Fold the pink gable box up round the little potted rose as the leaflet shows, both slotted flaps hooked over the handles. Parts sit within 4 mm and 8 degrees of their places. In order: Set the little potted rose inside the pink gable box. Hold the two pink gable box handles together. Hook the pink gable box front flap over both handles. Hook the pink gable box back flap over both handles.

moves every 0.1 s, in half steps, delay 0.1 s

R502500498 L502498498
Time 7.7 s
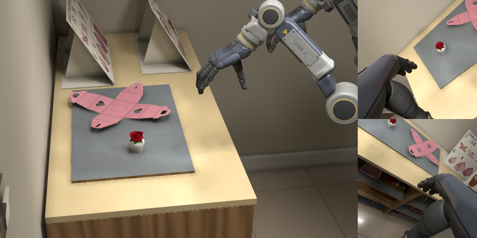C530 R586691696500600500400500495096t515488623i521606624m504606625r487607622l472604602e657701711 L529682610500600500600500505096t515512623i521394624m504394625r487393622l472396602e607685591

B503498501
B511492504
B522485507
B532478510
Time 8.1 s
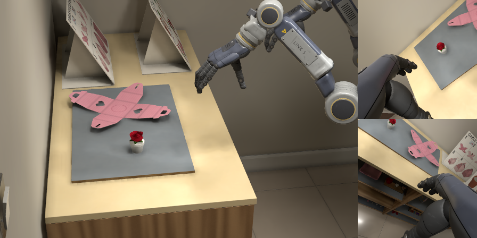C530 R582691697500600500400500494096t515488623i521606624m504606625r487607622l472604602e651701714 L525682610500600500600500506096t515512623i521394624m504394625r487393622l472396602e603685593

B541473512
B547469514
B550467516
B550466516
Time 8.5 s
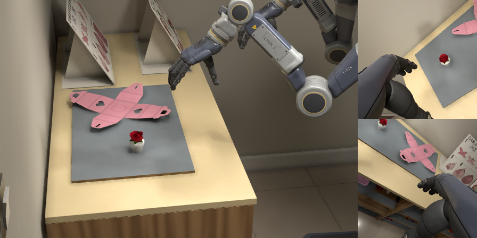C530 R557692706500600500401500490096t515488623i521606624m504606625r487607622l472604602e627701725 L504683617500600500599500510096t515512623i521394624m504394625r487393622l472396602e584685602

R506496499 B548468515
B544471514
B538475512
B529480509
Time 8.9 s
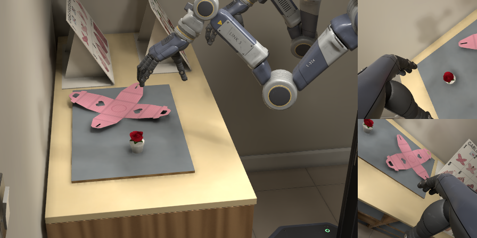C530 R533691713500600500401500485096t515488623i521606624m504606625r487607622l472604602e602701735 L484683622500600500599500515096t515512623i521394624m504394625r487393622l472396602e565685610

B519487506
B509494503
hold
hold
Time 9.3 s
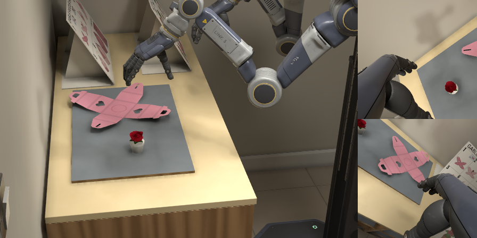C530 R528691714500600500401500484096t515488623i521606624m504606625r487607622l472604602e595701737 L480682623500600500599500516096t515512623i521394624m504394625r487393622l472396602e560685612

hold
hold
hold
hold
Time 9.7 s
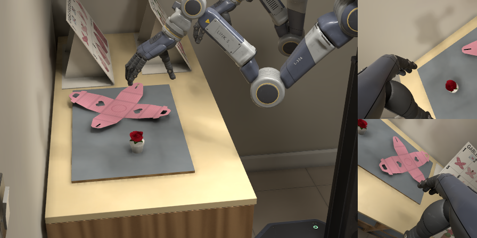C530 R527691714500600500401500484096t515488623i521606624m504606625r487607622l472604602e596701737 L479682623500600500599500516096t515512623i521394624m504394625r487393622l472396602e560685612

hold
hold
hold
hold
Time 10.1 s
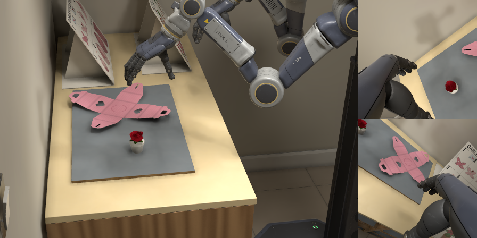C530 R527691714500600500401500484096t515488623i521606624m504606625r487607622l472604602e596701737 L479682623500600500599500516096t515512623i521394624m504394625r487393622l472396602e559685612

R500506500e498506502 L500506500e498506500
R502518500e498518502 L500518500e498518500
R502532498e500532502 L502530498e498532500
R502544498e505542491 L504542498e502542500
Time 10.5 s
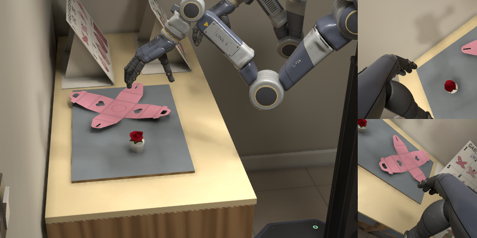C530 R527695714500600500401500484096t515488623i521606624m504606625r487607622l472604602e596705737 L479687623500600500599500516096t515512623i521394624m504394625r487393622l472396602e559689612

R504552498e514550469 L504552498e506546499
R504546498e508546481 L502546498e502544500
R502542500e502542496 L502540498e500540500
R502540500e500538504 L502538500e498538500
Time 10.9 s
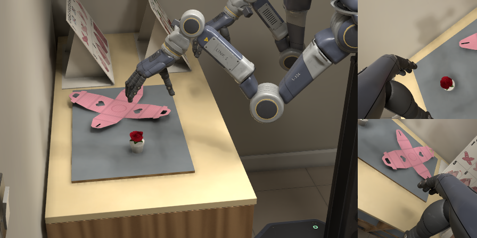C530 R527706714500600500401500484096t515488623i521606624m504606625r487607622l472604602e598716733 L479697623500600500599500516096t515512623i521394624m504394625r487393622l472396602e560699612

R502536500e497538508 L502536500e498538500
R504536498e497538506 L502536498e498538500
R504538498e500540502 L502536498e498538500
R502538498e498538504 L502536498e498538500
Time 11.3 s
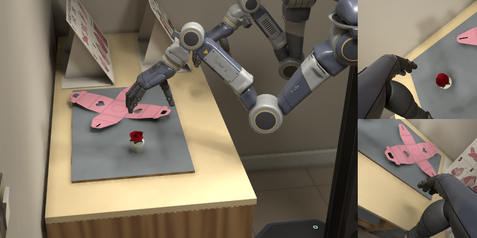C530 R527715714500600500401500484096t515488623i521606624m504606625r487607622l472604602e598724733 L479706623500600500599500516096t515512623i521394624m504394625r487393622l472396602e560707612

R502532500e492536515 L502532500e496536500
R502522500e484526532 L502522500e492530501
Re487512525
hold
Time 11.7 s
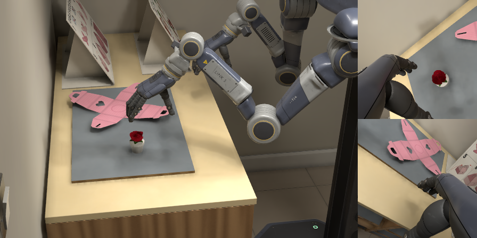C530 R527720714500600500401500484096t515488623i521606624m504606625r487607622l472604602e595730738 L479711623500600500599500516096t515512623i521394624m504394625r487393622l472396602e559713612

hold
hold
hold
hold
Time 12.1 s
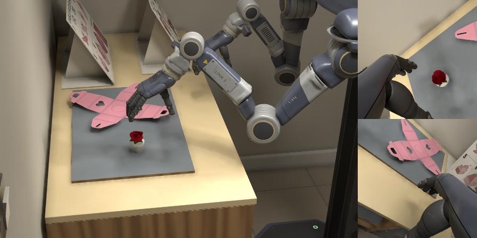C530 R527720714500600500401500484096t515488623i521606624m504606625r487607622l472604602e595730737 L479711623500600500599500516096t515512623i521394624m504394625r487393622l472396602e559713612

Lr500503501
Li501500500m501500500r500525500l501510505
Li502500500m502500500r501555484l504540505
Li502500500r502557458l507562483
Lr502535448l506550456
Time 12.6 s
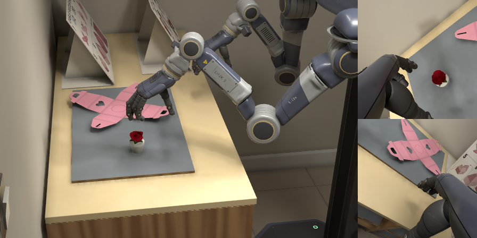C530 R527720714500600500401500484096t515488623i521606624m504606625r487607622l472604602e595730737 L479711623500600500599500516096t515512623i523395624m506394625r489456591l478452596e559713612

Lr501511468l503522457
Lr501502489l500501478
Lr501500498l500499494
Lr500500498l501500498
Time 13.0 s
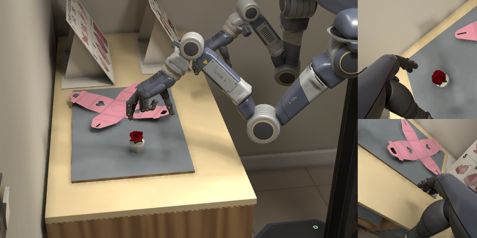C530 R527720714500600500401500484096t515488623i521606624m504606625r487607622l472604602e595730737 L479711623500600500599500516096t515512623i523394624m506394625r490460570l479462562e559713612

Rt500496499i500505498m500502499r500501500 Lr500500496l500500497
Rt500488495i500514493m500509495r500506497l500502498 Lr500500498l500500498
Rt499482489i500522486m500517489r500514492l499509494 Lr500500498
Rt501481486i500519485m500518487r500516489l499513490 Ll500499499
Rt504487488m500511491r500516488l497518483
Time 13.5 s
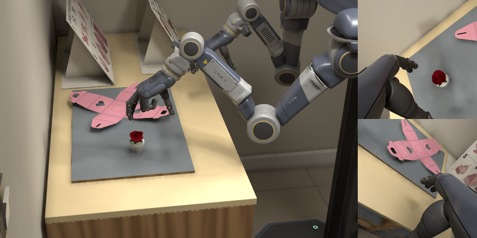C530 R527720714500600500401500484096t515470613i521625614m504622615r487620614l471612597e595730737 L479711623500600500599500516096t515512623i523394624m506394625r490460567l479461560e559713612

Rt500494493m500508493l498513487
Rr500506494
Rl499504495
hold
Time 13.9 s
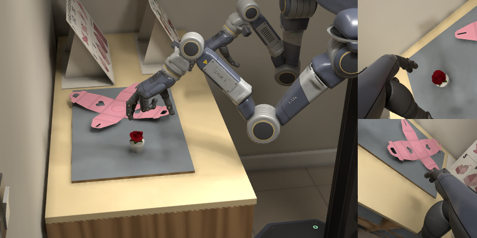C530 R527720714500600500401500484096t515464606i521630607m504630608r487630605l469624584e595730737 L479711623500600500599500516096t515512623i523394624m506394625r490460567l478461560e559713612

Re504488531
Re507476559
Re508470569
Re506464569
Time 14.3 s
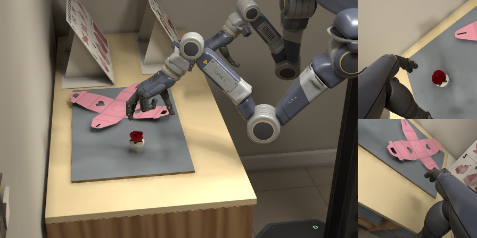C530 R527720714500600500401500484096t515464606i521630607m504630608r487631604l469624584e597725748 L479711623500600500599500516096t515512623i523394624m506394625r490460567l478461560e559713612

Re506458569
Re504452569
Re502448567
Re500444564
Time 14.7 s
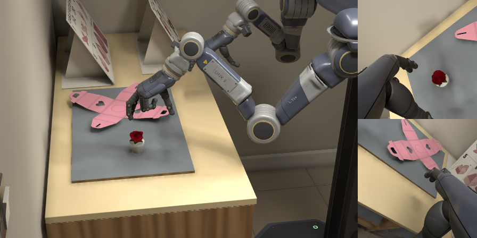C530 R527720714500600500401500484096t515464606i521630607m504630608r487631604l469624584e598715763 L479711623500600500599500516096t515512623i523394624m506394625r490460567l478461560e559713612

Re497440562
Re495434558
Re494430554
Re494432546
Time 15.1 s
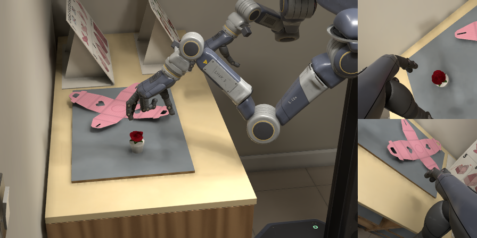C530 R527720714500600500401500484096t515464606i521630607m504630608r487631604l469624584e597700776 L479711623500600500599500516096t515512623i523394624m506394625r490460567l478461560e559713612

Re495456526
hold
hold
R489500495502492502500t500503504i500495504m500496504r500496504l501497504 L496500502500508500500t500496501i500507501m500504500
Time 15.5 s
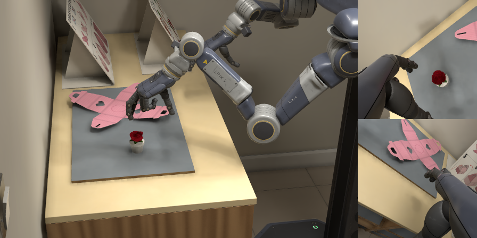C530 R527720714500600500401500483096t515464606i521630607m504630608r487630605l469624584e596694779 L479711623500600500599500515096t515512623i523395624m506394625r490460567l478461560e559713612

R471502488503482504500t500503503i500497502m500499501r500495504 L489500505500518500500t500488501i500515501m500512500
R458502485503474508500t500511507i500493504m500496501 L483498506500526500500i500514500m500512500
R450502484505470509500t500503502i500499500m500499500 L479500506500530500500t500487500i501511500m500512500
R448502482505468509500t500508505i500495503m500496502r500500501 L481502506502532502500t500495500m500505500
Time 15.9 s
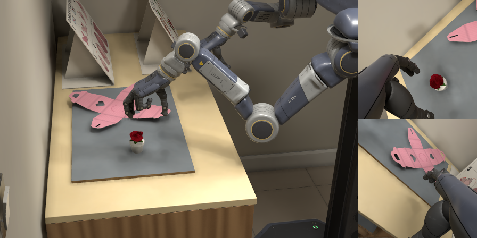C530 R516721711495600503407496463096t515471612i521624611m504627610r487626608l470621588e590693780 L475711625501600499600499494071t515497624i524412625m506409625r490460567l478461560e557711611

R448502482505466511500t500496498i500501500m500499502 L485506506502532502500t500494500m500505500
R448502482505466511500t500504502i500498501m500499500e461482503 L487510506500532500500t500495500i500502500m500502500
R448502482505468511500t501515508i500492504m500496502e457480503 L487512505500532500500t500485500i499507500m500507500r500499498l501500498
R448502482503468510500t500501501i500500501m500500501 L490516503502532500500t500496500i499502500m500502500r500500499l501500500
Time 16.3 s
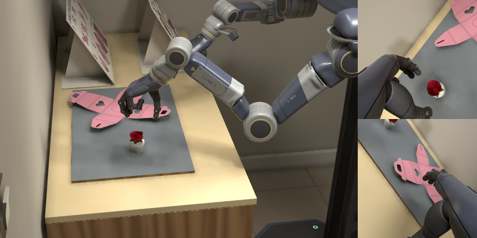C530 R505722708488599504418492443096t515477615i521620613m504624612r487626609l470621588e581689781 L472714626500600499596499473060t515490624i524416626m506413625r490460566l479461559e556710609

R448502484503468508500t500505502i500498501m500498501 L492518501502532502500t500503500i500497500
R448502484505468509500t500488493i500506497m500502500 L494520501500532502500r500500501
R448502482505468511500t500491495 L496520502500532500500
R448502482505468511500 L498516502500526500500
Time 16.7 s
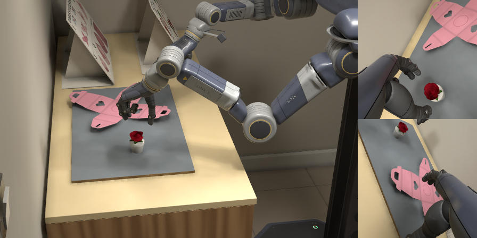C530 R493722704480598503436490424096t515472613i521624612m504625613r487626609l470621588e571686779 L470718627500600500586500449063t515492624i524414626m506414625r490460566l479461559e555709607

R448502484505468511500 L498512500502518500500
R448502484505468511500 L500506500502510500500
R448502484505466511500e450492478
R450506484505466509500e451494474
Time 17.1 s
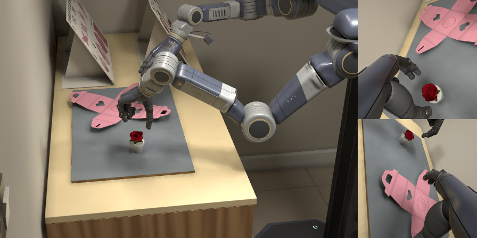C530 R478723700472596500461489409096t515469611i521625611m504625613r487626609l470621588e560685775 L469720627500600500581500442064t515492624i524414626m506414625r490460566l479461559e554708606

R450506484505468511500e453502470
R452510484505468511500
R452512484505466509500
R454514484505466509500
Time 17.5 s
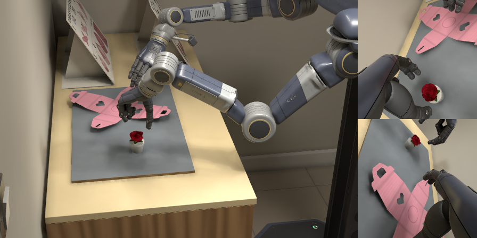C530 R468726697467594496483490402096t515469611i521625611m504625613r487626609l470621588e550685768 L469720628500600500581500442064t515492624i524414626m506414625r490460566l479461559e554708606

R453516486505468511500
R453518486507468511500
R455518487507468511500
R455518487505466511500e450488444
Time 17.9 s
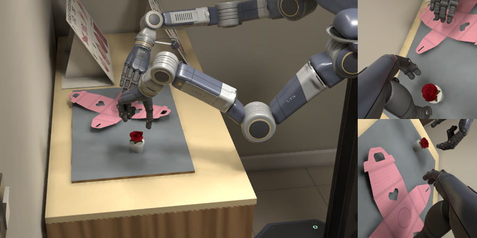C530 R455730694462592490512494401096t515469611i521625611m504625613r487626609l470621588e540686758 L469720627500600500581500442064t515492624i524414626m506414625r490460566l479461559e554708606

R457518487505468511500
R463514487505474509500 L502500498
R475510491503480506500
R488504497
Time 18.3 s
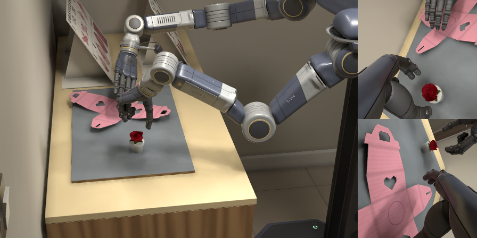C530 R448733691459590485529497404096t515469611i521625611m504625613r487626609l470621588e531683746 L469720627500600500581500442064t515492624i524414626m506414625r490460566l479461559e554708606

hold
hold
hold
hold
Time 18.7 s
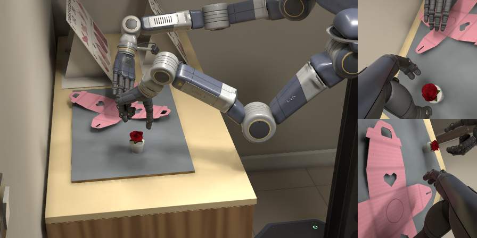C530 R448734691459590485530498405096t515469611i521625611m504625613r487626609l470621588e531683745 L469720627500600500581500442064t515492624i524414626m506414625r490460566l479461559e554708606

hold
L504498498
R504498498
hold
R504498498
hold
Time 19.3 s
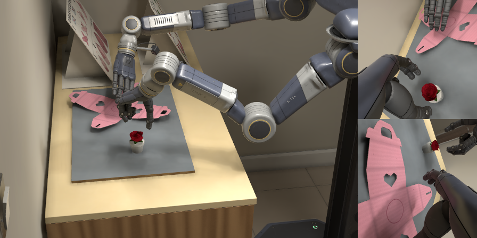C530 R448734691459590485530498405096t515469611i521625611m504625613r487626609l470621588e531683745 L469720627500600500581500442064t515492624i524414626m506414625r490460566l479461559e555708606

hold
R498520502502498500500 L498518500498502500500t500498500m500501500
R493544505 L494538501t500493500i500503500m500503500r500500498l500500499
R496548503 L496554502t500499500i500500499m501500500r500500499l500501500
R500540500 L498562502t500495500i500503500m500503500
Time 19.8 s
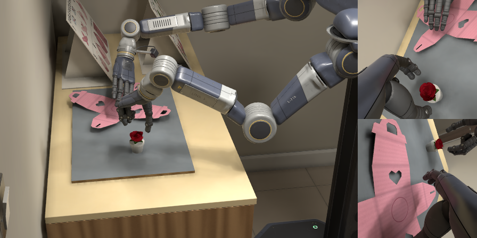C530 R447740692459590485531498405096t515469611i521625611m504625613r487626609l470621588e530685741 L468726628500600499581499441058t515489624i524415625m506415625r490460565l479461559e556710606

R502528498 L500558500t500501500r500500501l500500501
R504518500 L502548498t500496500m500502500l500499500
R504508500 L502534498t500501500i500501500m500501500
R502502498 L502522498i500501500
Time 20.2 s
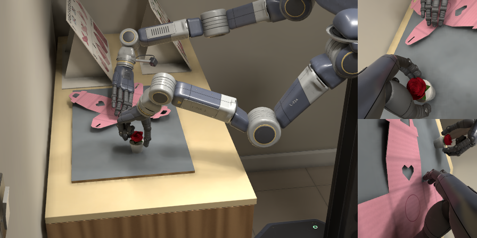C530 R446746692459590485531498405096t515469611i521625611m504625613r487626609l470621588e530687739 L468738628500600499581499441054t515487624i524417625m506417625r490460566l479461559e559713607

R502500498 L502510500
L502502500l500501500
hold
L502498498t500496500i500504500m500504500
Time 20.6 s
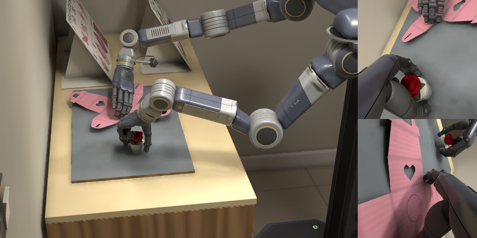C530 R446746692459590485531499405096t515468611i521625611m504625613r487626609l470621588e530687739 L468741628500600499581499441055t515488624i524418625m506418625r490460566l479461559e560714607

Lt500488500i500512500m500512500
Li500512500m500512500
Lt500496500i500502500m500502500
Lt500493499i500502499m500502499r500500498l500499498
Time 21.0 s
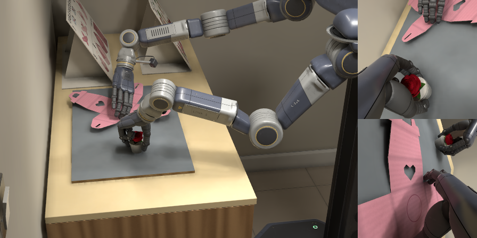C530 R446746692459590485531499405096t515468611i521625611m504625613r487626609l470621588e530687739 L468741628500600499581499441038t515480625i524427626m506427626r490460566l478461559e560714607

Lt501489498i499504499m500503498r500500497l501500497
Lm500505498r500500497l501499497
Lt501490498i499507499m500506499r500500497l501499497
Lr500500497
Ri500500501 Lr500500497l500500498
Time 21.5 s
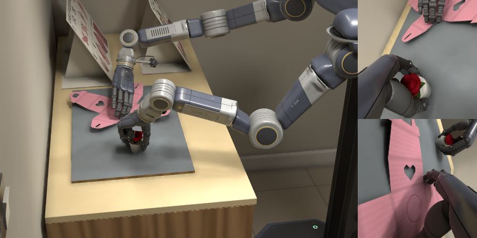C530 R446746692459590485531499405096t515468611i521625611m504625613r487626609l470621588e530687739 L468741628500600499581499441034t515477624i523428625m506428625r490460562l479460555e560714607

Lr500500497l500500498
Rt501500501
Ri501499500 Lt500489498r500499498l500499498
R505500495500508500500 L502492498
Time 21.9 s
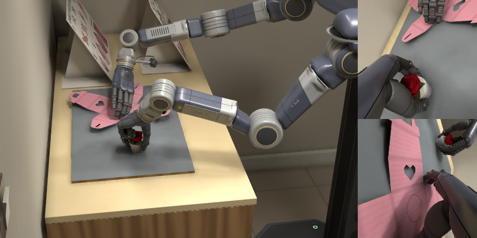C530 R446746692459590485531498405096t515468611i521625612m504625613r487626609l470621588e530687739 L468741628500600499581499441034t515478624i523428625m506428625r490460559l479460553e560714607

R510500485500520500500t501500500e517510526 L502480498
R520500470500526500500e524514535 L505468491r499499498l500499499
R530500451500528500500e524518531 L511464477500504500500
R538500436500530502500e521514527 L514468465500506500500
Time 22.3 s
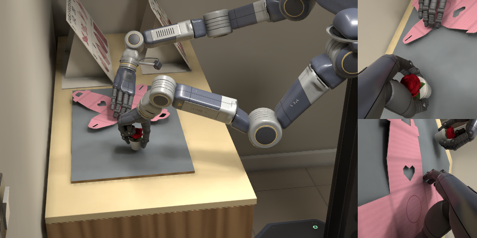C530 R449746688457590492516499401096t515468611i521624612m504625613r487626609l470621588e534690746 L468736626500600499581499441034t515478624i524428625m506428625r490459557l478458551e559713606

R541500428500530502500t502501500 L515474460500506500500r500498499
R541500426500530500500 L515484460500506500500
R541500426500530500500 L514492463500506500500
R541500428500528500500i501500500 L512496465500506500500
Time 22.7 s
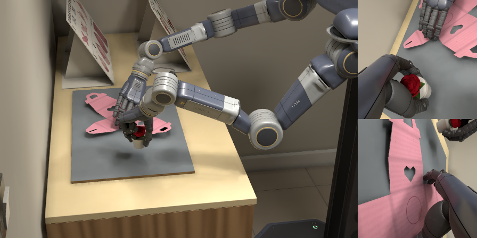C530 R457746674456590502493499400096t516468611i520624612m504625613r487626609l470621588e536690749 L471731618500600499578500437034t515478624i524428625m506428625r490457556l478458551e559712602

R541500428500528500500 L512498467500508500500
R541500428500528500500 L512498467500508500500
R541500428500528500500i502500500 L514498467500506500500
R539500428500530500500t501501501 L514498467500506500500
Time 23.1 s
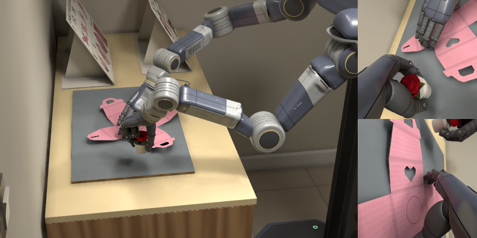C530 R465746658458590511472499404096t515468611i521624611m504625613r487626609l470621588e532690742 L473731611500600499574500433034t515478624i524428625m506428625r490457556l478458551e559712599

R539500430500530500500e488524436 L514498467500508500500
R538500432500530502500t501501500e488522430 L512498467500508500500
R539500430500530502500t501501500e491520424 L512498467500506500500
R539500430500530500500i501501500e492516416 L512498467500506500500
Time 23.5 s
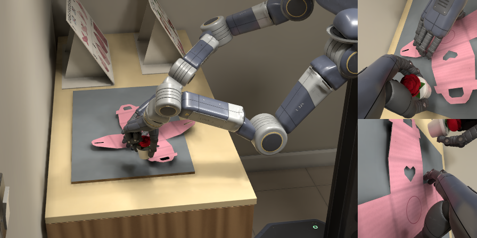C530 R473746643461590520451498413096t515468611i522624611m504625613r487626609l470621588e530695728 L476731603500600499570500429034t515478624i524428625m506428625r490457556l478458551e560712596

R538500432500530500500e492510412 L514498469500508500500
R534500440500528500500t501500500e496504419 L514500469500508500500
R528500453500522500500t501499500 L514498467500506500500
R518492470500514500500t501499499 L514498469500506500500
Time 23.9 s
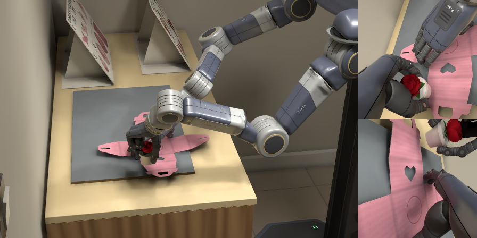C530 R481746629466590528433498425096t514468611i522625611m504625613r487626609l470621588e529696711 L478731596500600499566500425034t515478624i524428625m506428625r490457556l478458551e560711592

R509480489i500499500 L511498473500506500500
R503470512498498500500t501500500 L510498481500506498500
R502464536495492495500t500501501i499500500 L511496493500508500500
R501464557491486493500 L509496511500508500500
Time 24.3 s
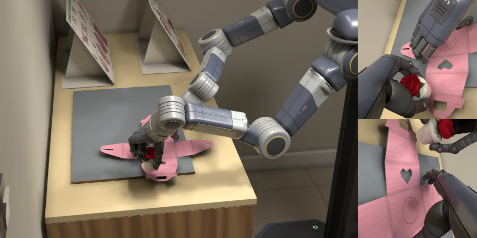C530 R483742628468590528432498427096t516468610i522624611m504625613r487626609l470621588e528695714 L480731590500600500563500422034t515478624i523428625m506428625r490457556l478458551e560711590

R501470573487482490500e510502598 L508498533500506500500
R502476585485480488500e523504610 L506498551498506500500
R503480593484478486500e535504613 L504498563498508500500
R502486597484478486500e545502610 L504500569500508500500
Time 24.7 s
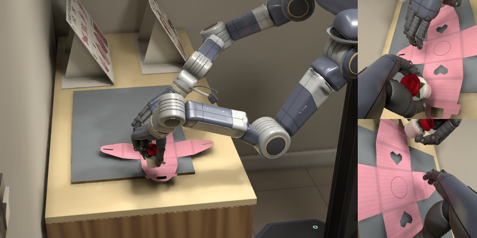C530 R483736644472595514442495418096t515468611i521625611m504625613r487626609l470621588e534696737 L482731598500600499558499419034t515478624i523428625m506428625r490457556l478458551e561712593

R502490601484478486500e552500601 L503502571502506500500
R502494601484478486500e557496592 L504502567500506500500
R502496603484478486500 L504506563500506500500
R500496603484478486500 L503512557502508500500
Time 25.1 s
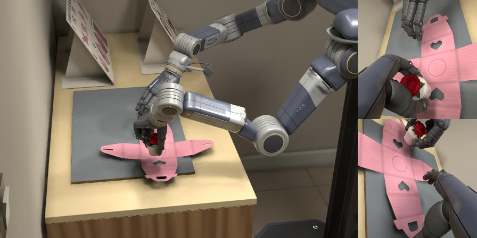C530 R484734666480598497457489411096t515468611i521625611m504625613r487626609l470621588e547696758 L482732613500600499554499416034t515478624i524428625m506428625r490457556l478458551e561714599

R500498603484478486500 L502518553502508500500
R501498591486480486500 L503518545500506500500
R502498571489484491500 L502516532500504500500
R503498545493488493500 L504512519
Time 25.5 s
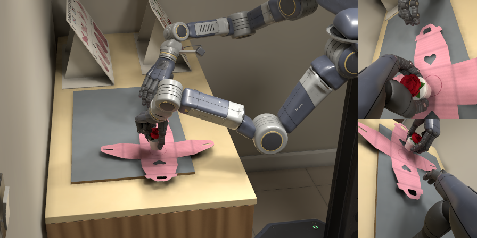C530 R484734687491598483469481407096t515468611i521625611m504625613r487626609l470621588e557699765 L482736625500600499549499413034t515478624i524428625m506428625r490457556l478458551e562715602

L503504506
hold
R502498498
hold
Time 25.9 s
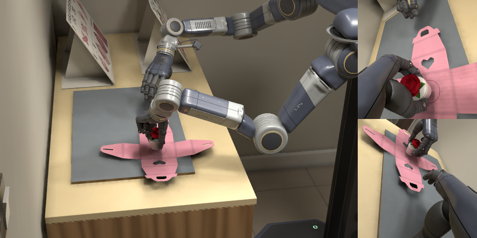C530 R484733690494598480473479406096t515468611i521625611m504625613r487626609l470621588e557699765 L482737626500600500549500413034t515478624i523428625m506428625r490457556l478458551e562715603

Rt505503503i500501499 L502498498
Rt533524509i501506496m500505500r500501499
Rt558555501i503510493m500514498r499507497l498500500
Rt558583481i505512491m500519495r497510495l495501498
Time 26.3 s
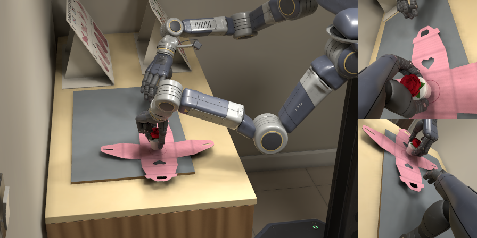C530 R484733691494598480472480406096t551493619i522631607m504632612r487629608l470621588e557699765 L482737626500600500549500413034t515478624i523428625m506428625r490457556l478458551e562715603

Rt525595462i504510492m501520490r496515491l492501498
Rt486582460i502506494r496509494l493500500
Rt473549477i501505495l495500499
Rr499503497l497503496
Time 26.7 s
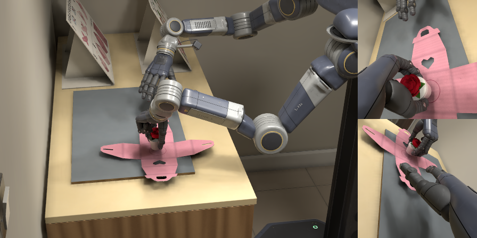C530 R484733691494598481472480406032t564600574i527643597m505652602r482642600l461620589e557699765 L482737626500600500549500413034t515478624i524428625m506428625r490457556l478458551e562715603

Rt487506501m500501499l498503496
L504504500
L508512503
L507514505
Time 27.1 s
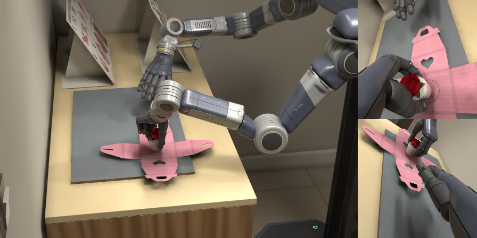C530 R484733691494598481472480406029t556604575i527644596m505653602r482645597l460623585e557699765 L483738627500600500549500413034t515478624i523428625m506428625r490457556l478458551e563716603

L506512503
Rt501500500 L504508500
L502504498
Rt501500500 L502502498t501494499i500503499m500503499
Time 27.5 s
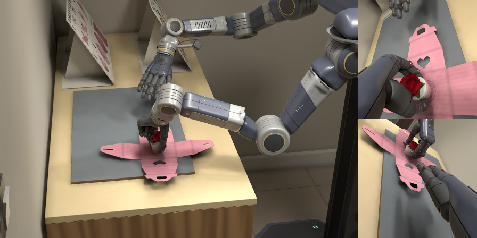C530 R484733691494598481472480406030t557603574i527644596m505653602r482645597l460623585e557699765 L483740627500600500549500413034t515478624i524428625m506428625r490457556l478458551e564717603

Rt499500500 Lt500501500i500501500m500501500
Lt500502500i500498500m500498500
Rt499500500 Lt500503500i500497500m500497500
Lt500503500i500496500m500496500
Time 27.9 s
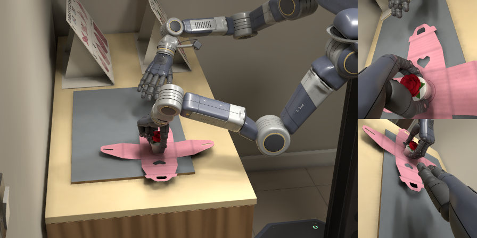C530 R484733691494598480472480406030t556604574i527644596m505653602r482645597l460623585e557699765 L483741627500600500549500413039t515480624i524426625m506426625r490457556l478458551e564717603

Lt500507500i500492500m500492500r500501502l500501501
Lt500508500m500493500r500503503l500500503
Lr500501505l500501504
Lr500501504l501503504
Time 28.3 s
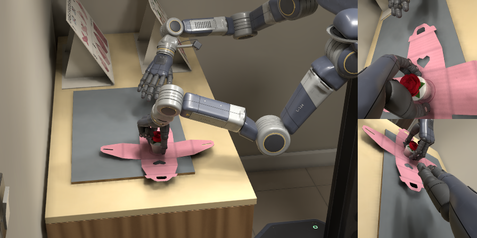C530 R484733691494598481472480406030t555604574i527644596m505653602r482645597l460623585e557699765 L483741627500600500549500413054t515488624i524419625m506418625r490459559l478459554e564717603

Li500499500l501502505
Lr500500502
Lr500500502
Lr500500502l500500502
Lr500500502
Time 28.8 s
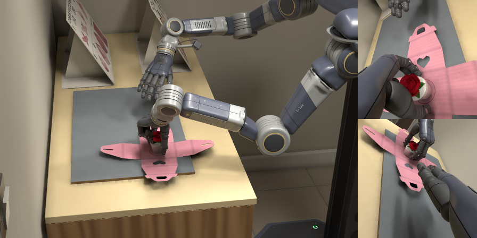C530 R484733691494598481472480406030t555604574i527644596m505653602r482645597l460623585e557699765 L483741627500600500549500413056t515489624i524418625m506418625r490459564l478461560e564717603

Lr500500502
L502492498r500500502
L502478498
L502460498500500502500
L503444494
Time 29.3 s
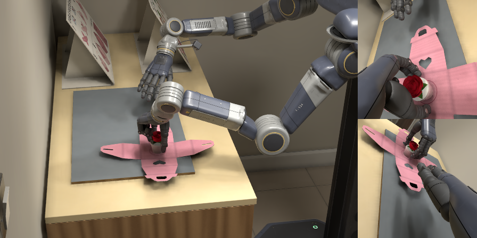C530 R484733691494598481472480406030t555604574i527644596m505653602r482645597l460623585e557699765 L483734627500600500549500413056t515489624i524418625m506418625r490459566l478461560e563716603

L502440484506500503500t500495500i500505500m500505500
L504446468511500507500
R503504504 L506458448515498510500t500495500i500505500m500505500
R506510515500502500500 L506472432521496513500t500498500i500501500m500501500
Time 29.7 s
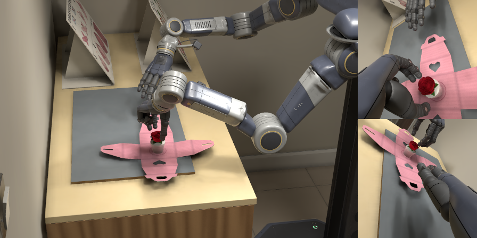C530 R484734691494598480472480406030t555604574i527644596m505653602r482645597l460623585e557699765 L483724621495600507549508413046t515484624i524423625m506423625r490459566l478461560e561714600

R507518527500506500500e521506509 L507486422526496515500t501494499i500503500m500503499r500500499l501500498
R508524537500506500500e527508511 L508496416528496518500t500496500i500505500m500505500r500501500l501500500
R508528537500506500500e527514507 L506506414528494519500t500496500
R508528531500504500500e522514503 L506514414528494519500t500497500i500504500m500503500r500500501
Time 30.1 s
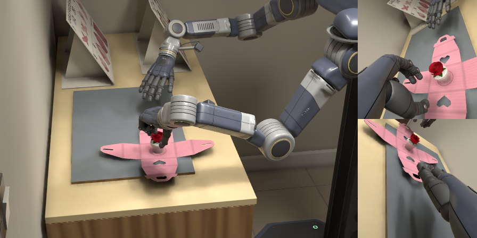C530 R485739699493598480468479407030t555604574i527644596m505653602r482645597l460623585e563701767 L484723603481594527550533420037t515480624i524427625m506428625r490460566l479461560e566717594

R506528521500502500500e516512498 L506522418528496518500t500496500i500502500r500499500l500500499
R503530510500502500500e509512495 L505528422528496518500t500498500m500501500l500500499
R502530504 L507534428528496518500t500498500i500502500m500502500
R502530498 L507538440528494518500t500501500i500500501m500501500l500500501
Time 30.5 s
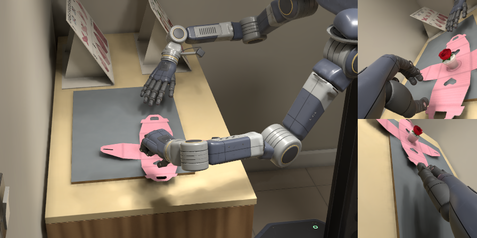C530 R486746702493598480467479408030t555604574i527644596m505653602r482645597l460623585e566704766 L484729587468583546546556431032t515477624i524430625m506429625r490459566l479461559e568717588

R500528496 L505538456524494517500i500499500r500501500
R500522496 L503534472518496514500i500499500m500499500
R502512496 L504522486511498507500
R502504498 L502508496504500502500
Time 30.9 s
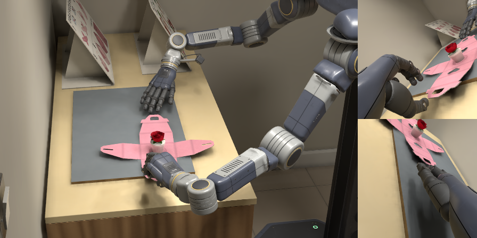C530 R486751701493598481467479408030t555604574i527644596m505653602r482645597l460623585e566706764 L484736580458571557541571443033t515478624i524429626m506429625r490460566l479461560e569716585

L502500500
L502498502500500500500
hold
hold
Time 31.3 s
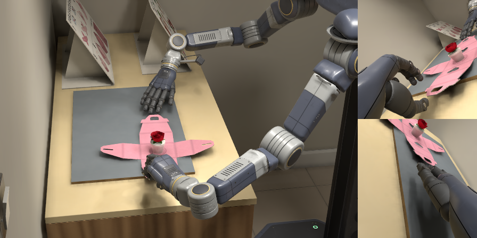C530 R486751701493598481467479408030t555604574i527644596m505653602r482645597l460623585e566706764 L484736580458571557541571443033t515478624i524429626m506429625r490460566l479461560e568716585

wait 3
R503508492 L503510506
R504518484 L503522512
R505516474500500502500 L502518516
R504506466 L502506516
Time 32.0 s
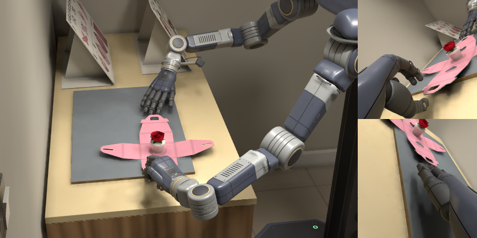C530 R486754698493598480467479408030t555604574i527644596m505653602r482645597l460623585e566708763 L484739582458571557541571443033t515478624i524429626m506429625r490460566l479461560e569717586

R504500464e489498493 L501498512
R507498463e487496494 L501494508
R506494465 L501488506500504500500
R506488466 L502478504500508498500
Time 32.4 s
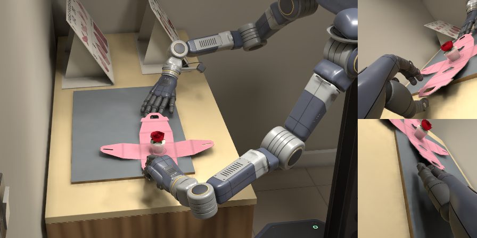C530 R487754690493598481467479408030t555604574i527644596m505653602r482645597l460623585e564708761 L484739584459571557541571442033t515478624i524429626m506429625r490460566l479461560e569717588

R505478476 L501468506498510498500
R503470488 L503462512498512500500
R503464490 L502454520498512500500
R503464490 L499450524498512500500
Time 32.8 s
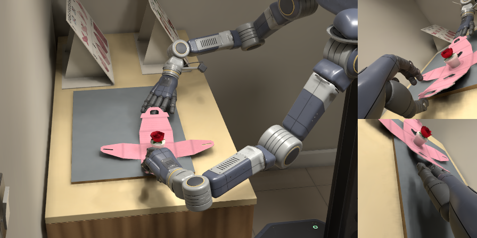C530 R487749686492598481467479408030t555604574i527644596m505653602r482645597l460623585e562706762 L484732587464572560537570438033t515478624i524429626m506429625r490460566l479461560e566715587

R504466486 L499454526498512500500
R504468484e483484504 L499458528498510498500
R504468480e481482504 L498460530496510498500t500499500
R505468478 L498462534496512498500
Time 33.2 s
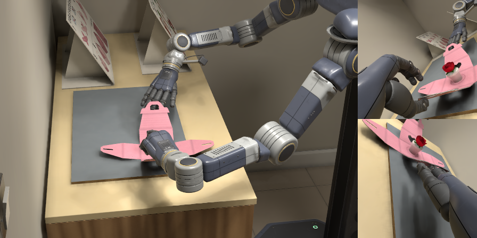C530 R488742683492598481467479408029t555604574i527644597m505653602r482645597l460623585e559703763 L484722593470573561532568434034t515478624i524429626m506429625r490460566l479461560e563713588

R505470474 L498464536496512498500
R506470470 L499464540496512500500
R506472468 L499468544494512499500
R506474466 L496470546494510497500
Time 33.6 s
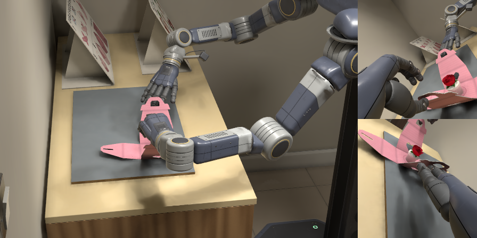C530 R488735676492598481467479408029t555604574i527644597m505653602r482645597l460623585e555701762 L483714601477576561527565429033t515477624i524429626m506429625r490460566l479461560e560710590

R507478463i500499500 L496474548494510497500
R507482461 L496480550492512497500
R507486461i500501500e473488487 L496484550492512499500
R507488463i500501500e475488487 L498488548492510499500
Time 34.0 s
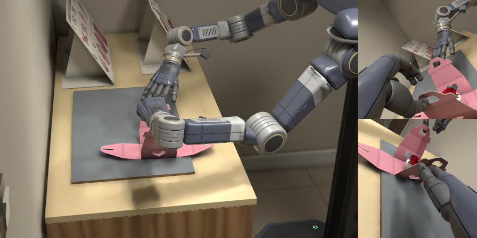C530 R489731668493598481467479408029t555604574i527643597m505653602r482645597l460623585e550698759 L482709612484580558522560423033t515477624i524429626m506429625r490460566l479461560e556708594

R506492466e480494483 L499492544492510497500
R506496468e482496484 L499496540490512497500
R506498470i500499500 L500498534490512499500
R505500474 L500500530490510499500
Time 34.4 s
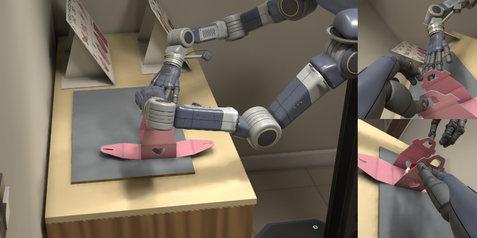C530 R490730661492598481467479408028t555604574i526641600m505653602r482645597l460623585e546697756 L482708621490584553516554417033t515477624i524429626m506429625r490460566l479461560e554706596

R504500480i500499500 L499500526488510499500
R504500484i501504495 L500502520486510498500
R503500490 L500502514478506497500
L499502510470502496500
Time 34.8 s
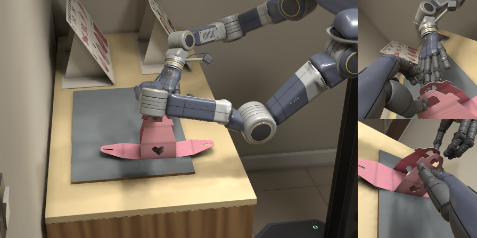C530 R490730656492598480467479408027t555604574i526639602m505653602r482645597l460623585e544697754 L481709626495589544510545411033t515477624i524429626m506429625r490460566l479461560e551702597

L497502506464500496500
Ri500503496 L496504503462500497500
L496506503462500497500
L498506504466500496500
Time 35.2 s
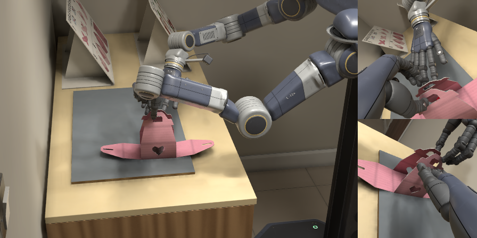C530 R490730656492598480467479408028t555604574i527640601m504653602r482645597l460623585e544697754 L480711627498598518510518402033t515477624i524429626m506429625r490460566l479461560e548698598

L500502502480500498500
hold
hold
R506500517 L500502502500500500500t500503500i500498500m500498500
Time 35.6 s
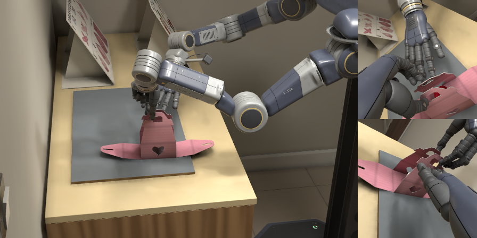C530 R490730656492598480467479408028t555604574i526640601m504653602r482645597l460623585e544697754 L480711626499600505511505401033t515477624i524429626m506429625r490460566l479461560e547696599

R512500534500500498500 L498506504
R525500539500502496500 L498510504t500502500
R538502535498504496500 L498512502
R553504525499504494500e539510527 L500514500
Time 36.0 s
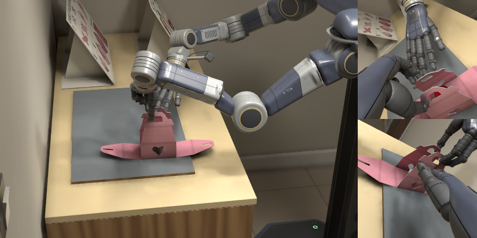C530 R494730663494598480466479408028t555604574i526640601m505653602r482645597l460623585e551700760 L479713627500600505511505401037t515480624i524427626m506427625r490460566l479461560e546696599

R565504514499506490500e538510523 L500514498
R574502503499508490500e538514517 L502514496502500500500
R581504496497508490500e541518513 L504512498504500500500t500495500i500505500m500504500
R581504494497508488500 L504506500i500506500
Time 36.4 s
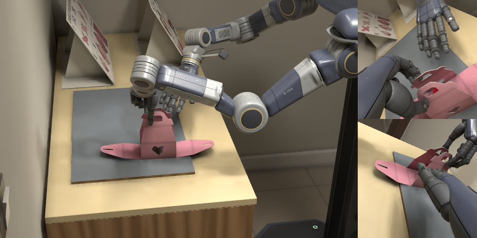C530 R509731665499598479460480411028t555604574i526641601m505653602r482645597l460623585e561703764 L478717627500600506511506401037t515480624i524427626m506427625r490460566l479461560e547697599

R582504492497508488500 L504502500502500502500t500495500i500506500m500505500
R580506486497508488500 L502502498t500496500i500506500m500505500
R575508481497508488500 L502502498502500500500t500496500i500506500m500505500
R570508472499508488500 L502502498504500500500t500496500i500506500m500505500
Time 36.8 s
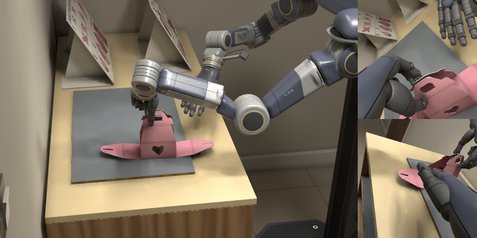C530 R527733663507597476452482414028t555604574i526641601m505653602r482645597l460623585e571709764 L478718627499600508511508401024t515474624i524435626m506434625r490460566l479461560e548698599

R567510466499508488500 L502504498t500496500i500502499m500505500
R561512461497508488500i500499500 L502504498502500500500t500501500m500505500
R559512459497510488500i500503496 L502504500502500500500i500499500m500505500
R557512459497510488500 L502504498504500500500t500496499i500502500m500501499
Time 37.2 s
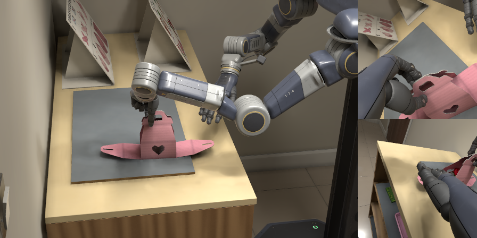C530 R541735655514595474445486418027t555604574i526639603m505653602r482645597l460623585e575716758 L478718627499600510510510401018t515472624i524438625m506440625r490460566l479461560e548699599

R553514460497508490500 L502504498t501487497i499505499m500501499r500499498l500500498
R545518463497508490500 L502504498502500500500t502482495i499508498m500504498r500500497l501500497
R534524468497508488500 L502502500502500500500m500506497r500500497
R521530474497508488500 L502502500504500500500t501490497i499507498m500507497r500500497l501499497
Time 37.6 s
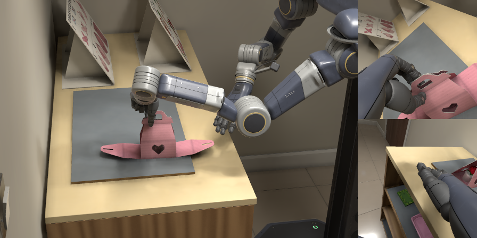C530 R552739646521593471438489422028t555604574i526641601m505653602r482645597l460623585e579721752 L478719627499599512510512401004t516462622i523442624m506442624r490460564l479461558e549699599

R512530481497508490500i500499500 Lt500494498i499507498m500506498r500500497
R508526487497508492500i501503496 L502502500502500500500r500500497l500500498
R503522492499506494500 Lt501493498r500500497l500500498
R502512496 L504504500t501492498m499504499l500500498
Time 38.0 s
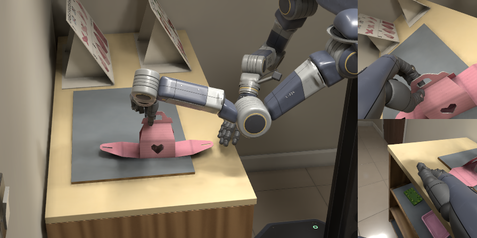C530 R555745642526591467433493426027t555604574i526640602m505653602r482645597l460623585e581723751 L478720627499599514510514402000t515460622i523446624m506446623r491460560l479460555e549700598

L504506500t501491498r500499498l500499498
R502498500500500500500 L502508498t501491497i499505498m500505498l500499498
Ri500499500 L502512498m500505498r499499498
Ri500503496 L502516500i499506498l500499499
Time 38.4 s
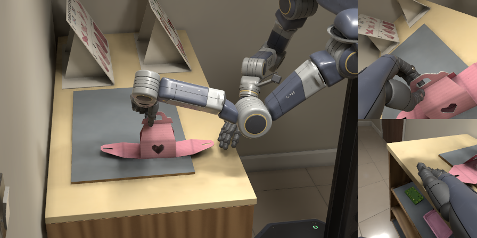C530 R555746642527591467432494427028t555604574i527641601m505653602r482645597l460623585e581723750 L478721627498599514510514402000t515459622i523446624m506446623r491459558l479459552e549700598

R500500500 L502518500r499499499l500499499
L502518498
L502516498
Ri500499500 Lr500498499
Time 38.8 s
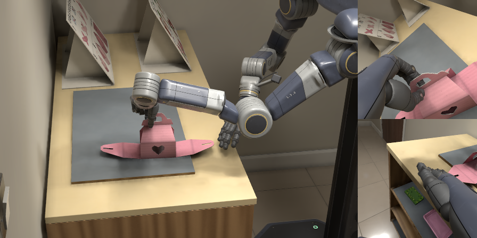C530 R555746642527591467432494427028t555604574i526641600m505653602r482645597l460623585e581723750 L478723627499599514510514402000t515459622i524446624m506446624r490458556l478458551e549701598

Ri500503497
hold
hold
R492504497i500500499
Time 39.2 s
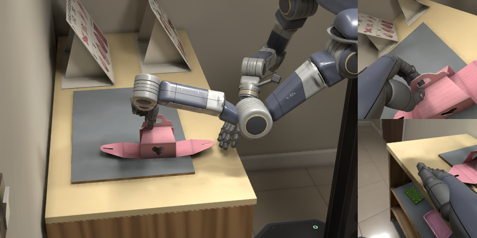C530 R555746642527591467432494427029t555604574i526642599m505653602r482645597l460623585e581723750 L478723627498599514510514402000t515460622i524446624m506446624r490457556l478458551e549701598

R480508496498502500500i500500499
R474508495i500500499 L502504502
R474500497i501503496
R478482497 L504504502
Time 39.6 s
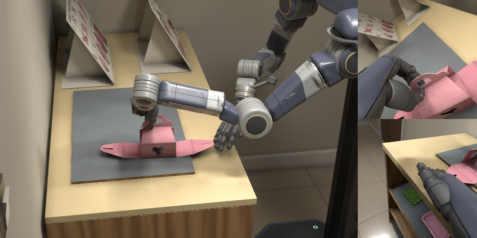C530 R550748641527590466432493427027t555604574i526640602m505653602r482645597l460623585e580724748 L478723627498599514510514402000t515460622i524446624m506446624r490457556l478458551e549701599

R480464498
R476454495 L504504502
R468452494i500503496r496502497
R465456492r496502498
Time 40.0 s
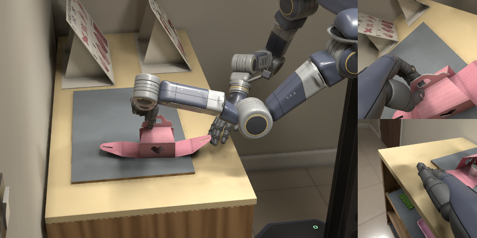C530 R545740640526590466432493427028t555604574i527640601m505653602r483644598l460623585e578726741 L478723628498599514510514402000t515460622i523447624m506446624r490457556l478458551e550701599

R465460492
R463466493
R463470491
R463476491r501500500
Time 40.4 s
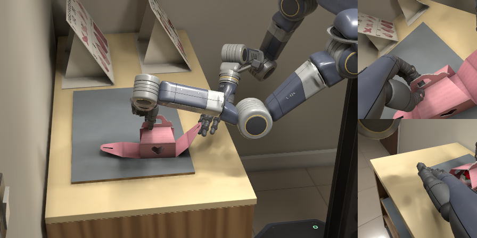C530 R536731638527590467432494427028t555604574i526640601m505653602r481645597l460623585e566724738 L478724627498599514510514402000t515460622i523447624m506446624r490457556l478458551e550701599

R463480493 L504502500502500500500
R462482495
R466486496r501500499
R472490497
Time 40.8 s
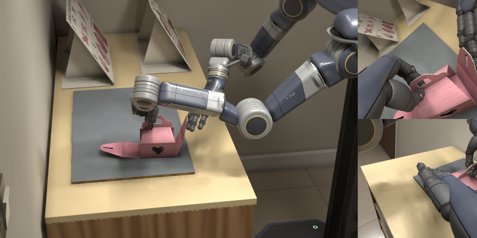C530 R528727637527590467432494427028t555604574i526641601m505653602r482645598l460623585e557720737 L478724628498599515510515402000t515460622i523447624m506446624r490457556l478458551e550701599

R480494498l500500499
R490498499
Rr500500501l500500499
Rl500500501
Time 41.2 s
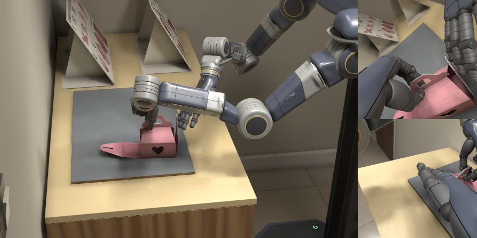C530 R524726636527590466432493427028t555604574i526641601m505653602r483645597l460623585e555718737 L478724628498599515510515402000t515460622i523447624m506446624r490457556l478458551e550701599

Rl500500501
R502498500
Ri500499500
Ri500503496 Lt501492498i498507498m500506498
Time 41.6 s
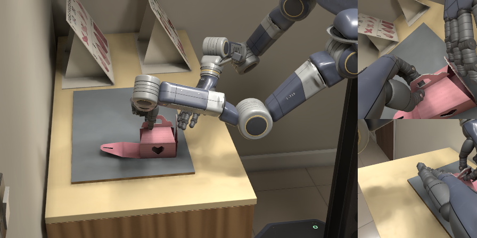C530 R524726636527590466431493427028t555604574i526640601m505653602r483645598l460623586e555718737 L478724628498599515510515402000t515460622i523447624m506446624r490457556l478458551e550701599

R500498500500502500500 L502502502496500500500
R498498500502504500500 L502500504492500499500
R496500498r500501499 L503500504492500499500t501489497i499507497m499506497
R492500499
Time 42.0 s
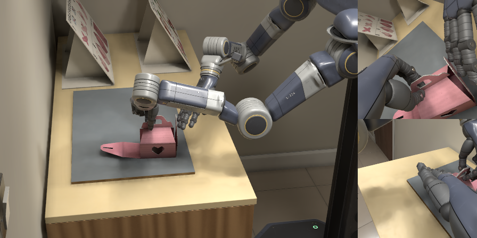C530 R523726636526591467430494429028t555604574i526641601m505653602r483645598l460623585e554718736 L478724628499599511511511401000t515461623i523448624m507447624r490457556l478458551e549701599

R490498499r500499501
R488498499i500499500r500497502
R488500499i501503496
R490500499r499501498l500501499
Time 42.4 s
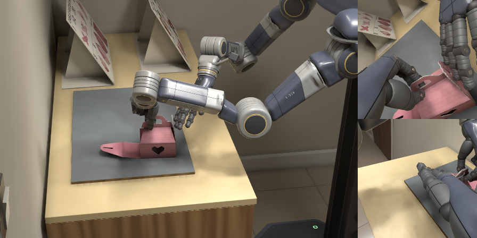C530 R520726636526591467430494429027t555604574i526639602m505653602r483643600l460623586e553717736 L478724628499599510511510401000t515460624i523448624m506447624r490457556l478458551e549701599

R490500499
R492500499l500500499
R494500499r500501499l500499501
Ri500499500l499500499
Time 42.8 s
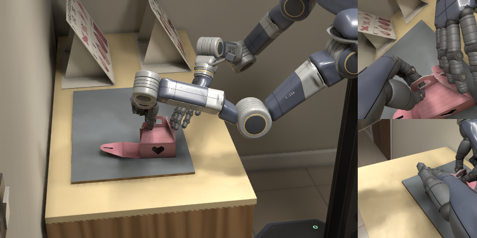C530 R518726636526591467430494429028t555604574i527641600m505653602r483643599l461623585e552717736 L478724628499599510511510401000t515461624i523448624m506447624r490457556l478458551e549701599

R496502500i500503496
Rr499502498 L502500500
R502500500l498500499
R510498501l498500500
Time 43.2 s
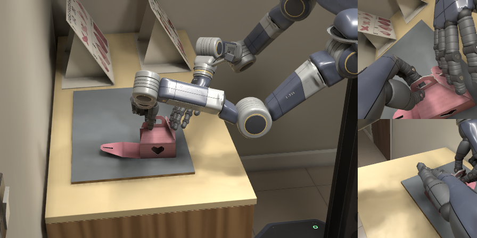C530 R518726636526591466430493428028t555604574i526641601m505653602r484643599l461622586e552717736 L478724628499599510511510401000t515461624i523448624m506447624r490457556l478458551e549701599

R514498502i500499500r498502499
Ri500503496l500501500
R506498501r500499501
Rl501500500
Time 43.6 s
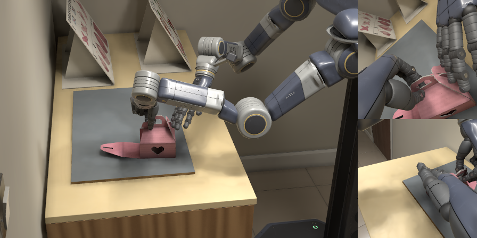C530 R519726636526591467430494429027t555604574i526640602m505653602r482646597l459623585e553717736 L478724628499599510511510401000t515461624i523448624m506447624r490457556l478458551e549701599

hold
hold
Ri500499500 Lt502491497i499505498m500505498
Lt501497499i500502499m500502499
Ri501503496 Lt500501500i500499500m500499500
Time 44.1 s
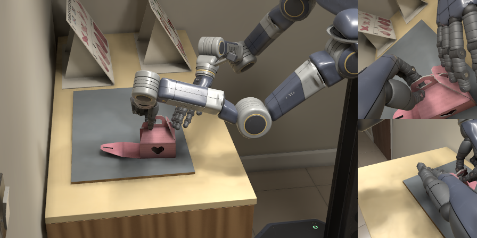C530 R520726636526591467430494429027t555604574i526639602m505653602r482644598l460623585e553717736 L478724628499599510511510401000t515461624i523448624m506447624r490457556l478458551e549701599

Lt500502500i500498500m500498500
Lt500503500i500497500m500497500
Lt500504500i500496500m500496500
Lt500507500i500493500m500493500r500502504l500502504
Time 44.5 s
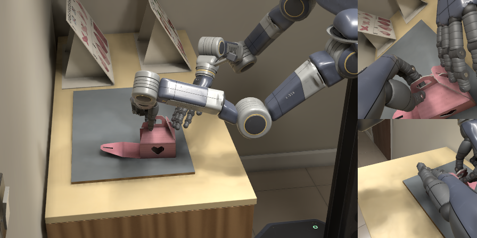C530 R520726636526591467430494429028t555604574i527640601m505653602r482644598l460623585e553717736 L478724628499599510511510401004t515464624i524445624m506444624r490457556l478458551e549701599

Ri500503496 Li500494501m500494501l500501503
Lt500503501i500495501r500502506l501502505
Ll500500503
Lt500504500i500495500m500495500r500500504l500500503
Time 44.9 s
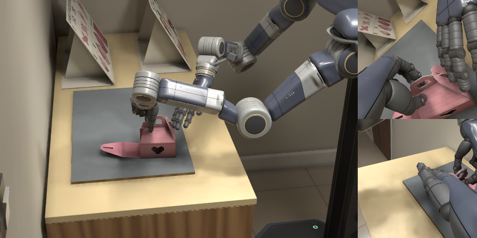C530 R520726636526591467430494429028t555604574i526640601m505653602r482644598l460623585e553717736 L478724628499599510511510401017t515470624i524438625m506438625r490459561l478460556e549701599

L498490502496502500500t500505500i500495500m500494500r500500502
L490482501492504499500t500503500i500497500m500497500r500500502l501500502
L476472501492502501500t500506500i500494500m500494500r500500502
L462466499492500501500t501504500i500496500m500496500
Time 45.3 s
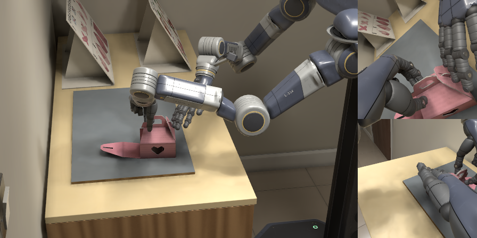C530 R520726636526591467430494429028t555604574i526640601m505653602r482644598l460623585e553717736 L476721628500600507509507401026t514474624i524433625m506432625r490459564l478460558e546695600

L452468498494494501500t501511500i500489500m500489500l500501501
L450476498496486503500
L454484496495478507500
L456492495495474509500
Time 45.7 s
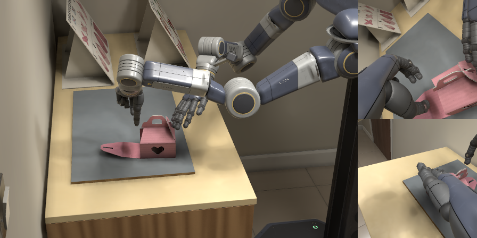C530 R519726636526591467430494429028t555604574i526640601m505653602r482644598l460623585e553717736 L465715627498600502516502401047t515484624i524422625m506421625r490459566l478461560e540684601

L458498495495470509500
L460500497495466511500
L464506498495464511500
L468510496495466511500t500504500i500496500m500496500
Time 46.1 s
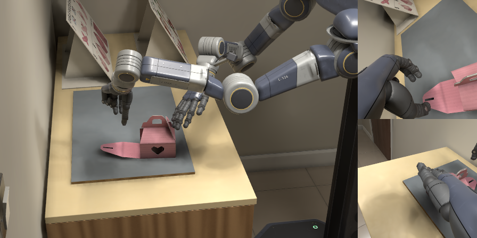C530 R520726636526591467430494429028t555604574i526640601m505653602r482644598l460623585e553717736 L455715626490599496540500408049t515485624i524421625m506421625r490459566l478461560e541685602

L473514493495466511500t500505500i500495500m500495500
L477520491497466510500
L483526490497466510500
L488530486495466511500
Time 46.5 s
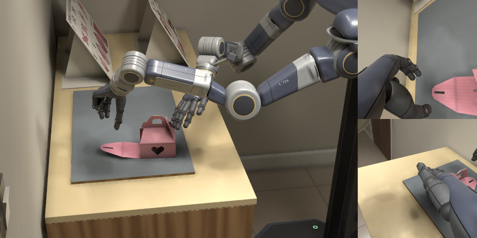C530 R520726636526591467430494429028t555604574i526640601m505653602r482644598l460623585e553717736 L448720624485598490562501422058t515490624i524416625m506416625r490459566l478461560e544692603

L490532487493466511500
L492532487493466509500
L492532487495466509500
L490532487495466511500
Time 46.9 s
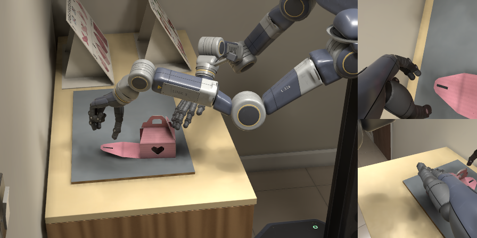C530 R520726636526591467430494429028t555604574i526641601m505653602r482644598l460623585e553717736 L445728621481596480583504444059t515490624i524416625m506416625r490459566l478461560e548700604

L490534487495466511500
L490532487495468509500
L491526489495472507500
L495520491495480505500
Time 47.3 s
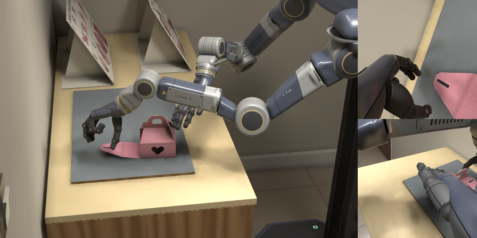C530 R520726636526591467430494429028t555604574i526641601m505653602r482644598l460623585e553717736 L442734618480594472592508463059t515490624i524416625m506416625r490459566l478461560e550703606

L498510496498490504500
Ri500499500
Ri500503496
hold
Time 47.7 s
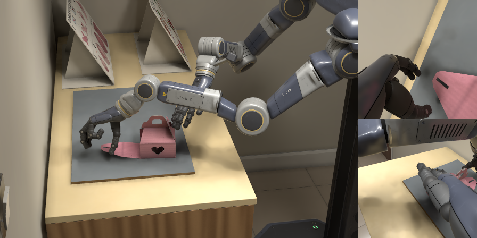C530 R520726636526591467430494429027t555604574i526639603m505653602r482644598l460623585e553717736 L441736617480593470595510469059t515490624i524416625m506416625r490459566l478461560e551704606

Li500499500
Lt516495501i501490499m500496501r500501501
Lt542470494i502472494m500481501r500503515l501501506
Lt553446478i502455483m499457495r497477547l497492530
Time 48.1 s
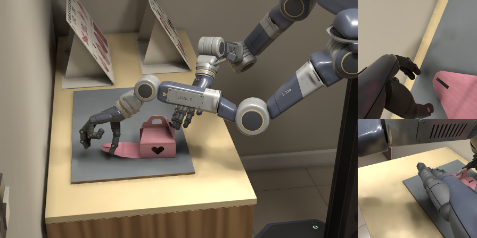C530 R520726636526591467430494429028t555604574i526641601m505653602r482644598l460623585e553717736 L441736617480593470595510469060t547473623i525395622m506402627r490462577l479462564e551704606

Ri500499500 Lt535431460i502459479m498448485r493425547l487457543
Ri501503496 Lt500435456i501475483m498460481r493396510l478425522
Lt485458471i500490491l485428493
Lt489483488i500493493m500489490r500473485l494465487
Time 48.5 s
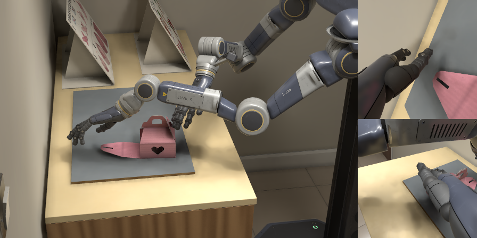C530 R520726636526591467430494429028t555604574i526640601m505653602r482644598l460623585e553717736 L441736617480593470595510469029t565403577i526362602m504354609r483363605l459391597e551704606

Lt494496498i500503502m500498498r500498498l500489491
Lt501501501i498527512m500517510r501512508l501500500
Ri500499500 Lt502503503i497549510m500545514r502532512l504515507
Ri500503496 Lt502504504i498546500m500553504r503549505l507536509
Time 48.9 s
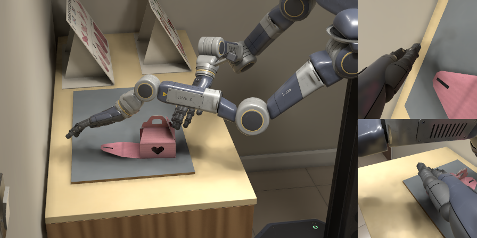C530 R520726636526591467430494429028t555604574i527640601m505653602r482644598l460623585e553717736 L441736617480593470595510469003t562400577i524390613m504374618r484375611l461386593e551704606

Lt501503502i499530492m500541494r503545495l507541499
Lt503502500m500520493r501525493l505528495
Lt503502501m500508496l502512496
Ri500499500 Lr500503498l501506497
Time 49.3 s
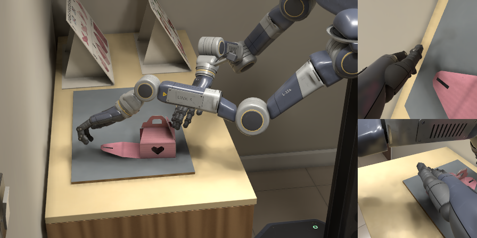C530 R520726636526591467430494429028t555604574i526641600m505653602r482644598l460623585e553717736 L441736617480593470595510469000t564403579i523419605m504415611r486420608l468428594e551704606

Ri500503496 Lt500501501
Le495494491
Le494490483
Le494490481
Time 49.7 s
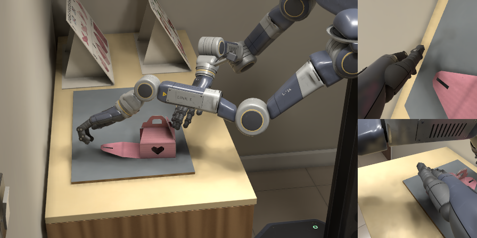C530 R520726636526591467430494429028t555604574i526641600m505653602r482644598l460623585e553717736 L441736617480593470595510469000t564404580i523420605m505416611r487421606l469432591e550703605

R500500500 L504504500
R498500498500502500500i500499500 L506518501
R498498496 L508530501
R497500496500502502500i501503496 L508536501
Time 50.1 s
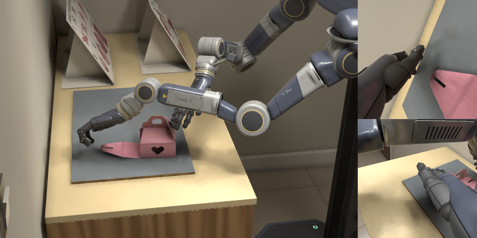C530 R519726635526591466430494429027t555604574i526638603m505653602r482644598l460623585e552717735 L442741617480593470595510469000t564404580i523420605m505416611r487421606l469432591e551704603

L508536501
L510532501
L512522501
L520510502502500500500
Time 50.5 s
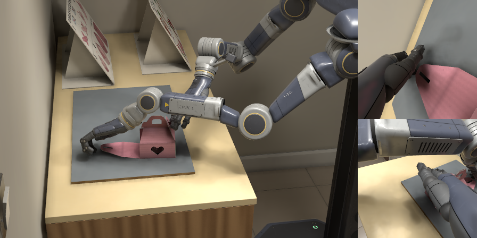C530 R518726635525591466429493430028t555604574i527640601m505653602r482644598l460623585e552717735 L444747617480593470595510469000t564404580i523420605m505416611r487421606l469432591e553707604

Ri500503496 L524502501e514514488
L526498499e514512484
L528490499e512512485
L526472503
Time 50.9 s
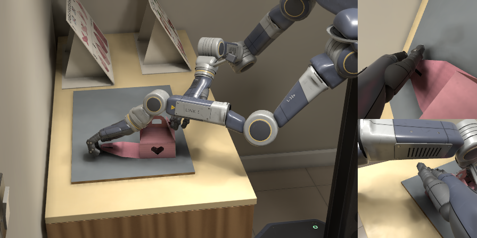C530 R518726635525591466429493430028t555604574i526640601m505653602r482644598l460623585e552717735 L449747617480594471595510469000t564404580i523420605m505416611r487421606l469432591e558711600

L522456503500498498500
L526452501501498494500
Rr499501499 L530452502501498490500
L534456502503498490500
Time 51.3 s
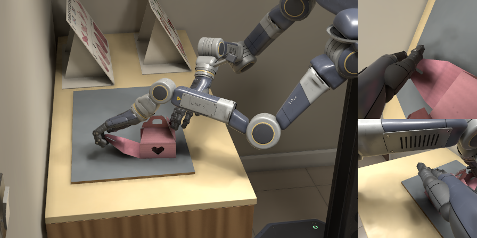C530 R518726635525591466429493430028t555604574i526640601m505653602r483644598l460623585e552717735 L455737618484594471595507471000t564404580i523419605m504416611r487421606l469432591e558711599

L538460503503498490500
L542464503503498490500
L542470505503498490500
L542476505503498490500
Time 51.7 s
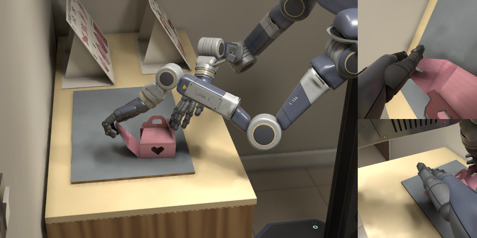C530 R518726635525591466429493430028t555604574i526640601m505653602r483645598l460623585e552717735 L463729619491596473596501472000t564404580i523419605m505416611r487421606l469432591e559711598

Rr499501499 L540480503503498490500
L538482503503498490500
L534486502501496490500
Rr499501499 L528490503501496490500i499501500
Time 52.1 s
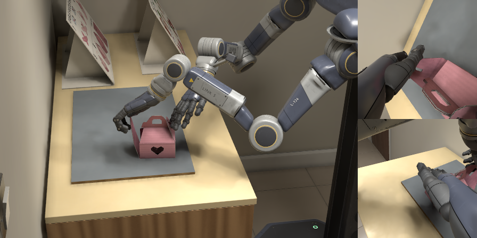C530 R518726635525591466429493430028t555604574i526640601m505653602r482645597l460623585e552717735 L472726619499597475596494474000t564404580i523419605m504416611r487421606l469432591e559712598

L524492503503498492500
Rr499500500 L522494503
Rr499498501 L520498500
L518498500i501500500
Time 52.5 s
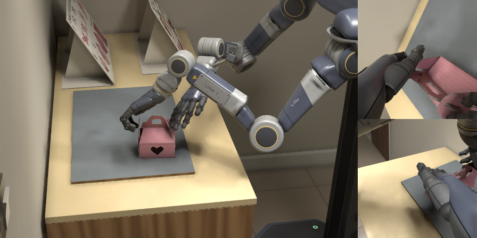C530 R518726635525591466429493430028t555604574i526640601m505653602r482644598l460623585e552717735 L477725620502597476596492475000t564404580i522420605m505416611r487421606l469432591e560713598

Rr500500499 L518498500
Rr501500500 L516500502
Rr500501499 L512502501
Rr500501500 L510500501
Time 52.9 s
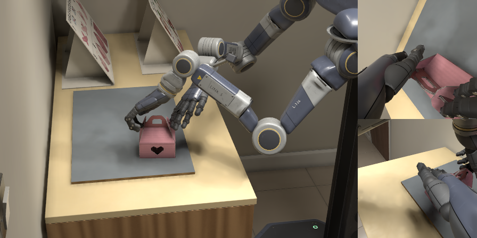C530 R518726635525591466429493430028t555604574i526641601m505653602r482644598l461623585e552717735 L479725620502597476596492475000t564404580i523419605m505416611r487421606l469432591e562715598

Rr500499501 L510500501
Rr500501500 L508502501
Rl499501499
L504500500
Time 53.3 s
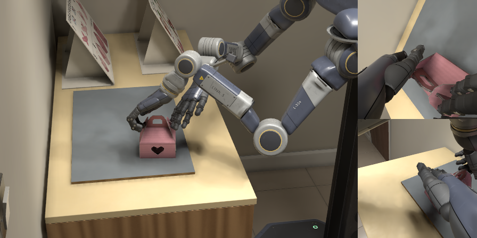C530 R519726635525591466429493430028t555604574i526641601m505653602r483645598l461622586e552717735 L480725620502597476597492475000t564404580i523418605m504416611r487421606l469432591e563715598

Rr499501498 Li500503500
Rr499500499
Ri500499500r499501498 Li500504499
R504498498500502498500i500503496r499500500 L498498500498502500500
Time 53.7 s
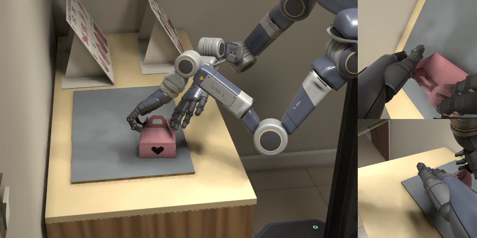C530 R519726635525591466429493430027t555604574i526640602m505653602r483645597l461622586e553717735 L480725620502597476597492475000t564404580i523418605m505416611r487421606l469432591e563715598

R514496498500504498500l498501499 L488494501498506500500i500505499
R526494499500504500500 L480482502500508500500
R537492509500504500500l500499500 L476460499500506500500i500499500
R544490521l501501499 L481442494500504500500i500498501
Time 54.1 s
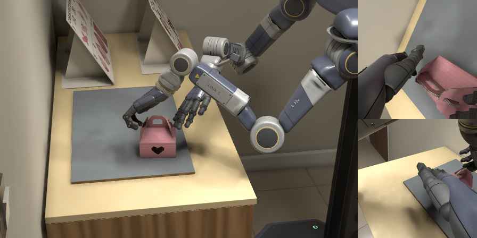C530 R523725635524591465427494432028t555604574i526641601m505653602r482645597l459623585e555719735 L476721620502597476595491471000t564404580i523422604m505416611r487421606l469432591e558711598

R547490532500502500500l501500500e536516518 L490432485i500498501
R548490538i500499500e542516521 L501432472
R547488544500500498500i501503496e548516520 L513436455
R543488543e548516516 L521444444
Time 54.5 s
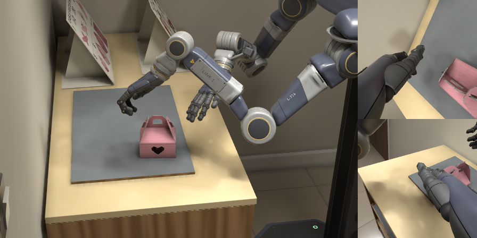C530 R533723644524590464426493433027t555604574i526639602m505653602r482645597l460623585e566723739 L476706614501597476595491470000t564404580i523420605m505416611r487421606l469432591e553704595

R534492534e541512511 L521458446
R523496523e525506507 L517474462
R511498509 L508490483
Ri500499500 L502498496
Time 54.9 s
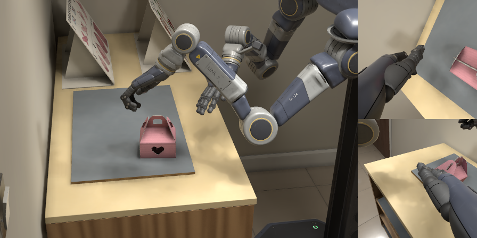C530 R539722649525590465426494433028t555604574i527641601m505653602r482645597l460623585e573725741 L479700605501597476595491470000t564404580i523420605m504416611r487421606l469432591e553702591

Ri500503496
hold
hold
hold
R504500502i500499500
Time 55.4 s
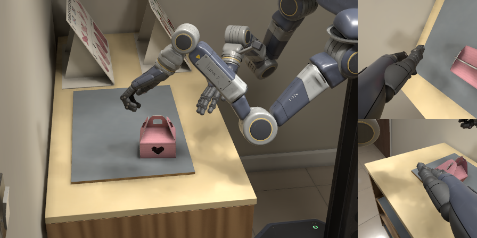C530 R538722649525590465426494433028t555604574i526641600m505653602r482645597l460623585e572725741 L479700605502597476595491470000t564404580i523420605m504416611r487421606l469432591e553702591

Ri500503496
R502500500
hold
R502500500 L502498500
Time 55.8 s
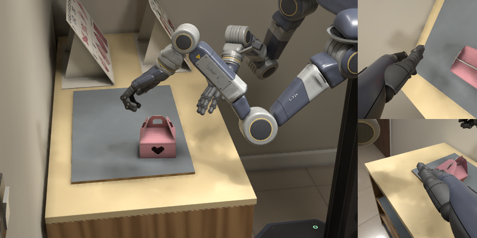C530 R539722649525590465426494433028t555604574i526641600m505653602r482645597l460623585e573725741 L479700605502597476595491470000t564404580i523420605m504416611r487421606l469432591e552702591

hold
Ri500499500
hold
Ri501503496
hold
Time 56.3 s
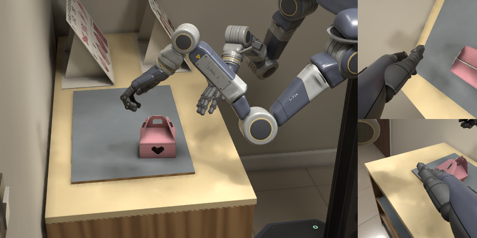C530 R539722649525590465426494433027t555604574i526638603m505653602r482645597l460623585e573725741 L479700606502597476595491470000t564404580i523420605m504416611r487421606l469432591e552702591

hold
hold
hold
Ri500503496
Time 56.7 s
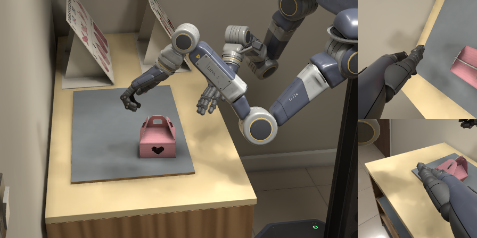C530 R539722649525590465426494433028t555604574i527640601m505653602r482645597l460623585e573725741 L479700605502597476595491470000t564404580i523420605m504416611r487421606l469432591e552702591

hold
hold
hold
hold
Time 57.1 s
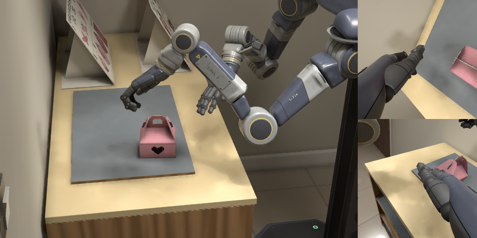C530 R539722649525590465426494433028t555604574i526640601m505653602r482645597l460623585e573725741 L479700606502597476595491470000t564404580i523420605m504416611r487421606l469432591e552702591

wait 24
Ri500499500
Ri500503496
hold
hold
hold
hold
hold
Ri500499500
Ri501503496
hold
hold
hold
hold
Ri500499500
Ri500503496
hold
hold
hold
Ri500499500
Ri500503497
hold
hold
Ri500500499
Ri500500499
Ri500500499
Ri501503496
hold
hold
hold
Ri500503496
hold
hold
hold
hold
hold
hold
hold
hold
hold
hold
hold
hold
hold
hold
Ri500499500
Ri500503496
hold
hold
hold
hold
hold
Ri500499500
Ri501503496
hold
hold
hold
Ri500503496
Ri500499500
Ri500503496
hold
hold
hold
Ri500499500
Ri500503496
hold
hold
hold
Ri500499500
Ri501502497
Ri501503496
hold
Ri500504495
hold
hold
hold
Ri500499500
Ri501503496
hold
hold
Ri500503496
Ri500499500
Ri500503496
hold
hold
hold
Ri500499500
Ri500503496
hold
hold
hold
hold
Ri500499500
hold
Ri501503496
hold
hold
hold
hold
Ri500503496
done
